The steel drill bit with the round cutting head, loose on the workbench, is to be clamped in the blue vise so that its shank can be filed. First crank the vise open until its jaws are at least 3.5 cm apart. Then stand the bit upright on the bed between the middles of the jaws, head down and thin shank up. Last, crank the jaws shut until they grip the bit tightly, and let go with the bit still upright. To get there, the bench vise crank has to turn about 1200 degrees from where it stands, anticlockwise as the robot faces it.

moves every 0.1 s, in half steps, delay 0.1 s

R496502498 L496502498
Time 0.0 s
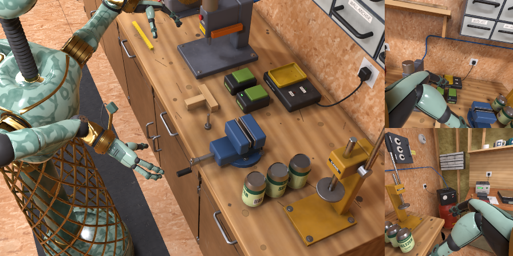C551 R470733417570564531545494411081t513490603i518589604m503590605e394686388 L475709519553562442433489427081t513510603i518411604m503411605e427721564

R496506498 L496506498
R496520498e500516502 L496518498e502512498
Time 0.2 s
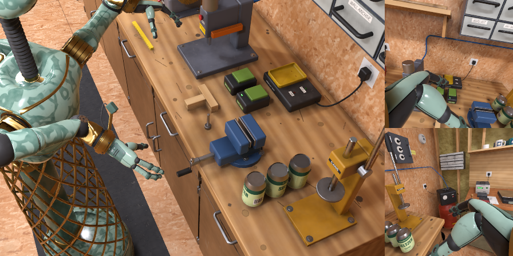C551 R470733417570564531545494411081t513490603i518589604m503590605e394686388 L475710519553562442433489427081t513510603i518411604m503411605e426722564

R498536500e500534502 L496534498e504530498
R498548500e502544502 L498546500e502540498
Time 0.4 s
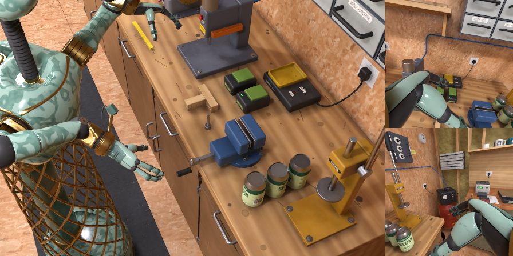C551 R470737417570564531545494411081t513490603i518589604m503590605e394690388 L475714519553562442433489427081t513510603i518411604m503411605e427725564

R498554498e506544500 L498554500e498546500
R496550498e502540500 L496548498e500540500
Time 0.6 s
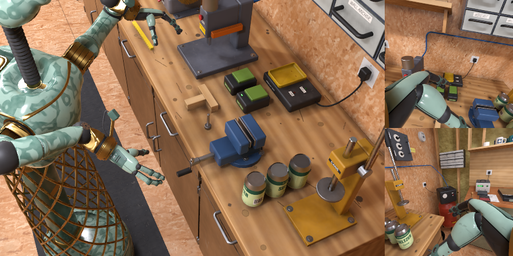C551 R470743417570564531545494411081t513490603i518589604m503590605e395695388 L475719519553562442433489427081t513510603i518411604m503411605e426731564

R496542498e500538502 L496542498e502536498
R496540500e498538502 L496538498e504534498
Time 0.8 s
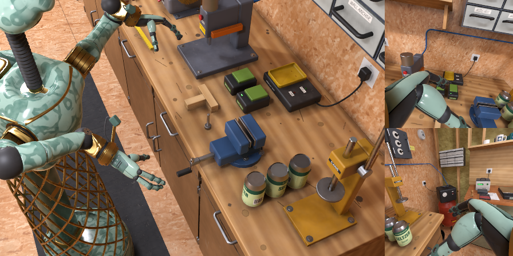C551 R470747417570564531545494411081t513490603i518589604m503590605e395700388 L475724519553562442433489427081t513510603i518411604m503411605e426735564

R496542500e500540502 L496542500e502536498
R496540498e498538502 L496540500e504534498
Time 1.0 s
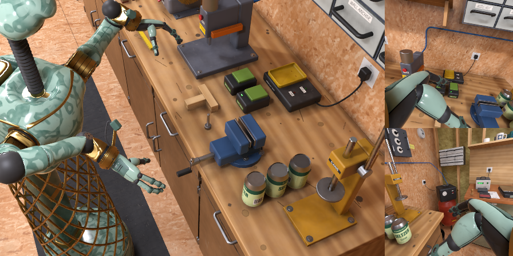C551 R470752417570564531545494411081t513490603i518589604m503590605e395704388 L475729519553562442433489427081t513510603i518411604m503411605e426740564

R496528498e492534502 L496528498e508526496
hold
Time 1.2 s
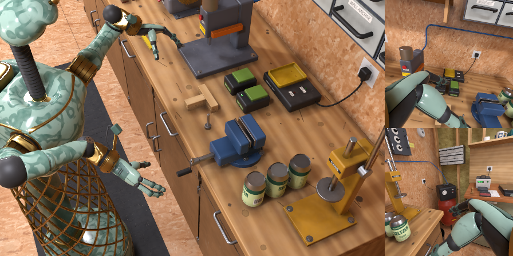C551 R470755417570564531545494411081t513490603i518589604m503590605e394708388 L475732519553562442433489427081t513510603i518411604m503411605e426744564

hold
hold
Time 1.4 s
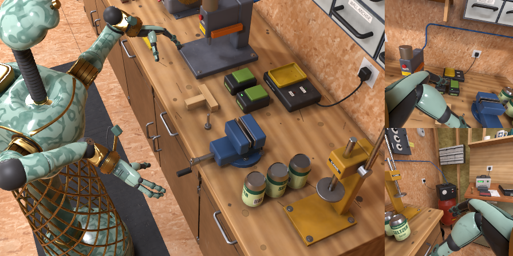C551 R470755417570564531545494411081t513490603i518589604m503590605e394709388 L475732519553562442433489427081t513510603i518411604m503411605e427744563

hold
R498504500
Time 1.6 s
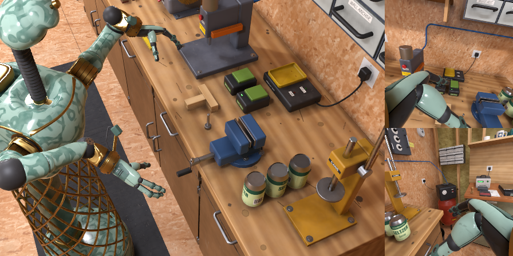C551 R470755417570564531545494411081t513490603i518589604m503590605e394708388 L475732519553562442433489427081t513510603i518411604m503411605e427744564

R500508502502500502500t500504501i500495501m500495500
R504522512506498510500t500512501i500488501m500488500
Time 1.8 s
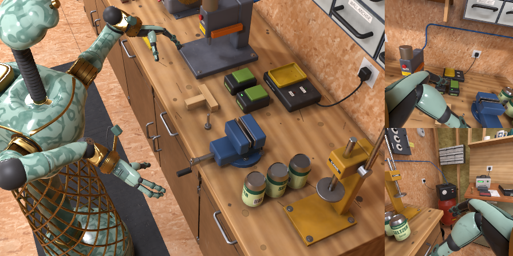C551 R470755417570564531545495411081t513490604i518588605m503589605e394709388 L475732519553562442433489427081t513510603i518411604m503411605e427744564

R509540524507498518500t500511501i500487501m500488500
R515556537509496524500t500512500i500489500m500488500
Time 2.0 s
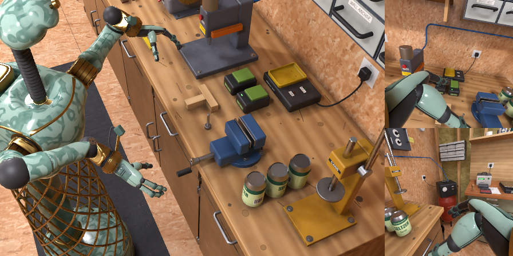C551 R471760420565568534546501411067t513499605i518578606m503580605e398709390 L475732519553562442433489427081t513510603i518411604m503411605e427744564

R516566545513496529500t500511500i500489500m500488500 L498502500
R518574551515496531500t500512500i500490500m500488500
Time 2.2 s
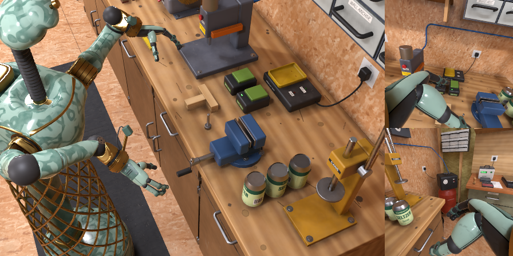C551 R473767425557573538546510412055t513505605i518572606m503573605e404710393 L475732519553562442433489427081t513510603i518411604m503411605e427744564

R520580553515494531500t500505500i500498500m500498500
R520582553515494533500t501515498i500492499m500496499
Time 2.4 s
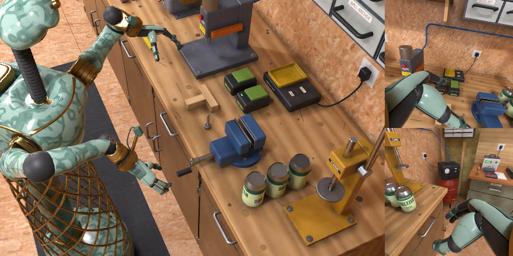C551 R476776431547577543546520414044t513511605i518567606m503567605e411714397 L475732519553562442433489427081t513510603i518411604m503411605e427744564

R520582553515496533500t500499500i500499500m500499500
R520582555515496531500t500510499i500491499m500494499
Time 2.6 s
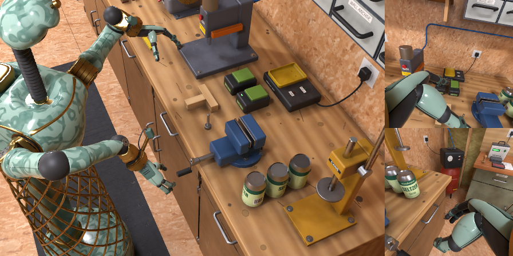C551 R478785438536580548544531416036t513517604i518564605m503567605e417719401 L475732519553562442433489427081t513510603i518411604m503411605e427744563

R520580553513494531500t499497500i500501500m500498500
R518572547511496526500i500501500
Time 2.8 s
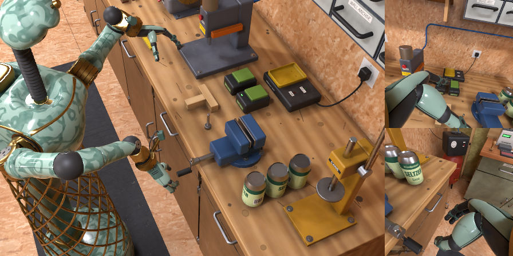C551 R481794444525581553541540418032t513518604i518561605m503564605e423726405 L475732519553562442433489427081t513510603i518411604m503411605e427744563

R514562541511496522500
R509550530507498514500
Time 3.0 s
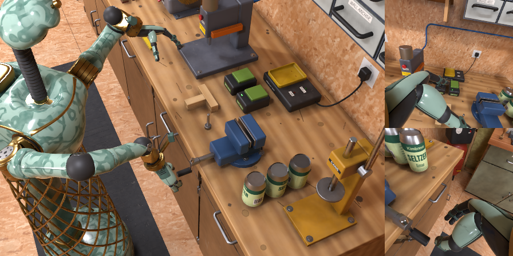C551 R483801449517581556538547421037t512515604i518564605m503564605e427733409 L475732519553562442433489427081t513510603i518411604m503411605e427744563

R503536522504500506500
R500518510502500502500
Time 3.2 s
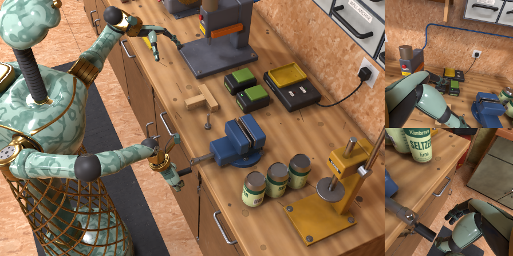C551 R483805452515580558537550421038t512514604i518564605m503564605e429737411 L475732519553562442433489427081t513510603i518411604m503411605e427743563

hold
R496502498
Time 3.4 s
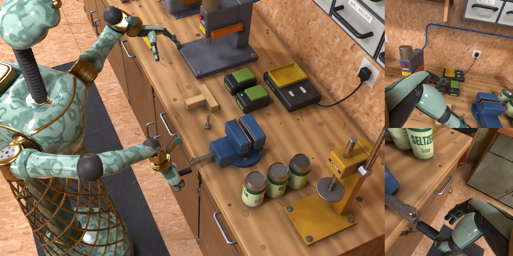C551 R483805452514580558537550422038t512514604i518564605m503564605e429737412 L475732519553562442433489427081t513510603i518411604m503411605e427743563

hold
R496506500
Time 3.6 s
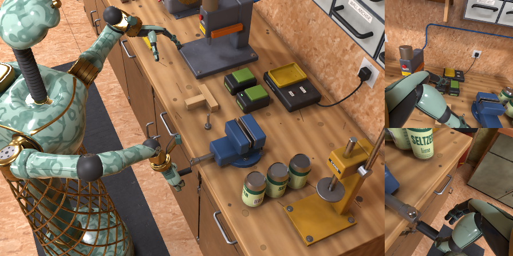C551 R483805452514580558537550422038t512514604i518564605m503564605e429737412 L475732519553562442433489427081t513510603i518411604m503411605e427743563

R498518510
R499532522
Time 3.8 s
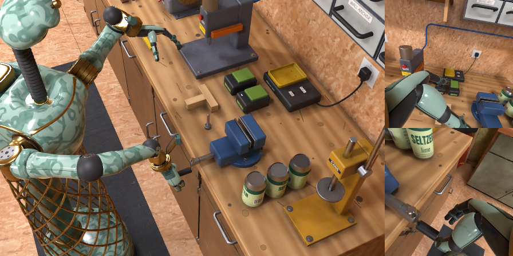C551 R483807453514580558537550422038t512514604i518564605m503564605e429738413 L475732519553562442433489427081t513510603i518411604m503411605e427743563

R501546532
R503554536
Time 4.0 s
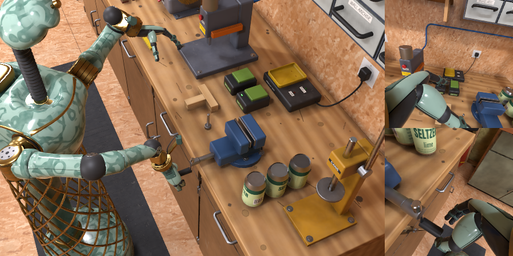C551 R484812457514580558537550422038t512514604i518564605m503564605e430742417 L475732519553562442433489427081t513510603i518411604m503411605e427744563

R505552536
R503546532t500504500i500495500m500496500
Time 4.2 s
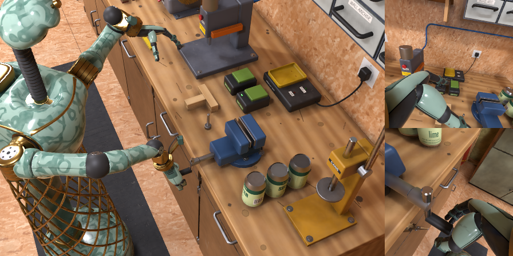C551 R485818461514580558537550422038t512514604i518564605m503564605e431748421 L475732519553562442433489427081t513510603i518411604m503411605e427743563

R501536524
R499526516t500504500i500495500m500496500
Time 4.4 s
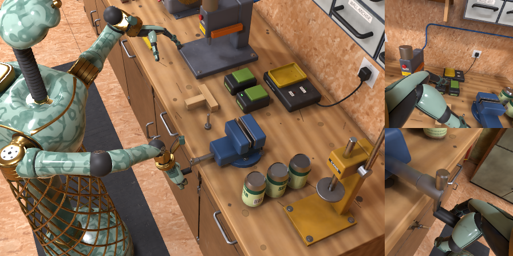C551 R486822464514580558537550422032t512516604i518561605m504562605e431752425 L475732519553562442433489427081t513510603i518411604m503411605e427743563

R498514508t500504500i500495500m500496500
Ri500496500m500496500
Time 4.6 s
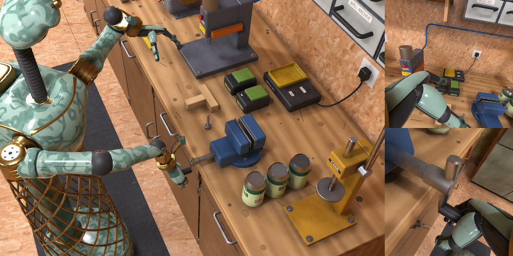C551 R486823465514580558537550422028t512518604i518558605m504560605e431754427 L475732519553562442433489427081t513510603i518411604m503411605e427743563

Rt500503500m500496500
Rt500503500i500495500m500496500
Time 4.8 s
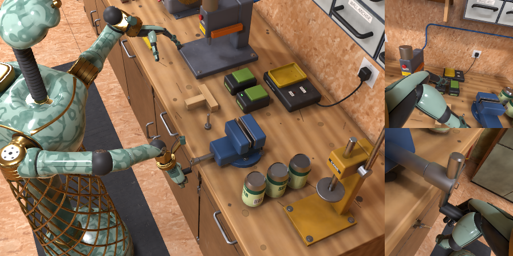C551 R486823465514580558537550422024t512520604i518556605m504557605e431754427 L475732519553562442433489427081t513510603i518411604m503411605e427743563

Rt500503500i500495500m500496500
Rt500503500i500495500m500496500
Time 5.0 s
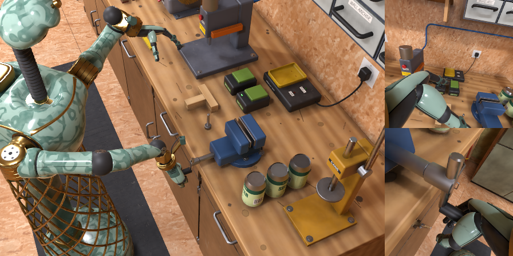C551 R486823465514580558537550422020t512522604i518553605m504555605e431754427 L475732519553562442433489427081t513510603i518411604m503411605e427743563

Rt500504500i500495500m500496500
Rt500504500i500495500m500496500
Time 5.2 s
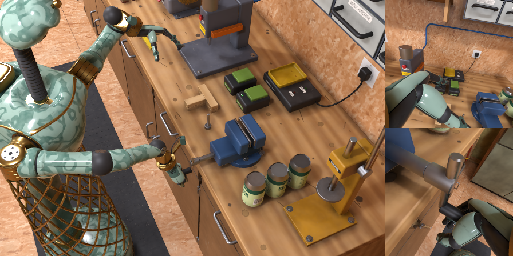C551 R486823465514580558537550422015t513523604i518550605m504552605e431754427 L475732519553562442433489427081t513510603i518411604m503411605e427743563

Rt500504500i500494500m500496500
Rt500504500i500494500m500496500
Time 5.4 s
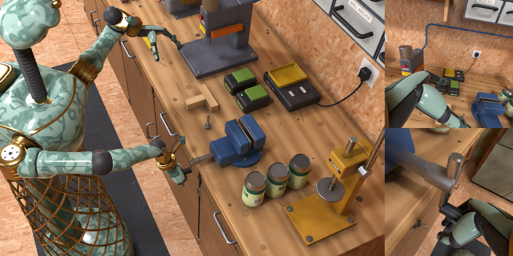C551 R486823465514580558537550422010t513526604i518547606m504550605e431754427 L475732519553562442433489427081t513510603i518411604m503411605e427743563

Rt500504500i500494499m500496500
Rt500504500i500496499m500496500
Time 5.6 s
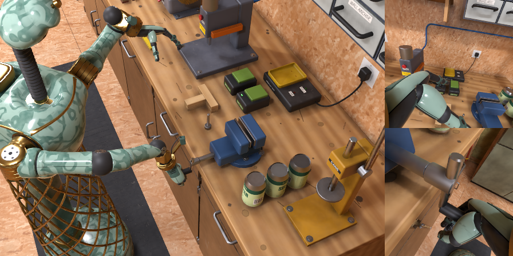C551 R486823465514580558537550422005t513528604i518544606m504548605e431754427 L475732519553562442433489427081t513510603i518411604m503411605e427743563

Rt500504500m500495500
Rt500504500m500495500
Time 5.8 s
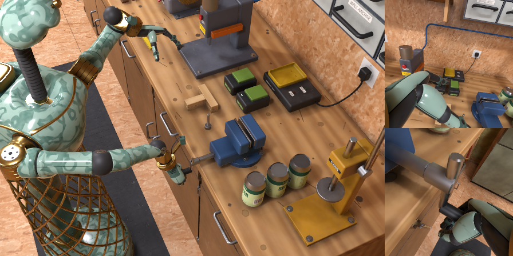C551 R486823465514580558537550422001t513530604i518542605m504545605e431754427 L475732519553562442433489427081t513510603i518411604m503411605e427743563

Rt500504500
R498500494t500504500
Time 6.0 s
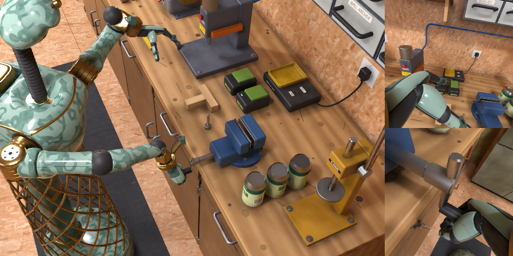C551 R486823465514580558537550422000t513532604i518542605m504542605e431754427 L475732519553562442433489427081t513510603i518411604m503411605e427743563

R507500478t500505500
R514496463t500504498i500497499m500499499
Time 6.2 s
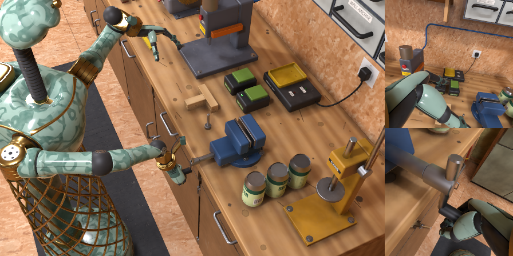C551 R487823464514580558537550422000t513533605i518543605m504542605e431754426 L475732519553562442433489427081t513510603i518411604m503411605e427743563

R518486451t501513495i499491497m500495498
R520474445t502514494i499490496
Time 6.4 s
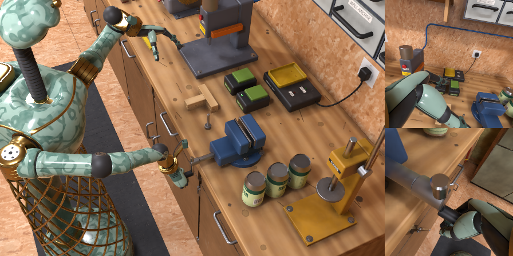C551 R489822459514580558537550422000t512535604i518542605m503541605e431753423 L475732519553562442433489427081t513510603i518411604m503411605e427743563

R520450447t501504499i499496499m500499500
R516428457t501502499i499498499
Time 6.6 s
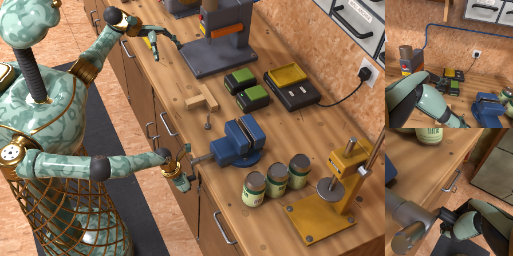C551 R492817453514580558537550422000t512535604i518541605m503540605e431751419 L475732519553562442433489427081t513510603i518411604m503411605e427743563

R503418484500498500500
R487414515t502513495i498488495m501496498
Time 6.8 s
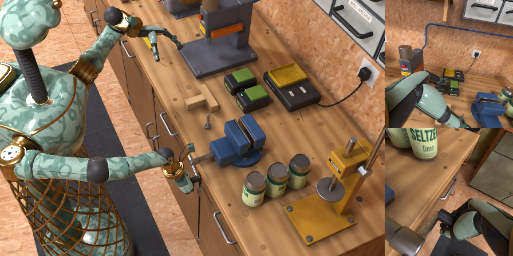C551 R494808449514580558537550422000t512535604i518544606m503540605e431745416 L476732518553563442433489427081t513510603i518411604m503411605e427743563

R468424553t503523489i498480490m501492495
R455446580t504527486i499480490m501491495
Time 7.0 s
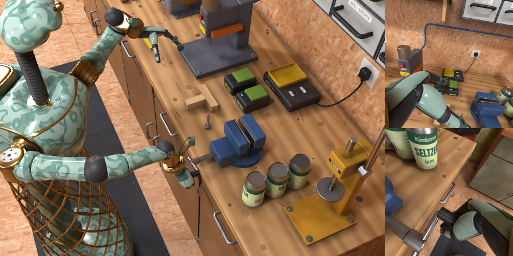C551 R492800454514580558537550422000t512535604i516541605m504539604e430739417 L475732518553562443433489427081t513510603i518411604m503411605e426744564

R452478586
R457510578 L500502496
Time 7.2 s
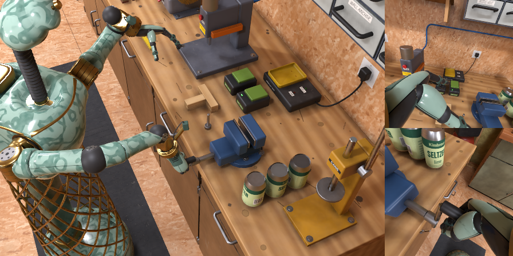C551 R486796464514580558538550422000t511539603i517540605m502539604e430736422 L474732520553562442433489426081t513510603i518411604m503411605e426744564

R465542565m502492496
R472566549i498482490
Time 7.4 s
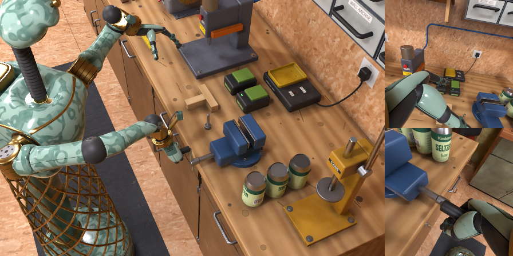C551 R483800472514580558538550422000t511540602i517539604m502539604e430738427 L475732520553562442433489427081t513510603i518411604m503411605e427743564

R481580527t504516492i499488494m502496497e505558528
R492586504t505523487i498483490m501491495e506572510
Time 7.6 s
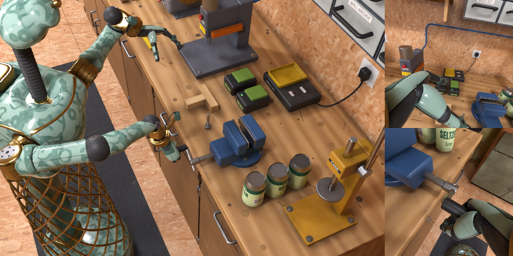C551 R481809476514580558538550422000t511539603i517539604m504539605e431744430 L475732519553562442433489427081t513510603i518411604m503411605e427743563

R509582470t504517493i499488494m501493497e502566496 L496502500
R522568443t502508496i500493497m499496499e501552482
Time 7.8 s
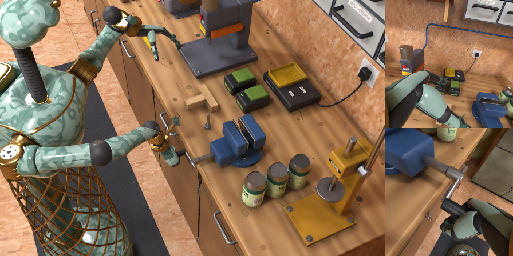C551 R482818474514581558538550422000t511539603i517539604m505540605e431751429 L475732520553562442433489427081t513510603i518411604m503411605e427743563

R531544423t501500499i501500500m498499500
R536516415t500499499i501499500m497501500
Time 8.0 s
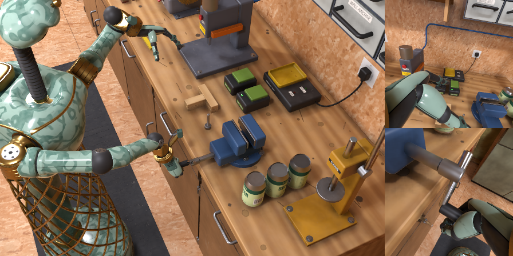C551 R486823466513580558537550422000t512538603i519541605m503539605e431756425 L475732519553562442433489427081t513510603i518411604m503411605e427743563

R535482419t500499499
R529452429
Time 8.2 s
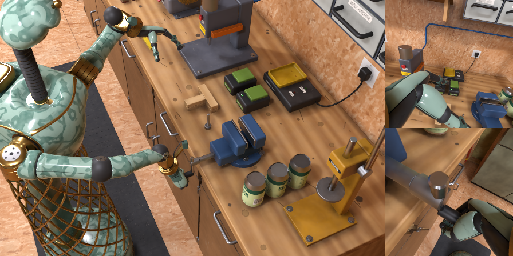C551 R490822457513580558537550422000t512537602i519542605m502540605e431755421 L475732519553562442433489427081t513510603i518411604m503411605e427743563

R520430451
R509418474 L496500498
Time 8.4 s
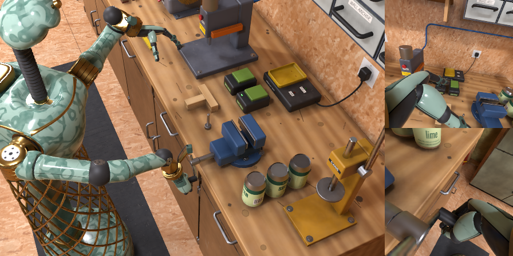C551 R493814451514580558537550422000t512536602i519542606m502540605e431751417 L475732519553562442433489427081t513510603i518411604m503411605e427744563

R492414506t501506498i499494497m501498499
R476418539t501515494i497483492m501495497
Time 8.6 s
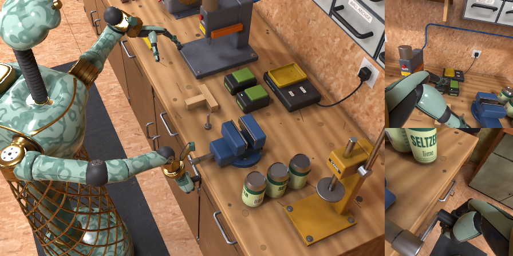C551 R493805449514580558537550422000t512538602i520545606m502540605e430745415 L476732518553563442433489427081t513510603i518411604m503411605e427744563

R461438570t503524488i496478489m501491495
R452464586
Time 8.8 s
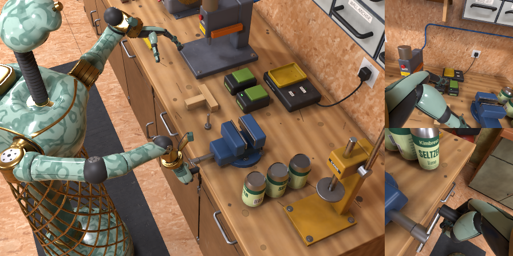C551 R490798457514580558538550422000t511540601i517541605m503539605e430740417 L475732519553562442433489427081t513510603i518411604m503411605e426744564

R454500584i499481490m501491495
R459530572
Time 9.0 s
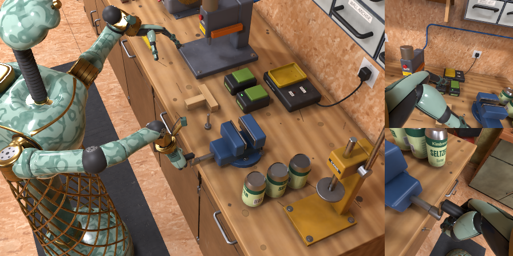C551 R485797467514580558538550422000t512539602i517541605m506539605e430739422 L474732520553562442433489427081t513510603i518411604m503411605e426744564

R468558555t504524488i498480490
R476576537t504523488i498482491m499493495
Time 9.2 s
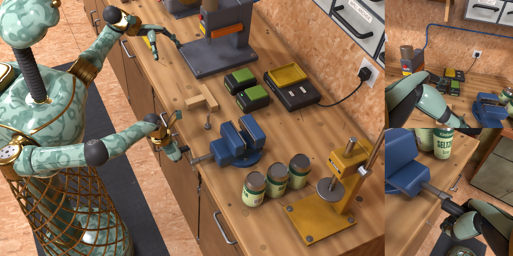C551 R482803474514580558537550422000t512540602i518539604m504540605e431742427 L475732519553562442433489427081t513510603i518411604m503411605e427743563

R490586512t503518490i499487493m499494496
R503586484t502511494i500492496m499495497
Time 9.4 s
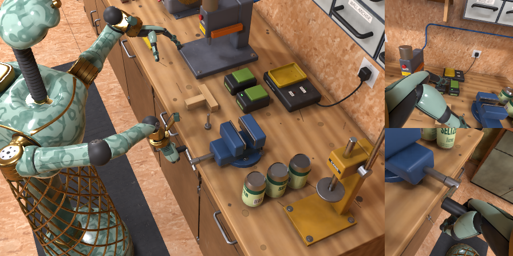C551 R481812476514581558538550422000t511540602i517539604m504540605e431747430 L475732519553562442433489427081t513510603i518411604m503411605e427743563

R518574453t501503498i501497499m498497500e501560486
R529552431t500496501i501501501m500499501
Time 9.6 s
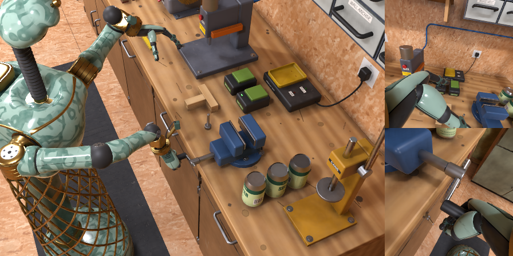C551 R483820472514580558538550422000t512542601i521537604m502540605e431754428 L475732519553562442433489427081t513510603i518411604m503411605e427743563

R535524417t499495501i499503501
R536494415
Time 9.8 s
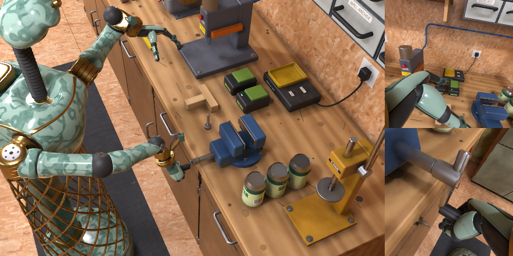C551 R487823463513580558537550422000t511539602i520539604m502539606e431757424 L475732519553562442433489427081t513510603i518411604m503411605e427743563

R531464425m501500500
R524440441
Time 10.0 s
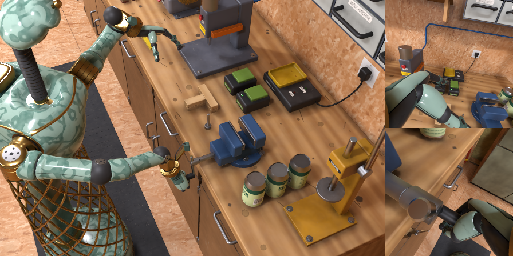C551 R491820455513580558537550422000t511538602i519538604m502539606e431755419 L475732519553562442433489427081t513510603i518411604m503411605e427743563

R511420464t499498500i501502501
R498412494t501509496i499494498m500496498
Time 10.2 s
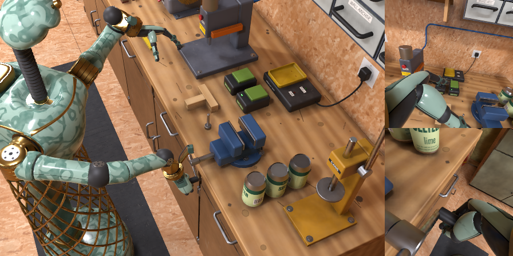C551 R493812450514580558537550422000t512538602i520541605m503539606e431750415 L475732519553562442433489427081t513510603i518411604m503411605e427743563

R481416529t502519491i497484492m501493495
R466428559t502522489i495479489m501492494
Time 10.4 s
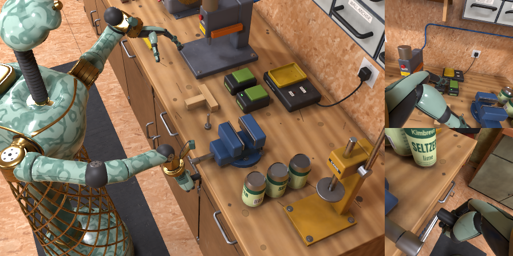C551 R493802451514580559537551422000t512541601i520539605m502538605e430744415 L476732518553562442433489427081t513510603i518411604m503411605e427744563

R457456580t503520489i497484491
R454486584t504518490i499484491
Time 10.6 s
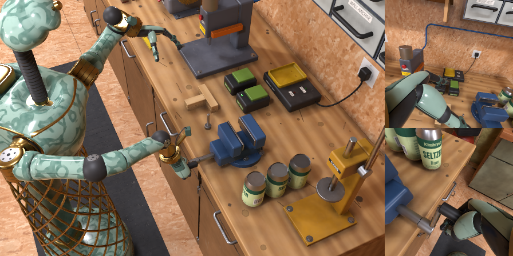C551 R488797460514580558538550422000t512543600i517538604m505539605e430740418 L474732520553562442433489426081t513510603i518411604m503411605e426744564

R459520574m500491495
R465546563t503519489 L504506490502500500500t500496501i500505501m500505500
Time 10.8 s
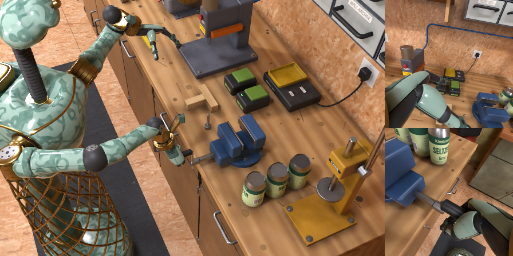C551 R484798470514580558538550422000t512543601i517538604m505539604e430740423 L475732520553562442433489427081t513510603i518411604m503411605e427744564

R472570545t504519489i498484491m500493495 L510520490506498502500t500488501i500512501m500512500
R483584523t505518491 L518536493508496504500t500489501i500513501m500512500
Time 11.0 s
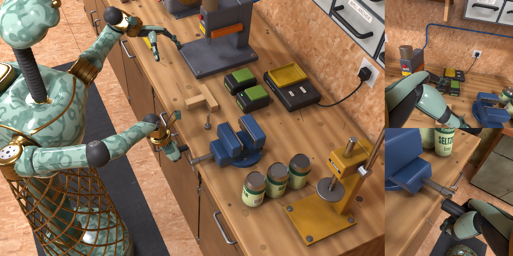C551 R481805475514580558537550422000t511545600i517537604m502539605e431744427 L476734519553564444434490426077t513506604i518417606m503416605e427744563

R498586494t505517490i499485492m502491495 L526554493510496506500t500488500i500511500m500512500
R513580465t503510494i500490495m502494497 L536564489512496508500t500489500i500511500m500512500
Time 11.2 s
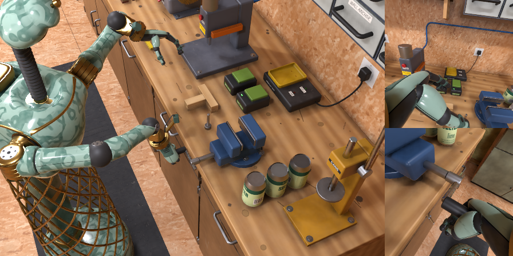C551 R481815476514581558538550422000t511545600i517537604m502539605e431750429 L479740519552567447435491425061t513498605i518425606m503423605e427745563

R527562437t501502498i501495498m501496498 L545572486514496509500t500488500i500511500m500512500
R533536421t500494501i503500500m500498499 L545578488514494509500t500496500i500501500m500501500
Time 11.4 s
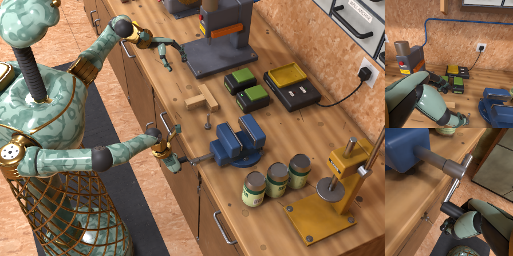C551 R484822470514580558537550422000t511545599i517537603m503540605e431755427 L484748518550571451436492423047t513491605i518432606m504431605e428745563

R536504415t500493502i503502501m500498500 L538582490514494509500t501487498i500507499m500504499
R533474421 L532584489514494509500t500497500i500503500m500504500
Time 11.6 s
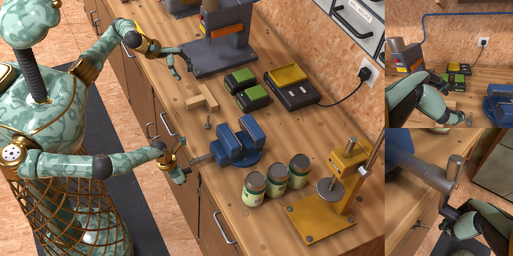C551 R489823460513580558537550422000t512543600i520538604m503539605e431756422 L489757516549576456438494421043t513488604i518433606m503431605e430745562

R525450437t498495501 L533584487514494509500t500501500i500501500m500502500
R516434455t498496501 L533582487514494509500t500491499i500507499m500504500
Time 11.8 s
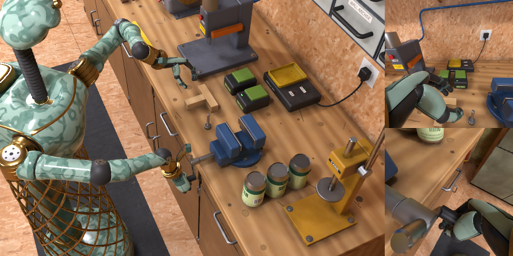C551 R492818453514580558538550422000t512542600i520539604m503538605e431754418 L493766515547580462440496420037t513485604i518436605m504435605e433745561

R505434476t499501500i499497499m501498499 L531572487512496506500t500499500i500502500m500501500
R496440498t501511495i497489495m501495496 L527560487510496506500t500491499i500506499m500503499
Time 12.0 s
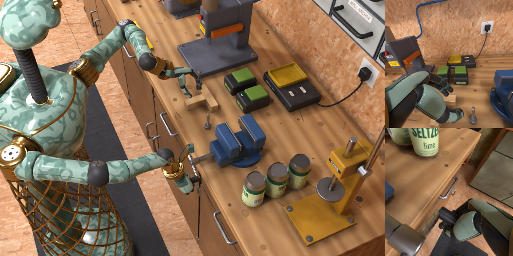C551 R493811449514580558537550422000t512542600i520539605m503538605e431749415 L497775514545583466442499419030t513481604i518439605m504436605e437744558

R490452512t503519490i496483491m501492494 L520546489508496504500t500504500i500497500m500501500
R485468513t503518491 L512534493m500500501
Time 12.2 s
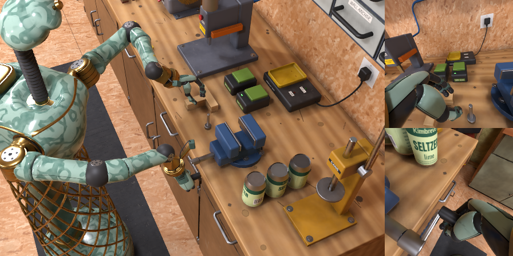C551 R493805450514580558537550422000t510544599i515539604m502539605e430746415 L500780512544585470443500418028t513480604i518440605m504437605e440743556

R488484509i501482491 L504518496m500499501
Rt504517491
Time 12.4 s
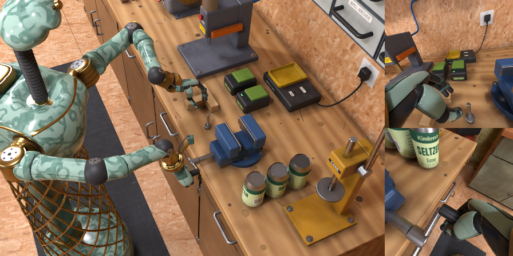C551 R492803452514580558538550422000t512544600i517539604m504539605e430744415 L501782512544585470443500418034t513484604i518437605m504436606e441743555

hold
Ri499482490 L498500498
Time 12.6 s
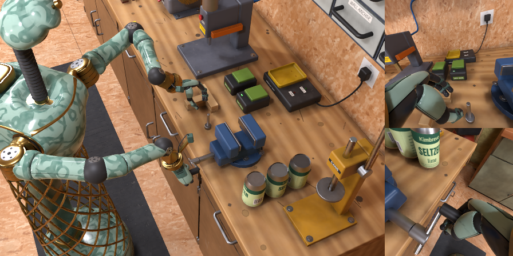C551 R492803452514580558538550422000t512545600i517539604m504539605e430745415 L501782512544585470443500418035t513484604i518437605m504436606e441743555

Rt504517490i498482490m500491494
hold
R492502498t504517491 L494502498
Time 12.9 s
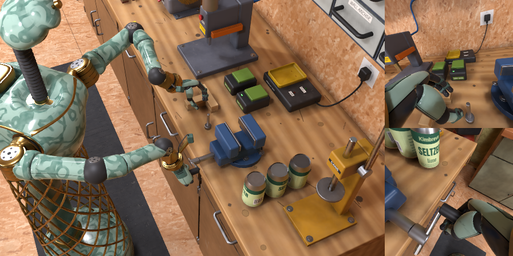C551 R492803452514580558538550422000t512545600i518538604m504539605e430745415 L501782512544585470443500418035t513484604i518437605m504436606e442743555

R490502498m501491495
hold
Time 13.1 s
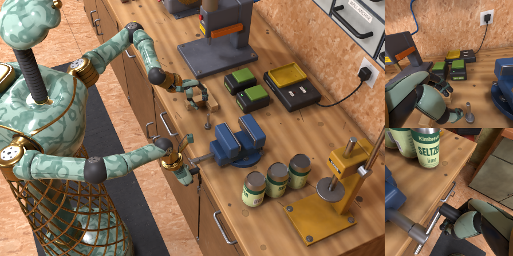C551 R492803452514580558538550422000t512546600i518538604m503538605e430744414 L501783512544585470443500418035t513484604i518437605m504436606e442743555

hold
Rt505517490 L506518492t500499501i500501501m500502500
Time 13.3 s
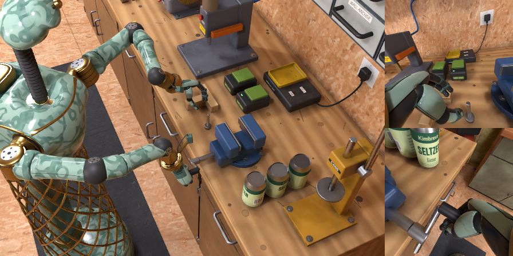C551 R492803452514580558537550422000t511546600i518538604m503539605e430744414 L501783512544585470443500418035t513484604i518437605m504436606e442743554

L517538487t500496501i500504501m500506500
L521548483i500505500e527514477
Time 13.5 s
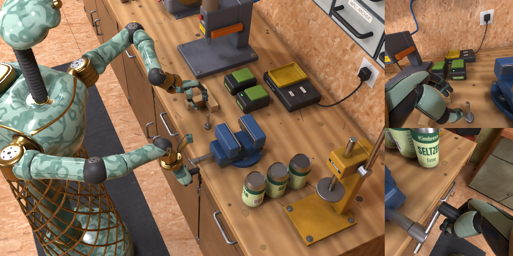C551 R492803452514580558537550422000t511546600i518538604m503539605e430744414 L502785511544585470443500418035t513484604i518437606m504437606e444744553

L521546483t500495500i500506500m500505500e525514477
L515536487t500496499i500504499m500502499
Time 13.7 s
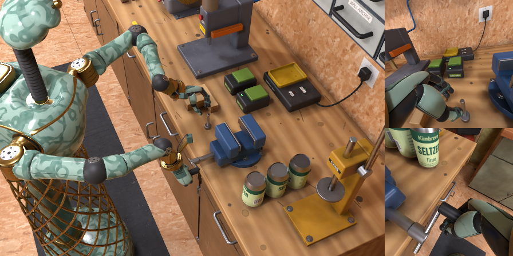C551 R492803452514580558537550422000t511546600i518538604m503539605e430744414 L505791509544585470443500418028t513481605i518441606m504441606e447745550

L508524490500500500500t500494499i500505499m500502499
Lt500499500i500501500m500501500
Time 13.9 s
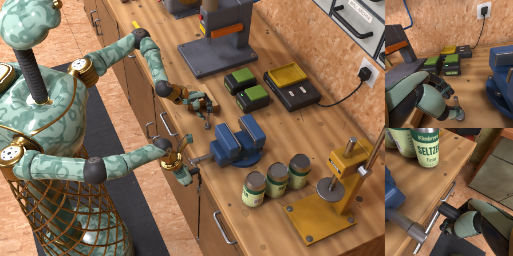C551 R492803452514580558537550422000t511546600i518537604m503539605e430744414 L507794508544585470443500418023t513479604i518443605m504443605e448746549

L498504498
hold
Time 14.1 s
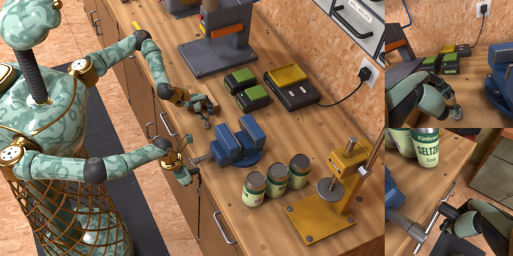C551 R492803452514580558537550422000t511546600i518537604m503539605e430744414 L507795508544585470443500418021t513478604i518444605m504444605e448746548

Lt500497500i500504500m500504500
Lt500495500i500505500m500505500
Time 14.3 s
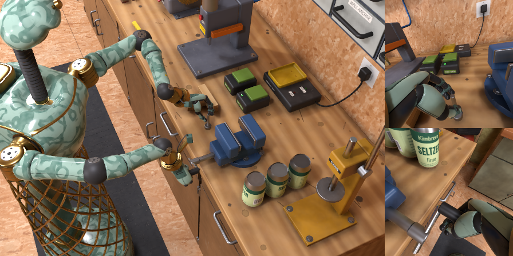C551 R492803452514580558537550422000t511546600i518537604m503539605e430744414 L507795508544585470443500418021t513478605i518445605m504444605e448746548

Li500506500m500505500
Lt499495500i500506500m500505500
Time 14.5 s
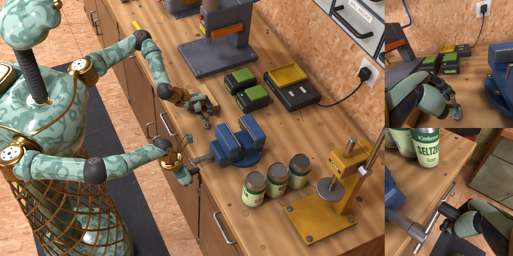C551 R492803452514580558537550422000t511546600i518537604m503539605e430744414 L507795508544585470443500418013t513474605i518448606m504448605e448746548

Lt499496500i500506500m500505500
Lt500495500i500506500m500506500
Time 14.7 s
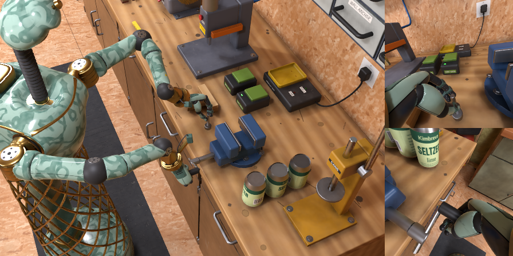C551 R492803452514580558537550422000t511546600i518537604m503539605e430744414 L507795508544585470443500418008t513472605i518452606m504451606e448746548

Lt500495500i500506500m500506500
Lt500500499i500501500m500506500
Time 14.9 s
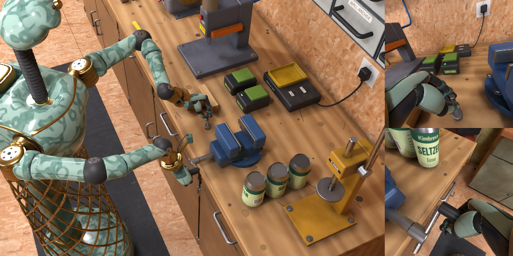C551 R492803452514580558537550422000t511546600i518537604m503539605e430744414 L507795508544585470443500418005t513471605i518453607m504454606e448746548

Lt500496498i499505498m500501499
Lt501494498i499506497
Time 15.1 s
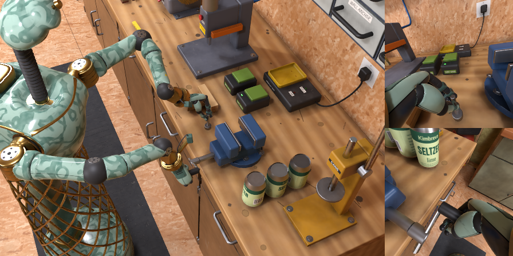C551 R492803452514580558537550422000t511546600i518537604m503539605e430744414 L507795508544585470443500418004t512472605i518455606m504456606e448746548

Li500503498
Lt501493499i500501499
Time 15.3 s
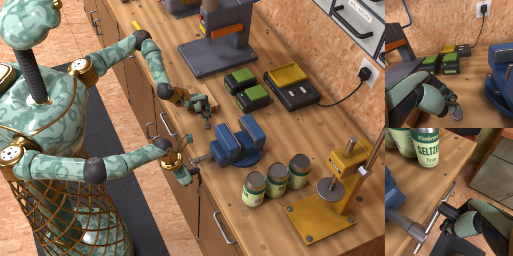C551 R492803452514580558537550422000t511546600i518537604m503539605e430744414 L507795508544585470443500418004t512473605i517456606m504455605e448746548

Li500501499
Li500501499
hold
L498498498
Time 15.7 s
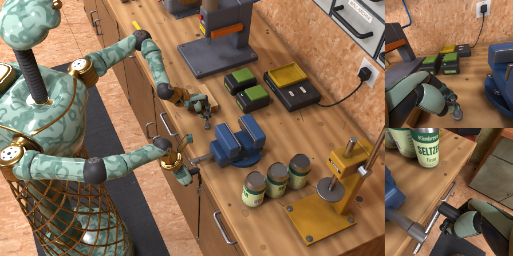C551 R492803452514580558537550422000t511546600i518537604m503539605e430744414 L507795508544585470443500418004t512473605i518456606m504455605e448746548

L498482498
Ri498485491 L500462496
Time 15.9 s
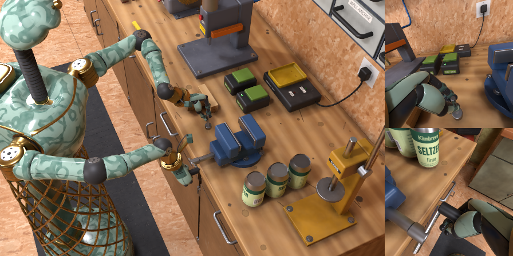C551 R492803452514580558537550422000t511546600i518537604m503539605e430744414 L508793508544585470443500418004t512472605i518457606m504455605e448745548

L502444490
Rt505517490 L509430484
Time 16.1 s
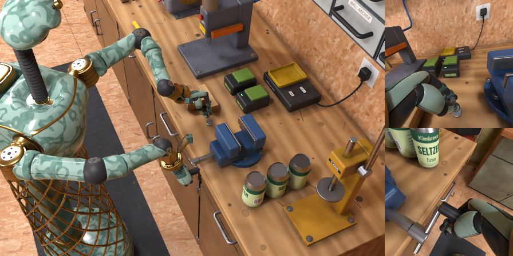C551 R492803452514580558537550422000t511546600i517536603m503539605e430744414 L508787507543585470443500418004t512472605i518457606m504455605e448743548

Ri498487493 L515416479500498500500
L519408473
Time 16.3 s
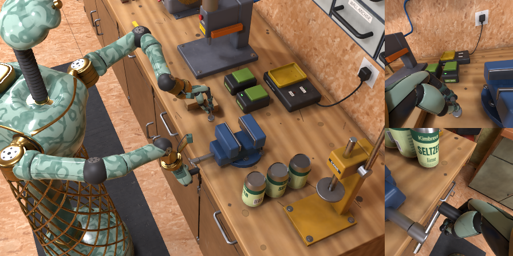C551 R492803452514580558537550422000t511547600i517536603m503539605e430744414 L510778505543585470444500417004t512472605i518457606m504455605e449740546

L528412463500498500500t502492498i500500499
Ri498486492 L538422454i500501499m500501499
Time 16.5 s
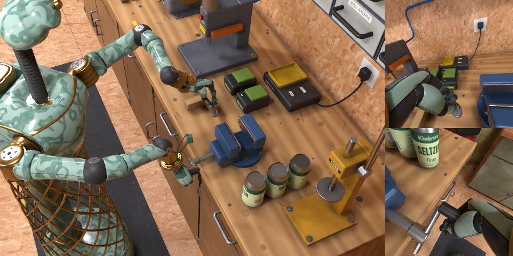C551 R492803452514580558537550422000t511547600i518536603m503539605e430744414 L513768501543585470444499417004t512472605i518456606m504455605e451735542

L548442442500498498500i500501499e535476423
L555464432i500501499
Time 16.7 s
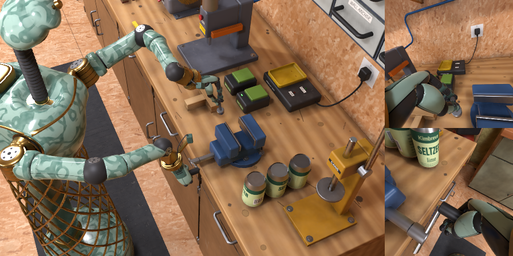C551 R492803452514580558537550422000t511547600i517536603m503539605e430744414 L519761495543585471445499417004t512472605i518457606m504455605e455732533

L555488434500498498500
L548500442
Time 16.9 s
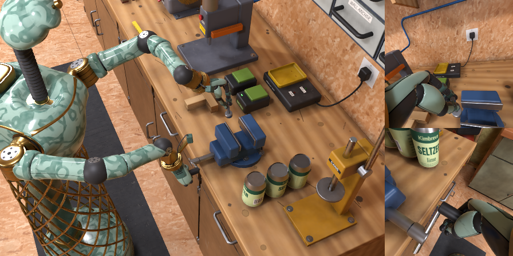C551 R492803452514580558537550422000t511547600i517536603m503539605e430744414 L526759487543585471445499416004t512472605i518457606m504455604e458730523

R494500498 L538506454
L527506467
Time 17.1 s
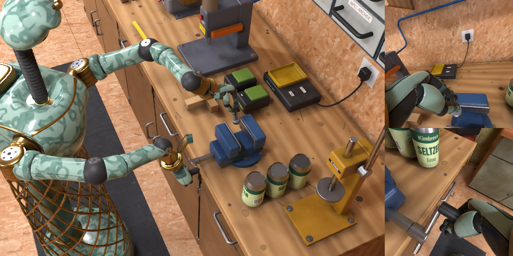C551 R492803452514580558537550422000t511547600i517536603m503539605e430744414 L530759482543585471446499416004t512472605i518457606m504455604e459731515

L513506483
hold
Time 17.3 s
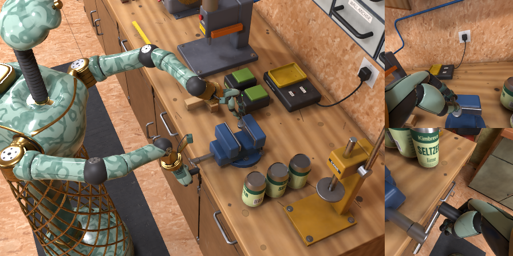C551 R492803452514580558537550422000t511547600i517536603m503539605e430744414 L533760480544585471446499416004t512472605i518457606m504455604e460731512

hold
hold
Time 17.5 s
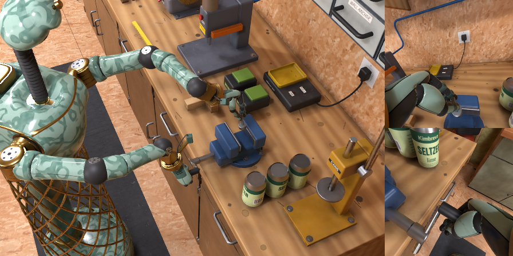C551 R492803452514580558537550422000t511547600i517536603m503539605e430744414 L533760480544585471446500416004t512472605i518457606m504455604e460731512

hold
hold
Lt503492497
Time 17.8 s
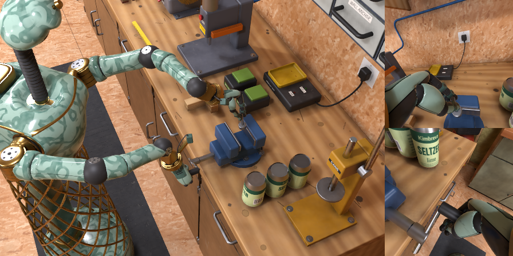C551 R492803452514580558537550422000t511547600i517536603m503539605e430744414 L533760480544585471446500416004t512472605i518457606m504455604e460731512

L492502502
hold
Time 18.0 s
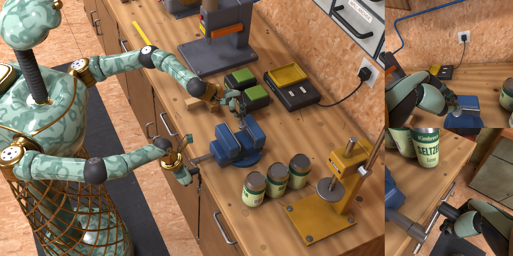C551 R492803452514580558537550422000t511547600i517536603m503539605e430744414 L533760480544585471446500416004t512472605i518456606m504455604e460731512

hold
L494500500
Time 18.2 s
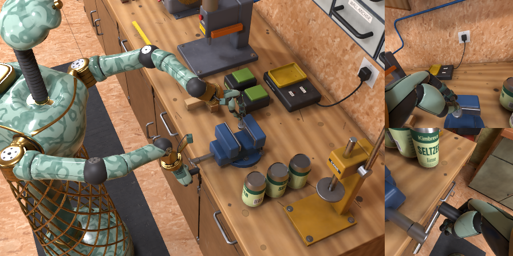C551 R492803452514580558537550422000t511547600i517536603m503539605e430744414 L533760480544585471446500416004t512472605i518456606m504455604e460731512

Rt505517489
L494510500500498500500
L494524500498498504500
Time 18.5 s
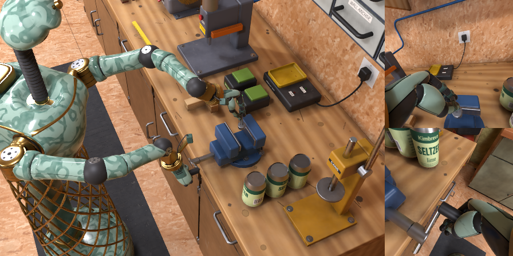C551 R492803452514580558537550422000t511547600i517536603m503539605e430744414 L533761480544585471446500416004t512472605i518456606m504455604e460732512

L496542500496500508500
L496554500494500508500
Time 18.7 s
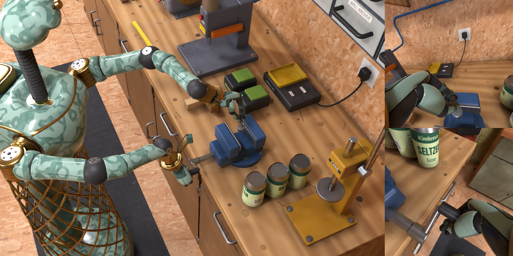C551 R492803452514580558537550422000t511547600i517536603m503539605e430744414 L533765480542586470446497416004t512472605i518456606m504455604e460733512

L494556500494500506500i500501499m500500501
L494548502498500504500
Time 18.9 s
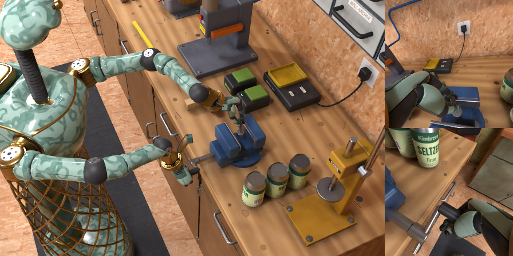C551 R492803452514580558537550422000t511547600i517536603m503539605e430744414 L533771480540586468446493416004t512472605i518456606m504455605e461736513

Ri498487493 L494536502e506524492
L494524500500500502500
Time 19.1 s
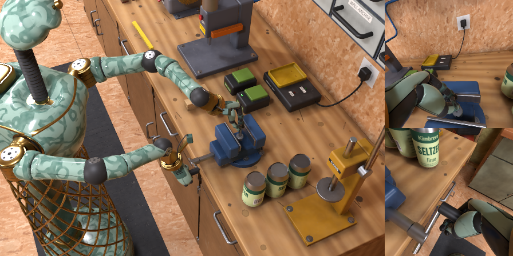C551 R492803452514580558537550422000t511547600i517536603m503539605e430744414 L533776480539586468447493416004t512472605i518456606m503455605e461738513

Rt505517490 L494514500t501496499i500501500
Ri498486492 Lt500501500i500499500
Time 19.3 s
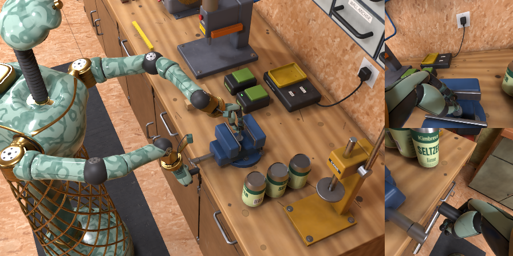C551 R492803452514580558537550422000t511547600i518537604m503539605e430744414 L533777480538587468447492416004t512472605i518456606m503455605e462739513

Lt500502500i500499501m500498500
Lt500503500i500497501m500497500
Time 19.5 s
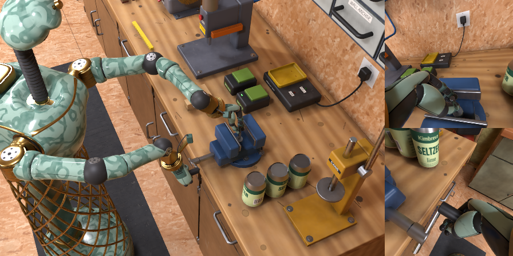C551 R492803452514580558537550422000t511547600i517537603m503539605e430744414 L533777480538587468447492416006t512474605i518456606m503454605e462739513

Lt500503500i500494501m500495500
Lt500507500i499489500m500491500
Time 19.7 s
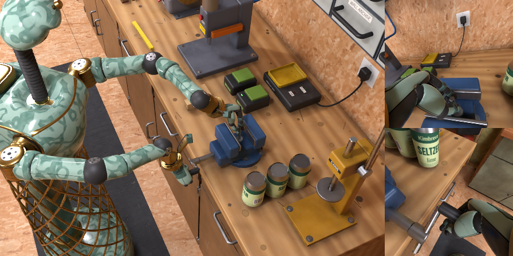C551 R492803452514580558537550422000t511547600i517536603m503539605e430744414 L533777480538587468447492416010t512475605i518453607m503452605e462739513

Li499488499m500490500
Rt505517489 Lt501503500i500489499m500493500
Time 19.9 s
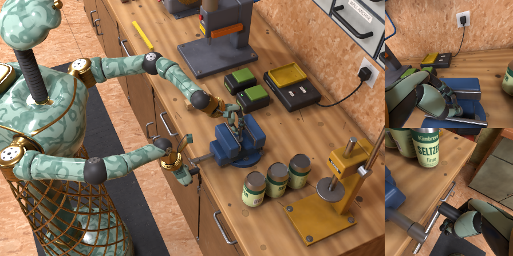C551 R492803452514580558537550422000t511547600i517536603m503539605e430744414 L533777480538587468447492416020t512479605i517447607m503446605e462739513

Li500495499
hold
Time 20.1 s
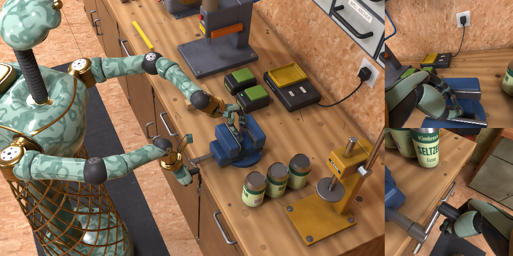C551 R492803452514580558537550422000t511547600i517536603m503539605e430744414 L533777480538587468447492416025t513480605i517442606m503443605e462739513

Lt500499500
hold
L490492502t500505500i500494500m500494500
L484474507t500506500
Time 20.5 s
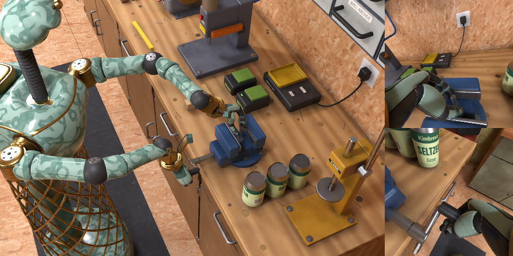C551 R492803452514580558537550422000t511547600i517536603m503539605e430744414 L533777480538587468447492416024t513479605i517442606m503442605e461739513

L473460519
L465454533
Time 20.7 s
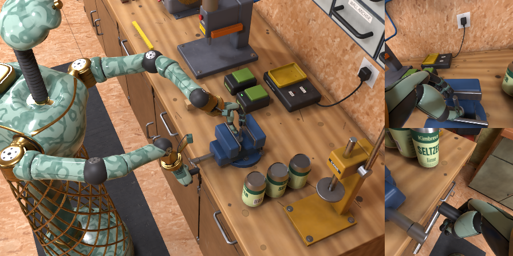C551 R492803452514580558537550422000t511547600i517536603m503539605e430744414 L531773481538587468447492416033t513483605i517437606m503438605e461736517

L456460546
Ri498487493 L447474560
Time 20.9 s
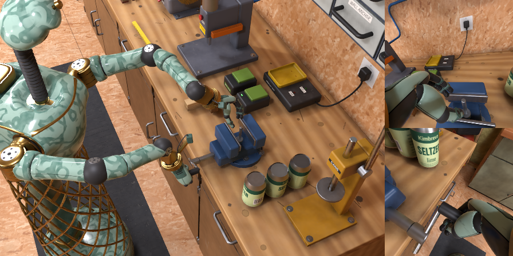C551 R492803452514580558538550422000t511547600i517536603m503539605e430744414 L527768485539586468446492416036t513485605i518436606m503437605e459733523

L441486568500500500500e473500577
L441490570e469510575
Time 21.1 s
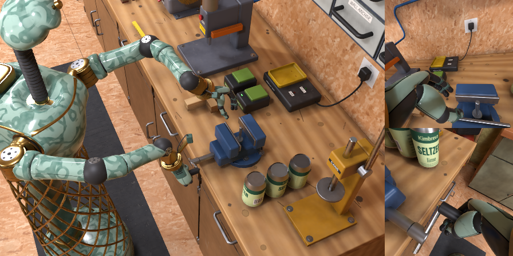C551 R492803452514580558537550422000t511547600i518537603m503539605e430744414 L522766492539586467446492416036t513485605i518436606m503437605e455733533

Ri498486492 L443490568
L447490564
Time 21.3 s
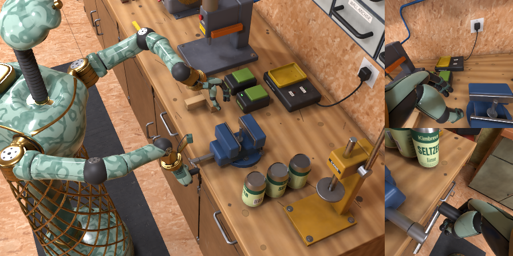C551 R492803452514580558537550422000t511547600i518537604m503539605e430744414 L516764500539586467446492416036t513485605i517436606m503437605e451734541

L454494554
L462496542
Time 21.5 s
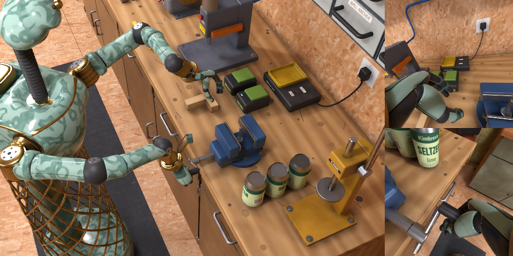C551 R492803452514580558538550422000t511547600i517536603m503539605e430744414 L511763507539586467446492416036t513485605i517436606m503437605e447735547

Ri498487493 L473498529
hold
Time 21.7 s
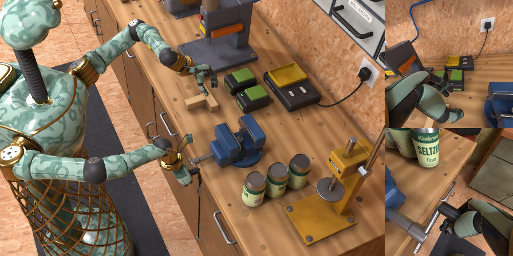C551 R492803452514580558538550422000t511547600i517536603m503539605e430744414 L507762512539586467446492416036t513485605i518436606m503437605e444736550

hold
hold
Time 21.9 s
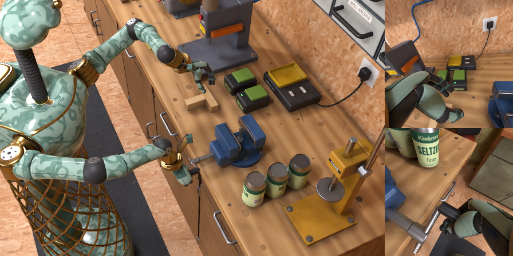C551 R492803452514580558537550422000t511547599i518537604m503539605e430744414 L507762512539586467446492416036t513485605i518436606m503437605e444736551

Ri498486492 L496500500
R494504498
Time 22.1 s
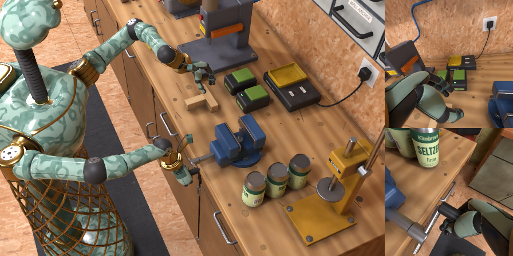C551 R492803452514580558537550422000t511547599i518537604m503539605e430744414 L507763512538586468446492416036t513485605i517436606m503437605e444736551

R496524494
R498546492
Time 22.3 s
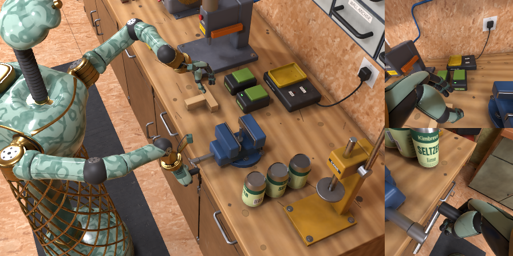C551 R492804452514580558538550422000t511547599i517536603m503539605e430746414 L507762513538586468446492416036t513485605i517436606m503437605e444736551

R496560498t505515491i498485491
R492564506
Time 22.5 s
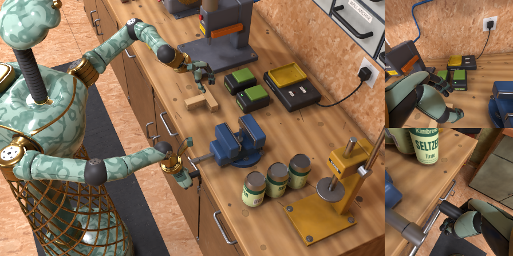C551 R492810451514580558538550422000t511547600i517536603m503539605e431750415 L507762512538586468446492416036t513485605i518436606m503437605e444736551

R483566525
R472562545i498486492
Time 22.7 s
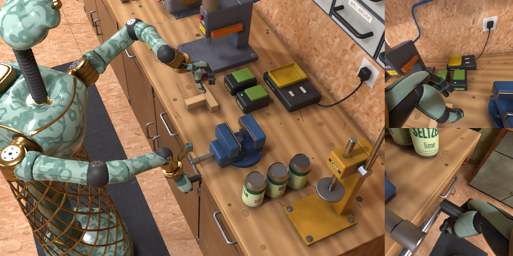C551 R491817452513580558537550422000t511547600i517536603m503539605e431754418 L507762512538586468446492416036t513485605i517436606m503437605e444736551

R463540563
R459512574
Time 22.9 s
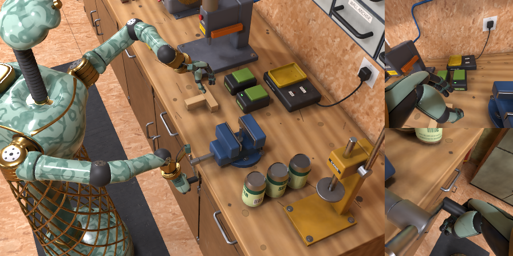C551 R489823458514580558537550422000t511547600i517536603m503539605e431756422 L507762512538586468446492416036t513485605i518436606m503437605e444736551

R459480572t504509496i499492496m501496496
R463450565t503509496i499490494m501492496
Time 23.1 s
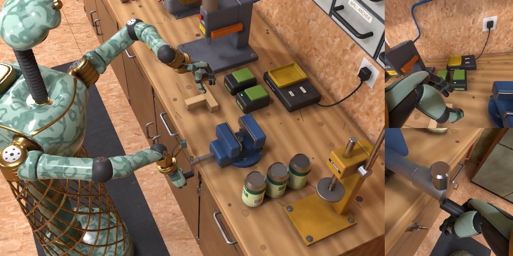C551 R485824467514580558537550422000t511547600i517536603m503539605e431755426 L507763512538586468446492416036t513485605i517436606m503437605e444737551

R472428543t502502500i500495496m501495497 L494500498
R481414519t501494504i501500498m500497499
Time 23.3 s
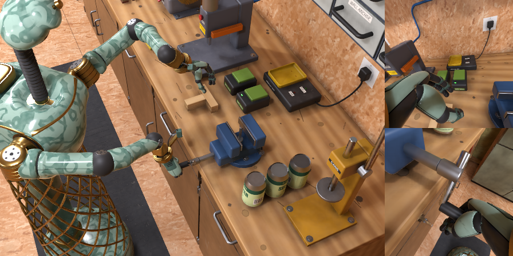C551 R482817474514580558538550422000t512547600i517535603m504540605e431749428 L507762513538586468446492416036t513485605i518436606m503437605e444736551

R496412492500500500500t500497503i500500499m499497499
R509418466t501507497i497493497m500493497
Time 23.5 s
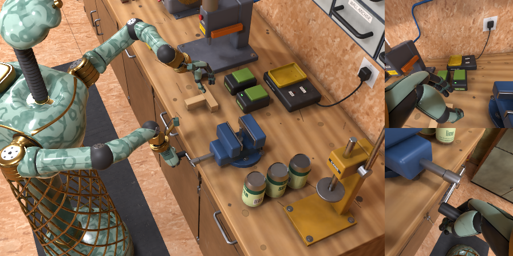C551 R480807475514580558538550422000t513546602i520537602m503539605e431743426 L507762513539586468446492416036t513485605i518436606m503437605e444736551

R524438441t504518488i497486493m501490494
R533464421i498484491
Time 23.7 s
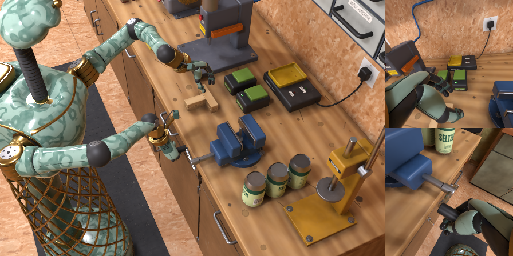C551 R482798472514581558538550422000t510547601i517538603m502539606e430739422 L506762513539586467446492416036t513485605i517436606m503437605e444736550

R536496413i499485492 L498502494
R535528419i499486493
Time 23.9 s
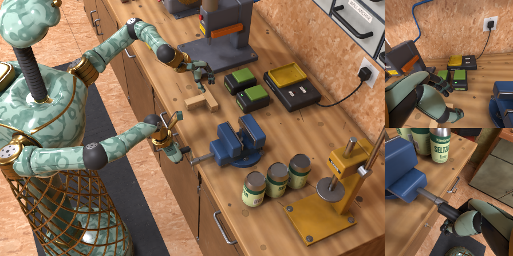C551 R486795463514580558537550422000t511547601i517535602m503538605e430740417 L506762512539586467446492416036t513485605i518436606m503437605e445736550

R529556437
R518574459t504516490i498486492
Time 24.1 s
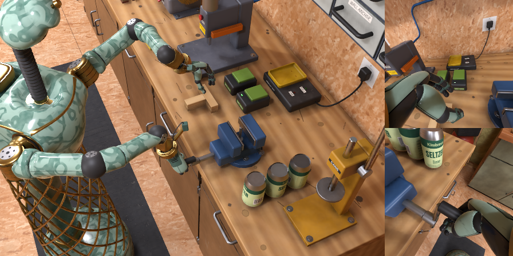C551 R490800454514580558537550422000t512547600i517535603m504538605e430744415 L507763512538587468446492416036t513485605i518436606m503437605e444736550

R503586482 L496500504
R490588506
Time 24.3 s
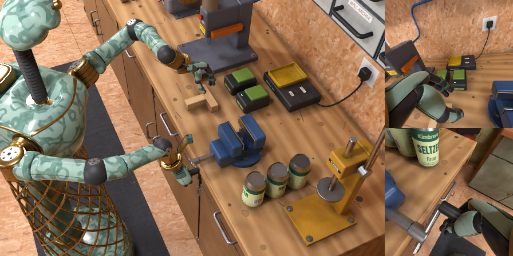C551 R492808451513580558537550422000t512546600i517535603m504538605e431750415 L507763512538586468446492416036t513485605i518436606m503437605e444737551

R479578531t504517490
R470562551
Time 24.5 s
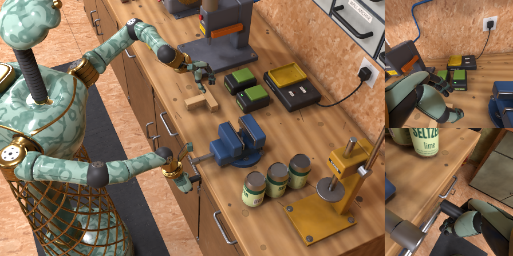C551 R491818453514580558537550422000t512546600i517535603m504538605e431755418 L507762513538586467446492416036t513485605i518436606m503437605e444736551

R461534566
R457504576
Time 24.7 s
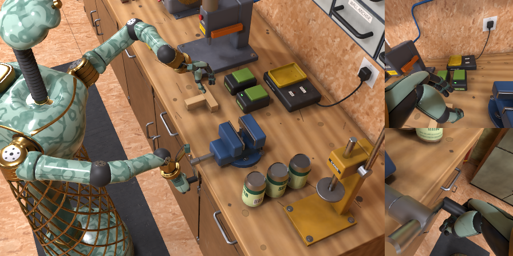C551 R488824459514580558537550422000t512546600i517535603m504538605e431757422 L507762512538586468446492416036t513485605i517436606m503437605e444736550

R459470572
R463442561
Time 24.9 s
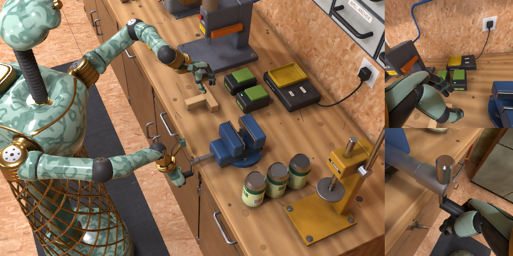C551 R484823468514580558537550422000t512546600i517535603m504538605e431755426 L507763512538587468446492416036t513485605i518436606m503437605e444736551

R474422539
R488412511
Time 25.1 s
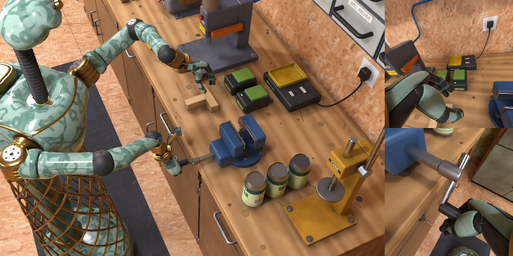C551 R481816474514580558537550422000t512546600i517535603m504538605e431749427 L507763513538586467446492416036t513485605i517436606m503437605e444736551

R501414482
R514424461
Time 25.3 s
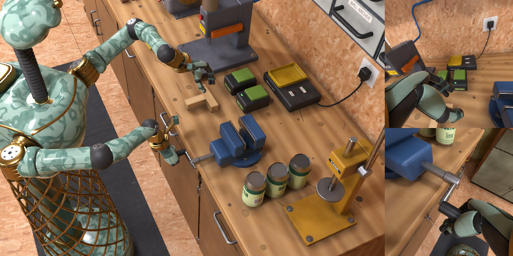C551 R481806475514580558537550422000t512546600i517535603m504538605e431743425 L507762513539586467446492416036t513485605i518436606m503437605e444736550

R525444439 L496502498
R531468425
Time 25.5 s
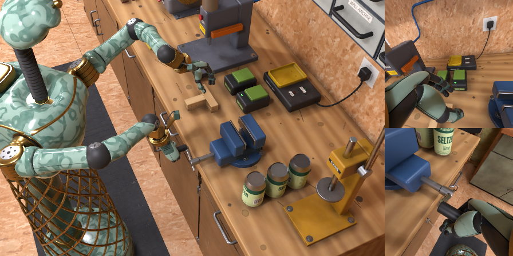C551 R483798470514580558537550422000t512546600i517535603m504538605e430740421 L507762512538586468446492416036t513485605i517436606m503437605e444736550

R533504423
R531534427
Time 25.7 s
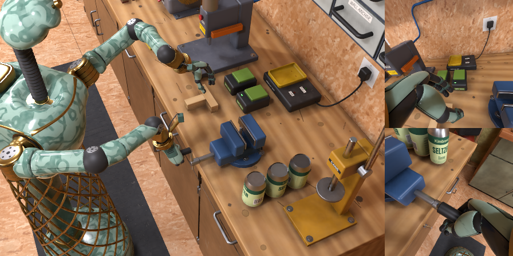C551 R487795462514580558537550422000t512546600i517535603m504538605e430741416 L506762513539586468446492416036t513485605i518436606m503437605e444736551

R525562439
R516582459
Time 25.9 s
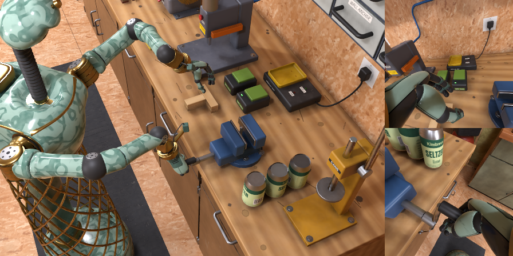C551 R491800454514580558537550422000t512546600i517535603m504538605e430745414 L506762512538586468446492416036t513485605i518436606m503437605e444736551

R502588488
R487588515
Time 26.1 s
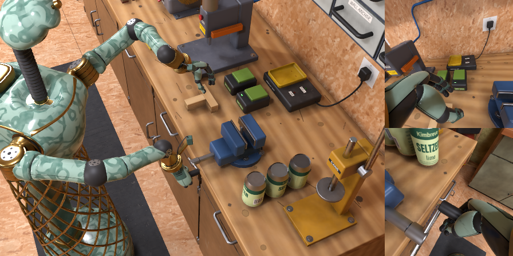C551 R492810451513580558537550422000t512546600i517535603m504538605e431751415 L507763512538586468446492416036t513485605i518436606m503437605e444736551

R474576539 L496500500
R466556557
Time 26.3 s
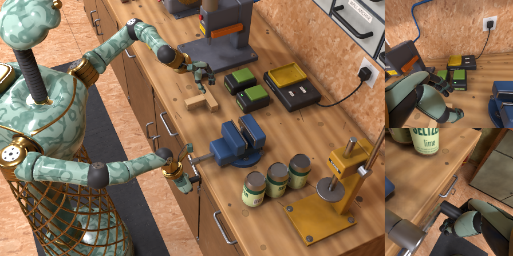C551 R491819454514580558537550422000t512546600i517535603m504538605e431756419 L507763513538586468446492416036t513485605i517436606m503437605e444736551

R461524568m501491494
R459494574
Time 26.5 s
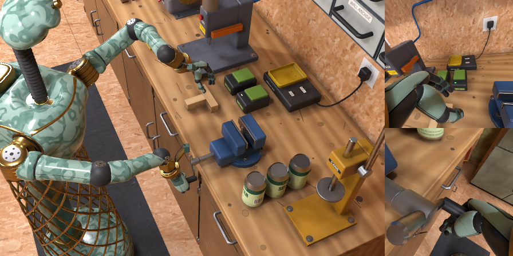C551 R488824461514580558537550422000t512546600i517535603m504538605e431757423 L507762512538586468446492416036t513485605i517436606m503437605e444736551

R461462568t504514492i498488493m501492495
R466436557t504515491i498487493m501492495
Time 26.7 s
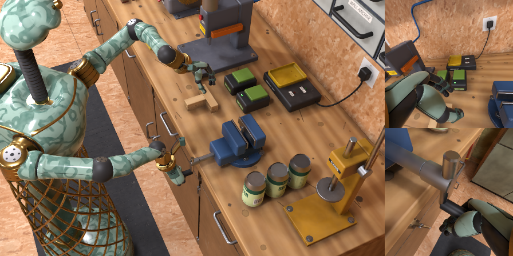C551 R484823469514580558537550422000t511547600i517535603m503538605e431755426 L507763512538587468446492416036t513485605i518436606m503437605e444736551

R477418533t505517490i498486492m502491495
R490410506
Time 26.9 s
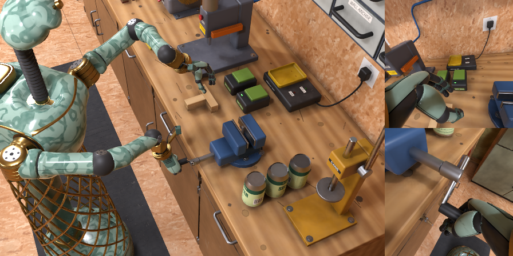C551 R481814475514580558538550422000t511547600i517536603m503538605e431749427 L507763513538586467446492416036t513485605i518436606m503437605e444736551

R505414474
R516428453i498485491
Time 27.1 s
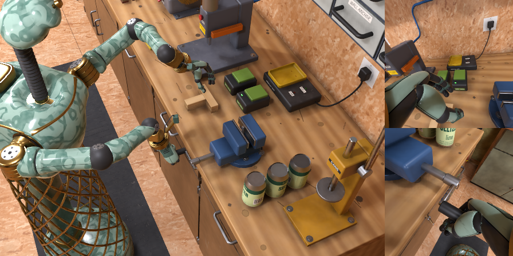C551 R481804475514580558537550422000t511547600i517536603m503537605e431743424 L506762513539586467446492416036t513485605i518436606m503437605e444736550

R527452435
R531478425
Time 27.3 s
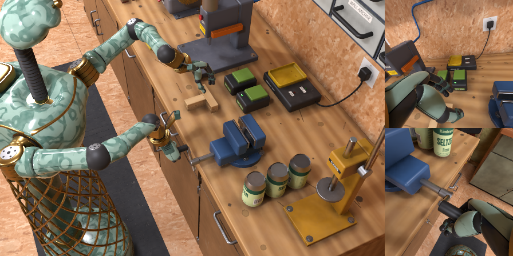C551 R484797469514580558537550422000t511547600i517535603m503537604e430740420 L507762512538586468446492416036t513485605i518436606m503437605e444736550

R531510423
R529540429
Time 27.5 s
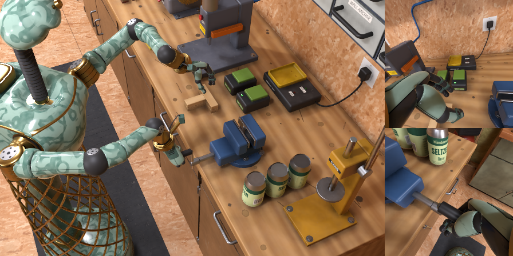C551 R487796461514580558537550422000t511547600i517535603m503537604e430742416 L507762512538586468446492416036t513485605i518436606m503437605e444736551

R522562447
R511572466
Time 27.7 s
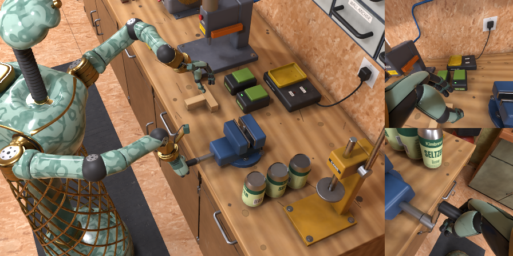C551 R491801453514580558537550422000t511547600i517535603m503536604e430746414 L506762513539586467446492416036t513485605i517436606m503437605e444736550

R503566486
R494558502
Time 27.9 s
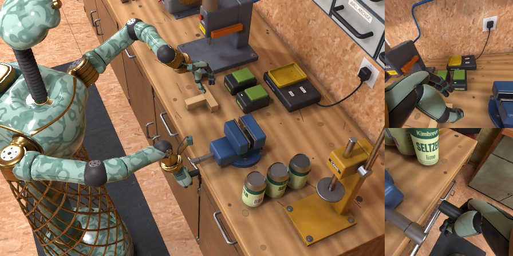C551 R492809451513580558537550422000t511547600i517535603m503536604e430751414 L507762512538586468446492416036t513485605i518436606m503437605e444736551

R490542508
R490528508
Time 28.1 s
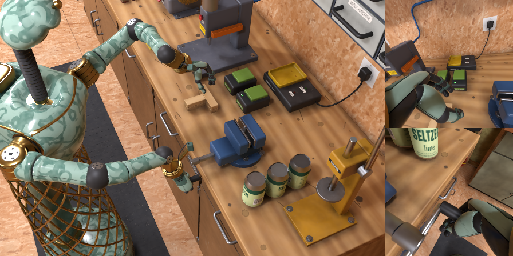C551 R492815452514580558538550422000t511547600i517535603m503536604e431753416 L507762513538586468446492416036t513485605i517436606m503437605e444736551

R492520508
R492516506
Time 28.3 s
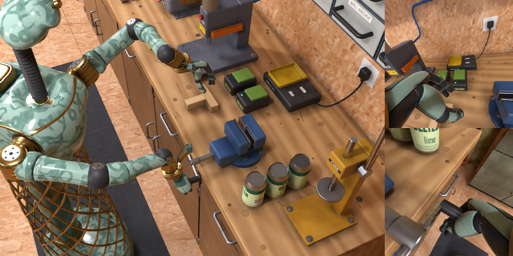C551 R491817453514581558537550422000t511547600i517535603m503536604e431755417 L507762513539586467446492416036t513485605i518436606m503437605e444736550

R492512504
R492510504
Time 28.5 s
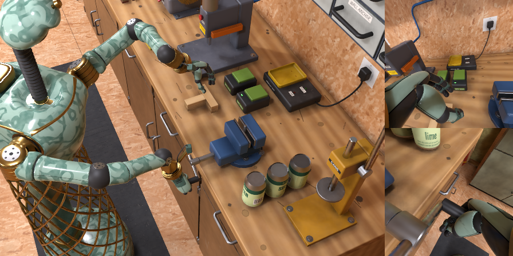C551 R491819453514580558538550422000t511547600i517535603m503536604e431755417 L507762512538586468446492416036t513485605i518436606m503437605e444736550

hold
hold
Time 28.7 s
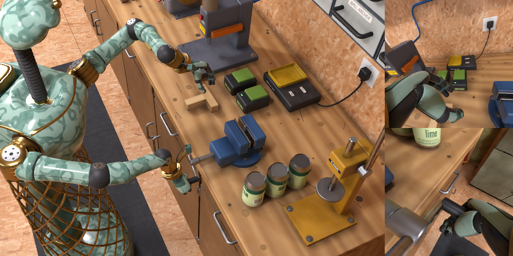C551 R491819454514581558537550422000t511547600i517535603m503536604e431756418 L507762512538586468446492416036t513485605i518436606m503437605e444736550

R496502498
hold
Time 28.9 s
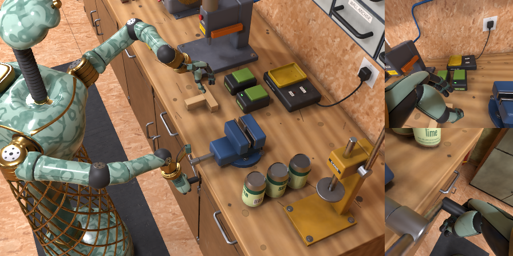C551 R491819454514581558537549422000t511548600i517535603m503535604e431756418 L507762512538586468446492416036t513485605i518436606m503437605e444736550

Rt503509495i499491494m501497498
Rt503502501i500496497m500502501
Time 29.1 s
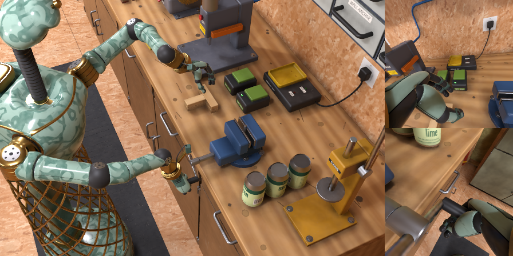C551 R491819454514581557537549422000t511548600i517534602m504532602e431756418 L507762513538586468446492416036t513485605i518436606m503437605e444736550

R494504502t502494504i501501499m499504502
R492510506t501492504i501503499m499505502
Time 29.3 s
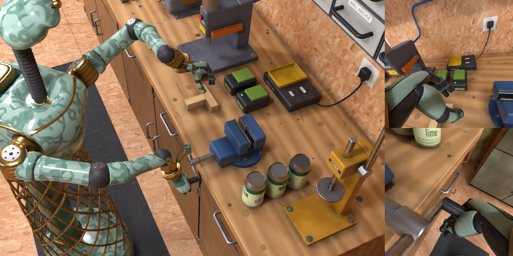C551 R491819454514581557537549422000t512547601i519535602m504533602e431756418 L507762512538586468446492416036t513485605i518436606m503437605e444736550

R492514508
R492512508t499492503i500501500
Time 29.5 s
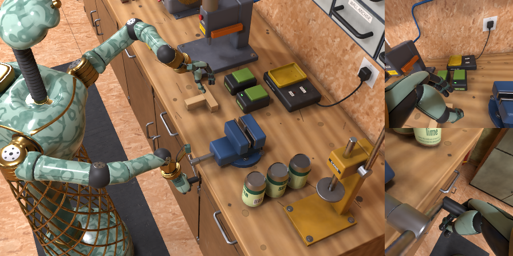C551 R490820455514581557538549422000t512547602i519537601m504534602e431756418 L507762512538586468446492416036t513485605i517436606m503437605e444736550

R492512510t499493503i501500500
R492512510
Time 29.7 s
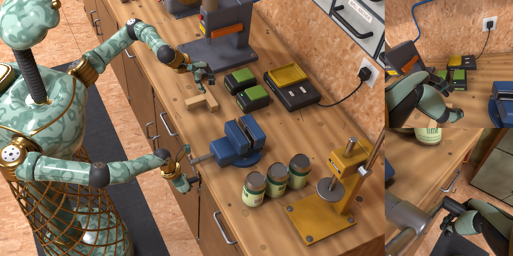C551 R490821455514581557538549422000t512547602i519537601m504534602e431756419 L507762512538586468446492416036t513485605i518436606m503437605e444736550

R490514510t498493503i501500500
R490514512
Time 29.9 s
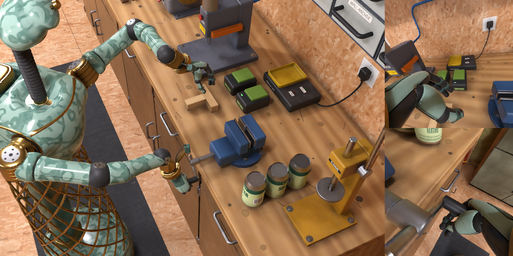C551 R490821455514581557538549422000t512546602i520537601m504534602e431756419 L506762512538586468446492416036t513485605i517436606m503437605e444737551

R490514512i501501501
hold
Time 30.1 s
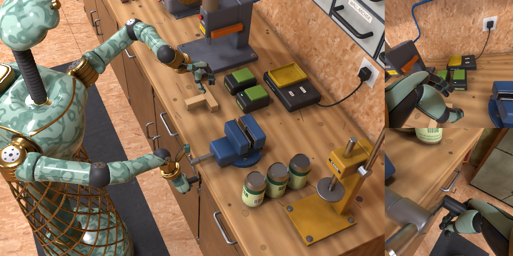C551 R490821455513581557538549422000t512545603i520537601m504534602e431756419 L507762512538586468446492416036t513485605i518436606m503437605e444737551

Rt497495502
Ri501500500
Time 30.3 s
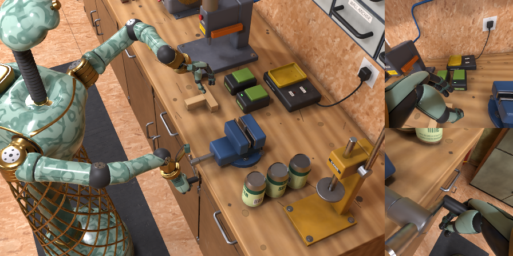C551 R490821455513581557538549422000t512545603i520537602m504534602e431756419 L507762512538586468446492416036t513485605i518436606m503437605e444737551

hold
R492514512
R489516516
R489516518t496495502
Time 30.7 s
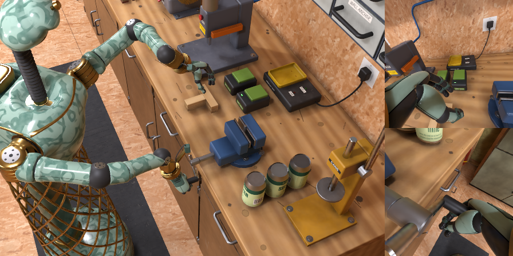C551 R490821455513581557538549422000t512545603i520537602m504534602e431756419 L506762512539586468446492416036t513485605i518436606m503437605e444737551

R487518519
R496502502500500500500
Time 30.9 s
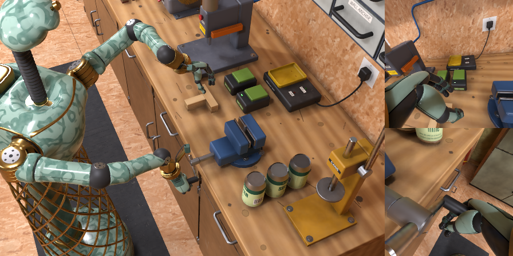C551 R490821455513581557538549422000t512545603i520537602m504534602e431756420 L506762512538586468446493416036t513485605i517436606m503437605e444737551

Ri502500500
R498502502
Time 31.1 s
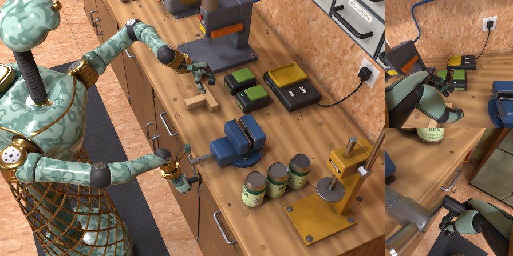C551 R490821455512581557538549422000t512545603i520537602m504534602e431756419 L506762513539586468446492416036t513485605i518436606m503437605e444737551

hold
L498502498
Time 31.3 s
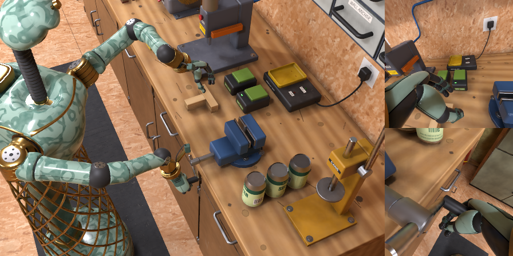C551 R490821455513581557538549422000t512545603i520537602m504534602e431756419 L506762513539586468446492416036t513485605i518436606m503437605e444737551

hold
Ri502500501
Rt495495502
hold
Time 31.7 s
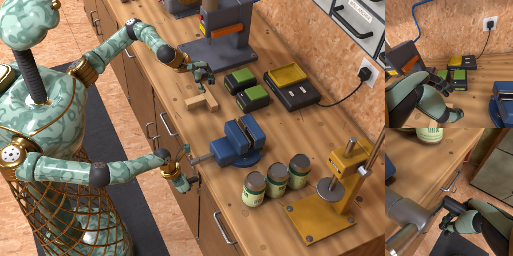C551 R490821455513581557538549422000t512545603i521538603m504535602e431756419 L507762513538586468446492416036t513485605i518436606m503437605e444737551

Ri502500500
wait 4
Ri503500500
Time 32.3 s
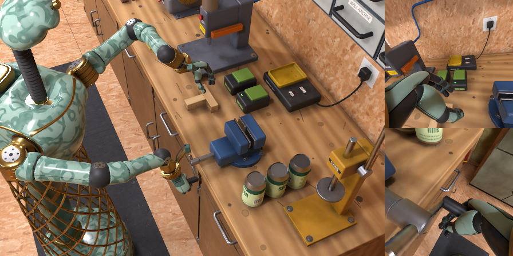C551 R490821455513581557538549422000t512545602i521538603m504534602e431756419 L507762512538586468446492416036t513485605i517436606m503437605e444737551

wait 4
Rt494495502
hold
hold
hold
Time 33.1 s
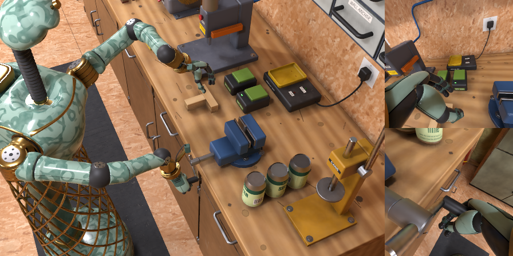C551 R490821455513581557538549422000t512545603i521538603m504534602e431756419 L507762513538586468446492416036t513485605i518436606m503437605e444737551

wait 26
R498496498502502500500i503497499
R500490494t494490502i503503501m499508503
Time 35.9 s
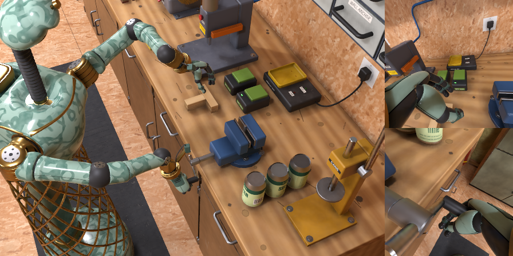C551 R490821455513581557538549422000t512545603i521538603m504534602e431756419 L507762513538586468446492416036t513485605i518436606m503437605e444737551

R490490490502502500500t493477503i504516503m499521504 L496500498
R475496483t492467503i504527502m498530504
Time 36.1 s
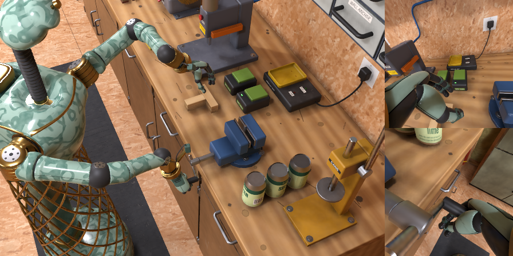C551 R490820455514580558537550422000t512545602i522539603m504535602e431755417 L507763513538586468446492416036t513485605i518436606m503437605e444737551

R459496476t493469503i503526501m499532504
R449492472t499480500i500517500m501515500
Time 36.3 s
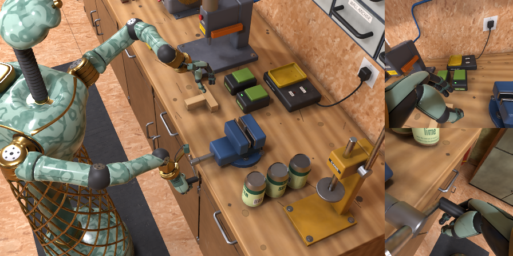C551 R487819453514580558537550422020t507524606i525556606m502556606e430753412 L507763513538586467446492416036t513485605i518436606m503437605e444736551

R449480464t502491499i498508499m501508499
R458466458500500500500t503495499
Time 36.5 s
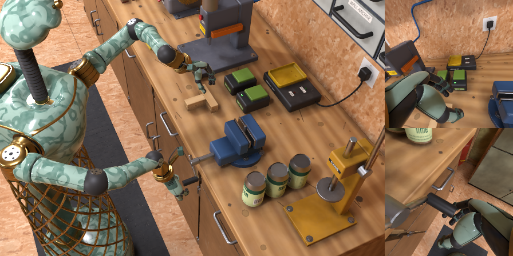C551 R482818449515580558537550422040t507513606i525567605m503565605e428749405 L507762512538586468446492416036t513485605i518436606m503437605e444736551

R466454455t503498499i498501500
R472450455i498500500
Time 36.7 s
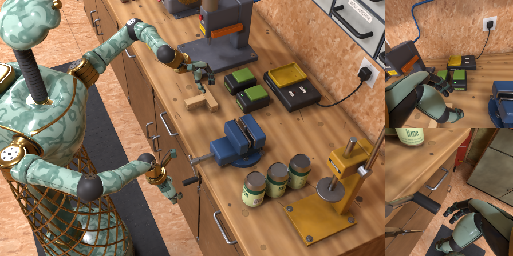C551 R478813445515580558537550422045t508511605i524568605m503568605e426744399 L506762512538586467446492416036t513485605i518436606m503437605e444736551

R478456461i497500500
R485466471t502500500i497500500
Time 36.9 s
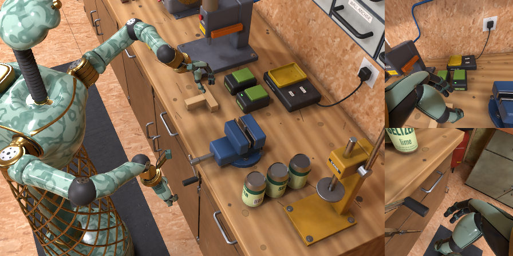C551 R475808440515580558537550422045t510510605i522568605m503569605e423741395 L506762513538586467446492416036t513485605i518436606m503437605e444737551

R493480484i497500500
hold
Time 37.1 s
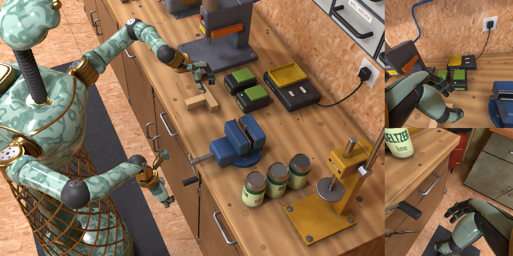C551 R474804437515580558537550422046t511510605i520569605m503569605e422739393 L506762512538586468446492416036t513485605i518436606m503437605e444737551

R496502500
Rt501500500i499500500
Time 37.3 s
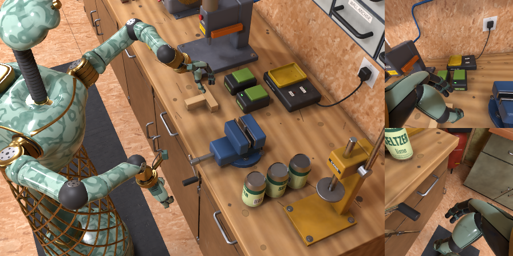C551 R475804437515580558537550422046t511510605i519568605m503569605e422739393 L507762513538586468446492416036t513485605i518436606m503437605e444737551

hold
hold
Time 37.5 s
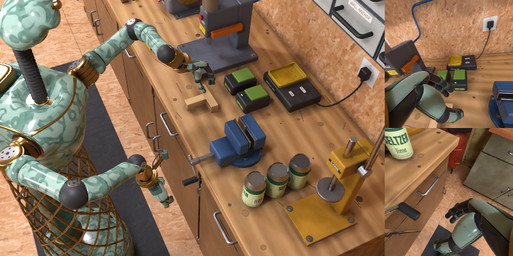C551 R474804437514580558537550422046t512510605i519569605m503569605e422739393 L507762513538586468446492416036t513485605i518436606m503437605e444737551

hold
hold
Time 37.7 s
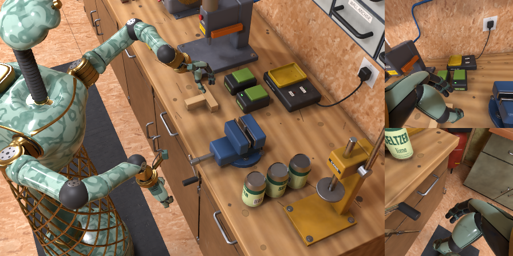C551 R474804437514580558537550422046t512510605i518569605m503569605e422739393 L507762513538586468446492416036t513485605i518436606m503437605e444737551

hold
hold
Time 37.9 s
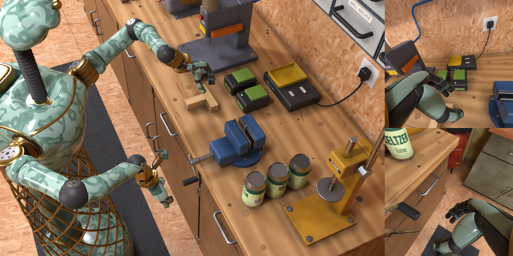C551 R474804437514580558537550422046t512510605i518569605m503569605e422739393 L506762512538586468446492416036t513485605i517436606m503437605e444737551

hold
hold
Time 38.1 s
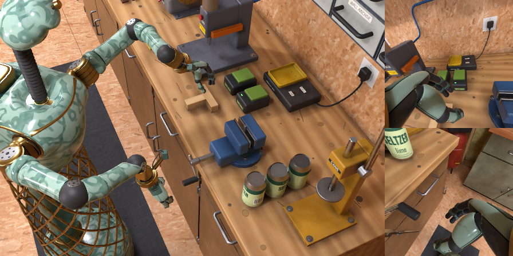C551 R474804437514580558537550422046t512510605i518569605m503569605e422739393 L507762513538586468446492416036t513485605i518436606m503437605e444737551

done
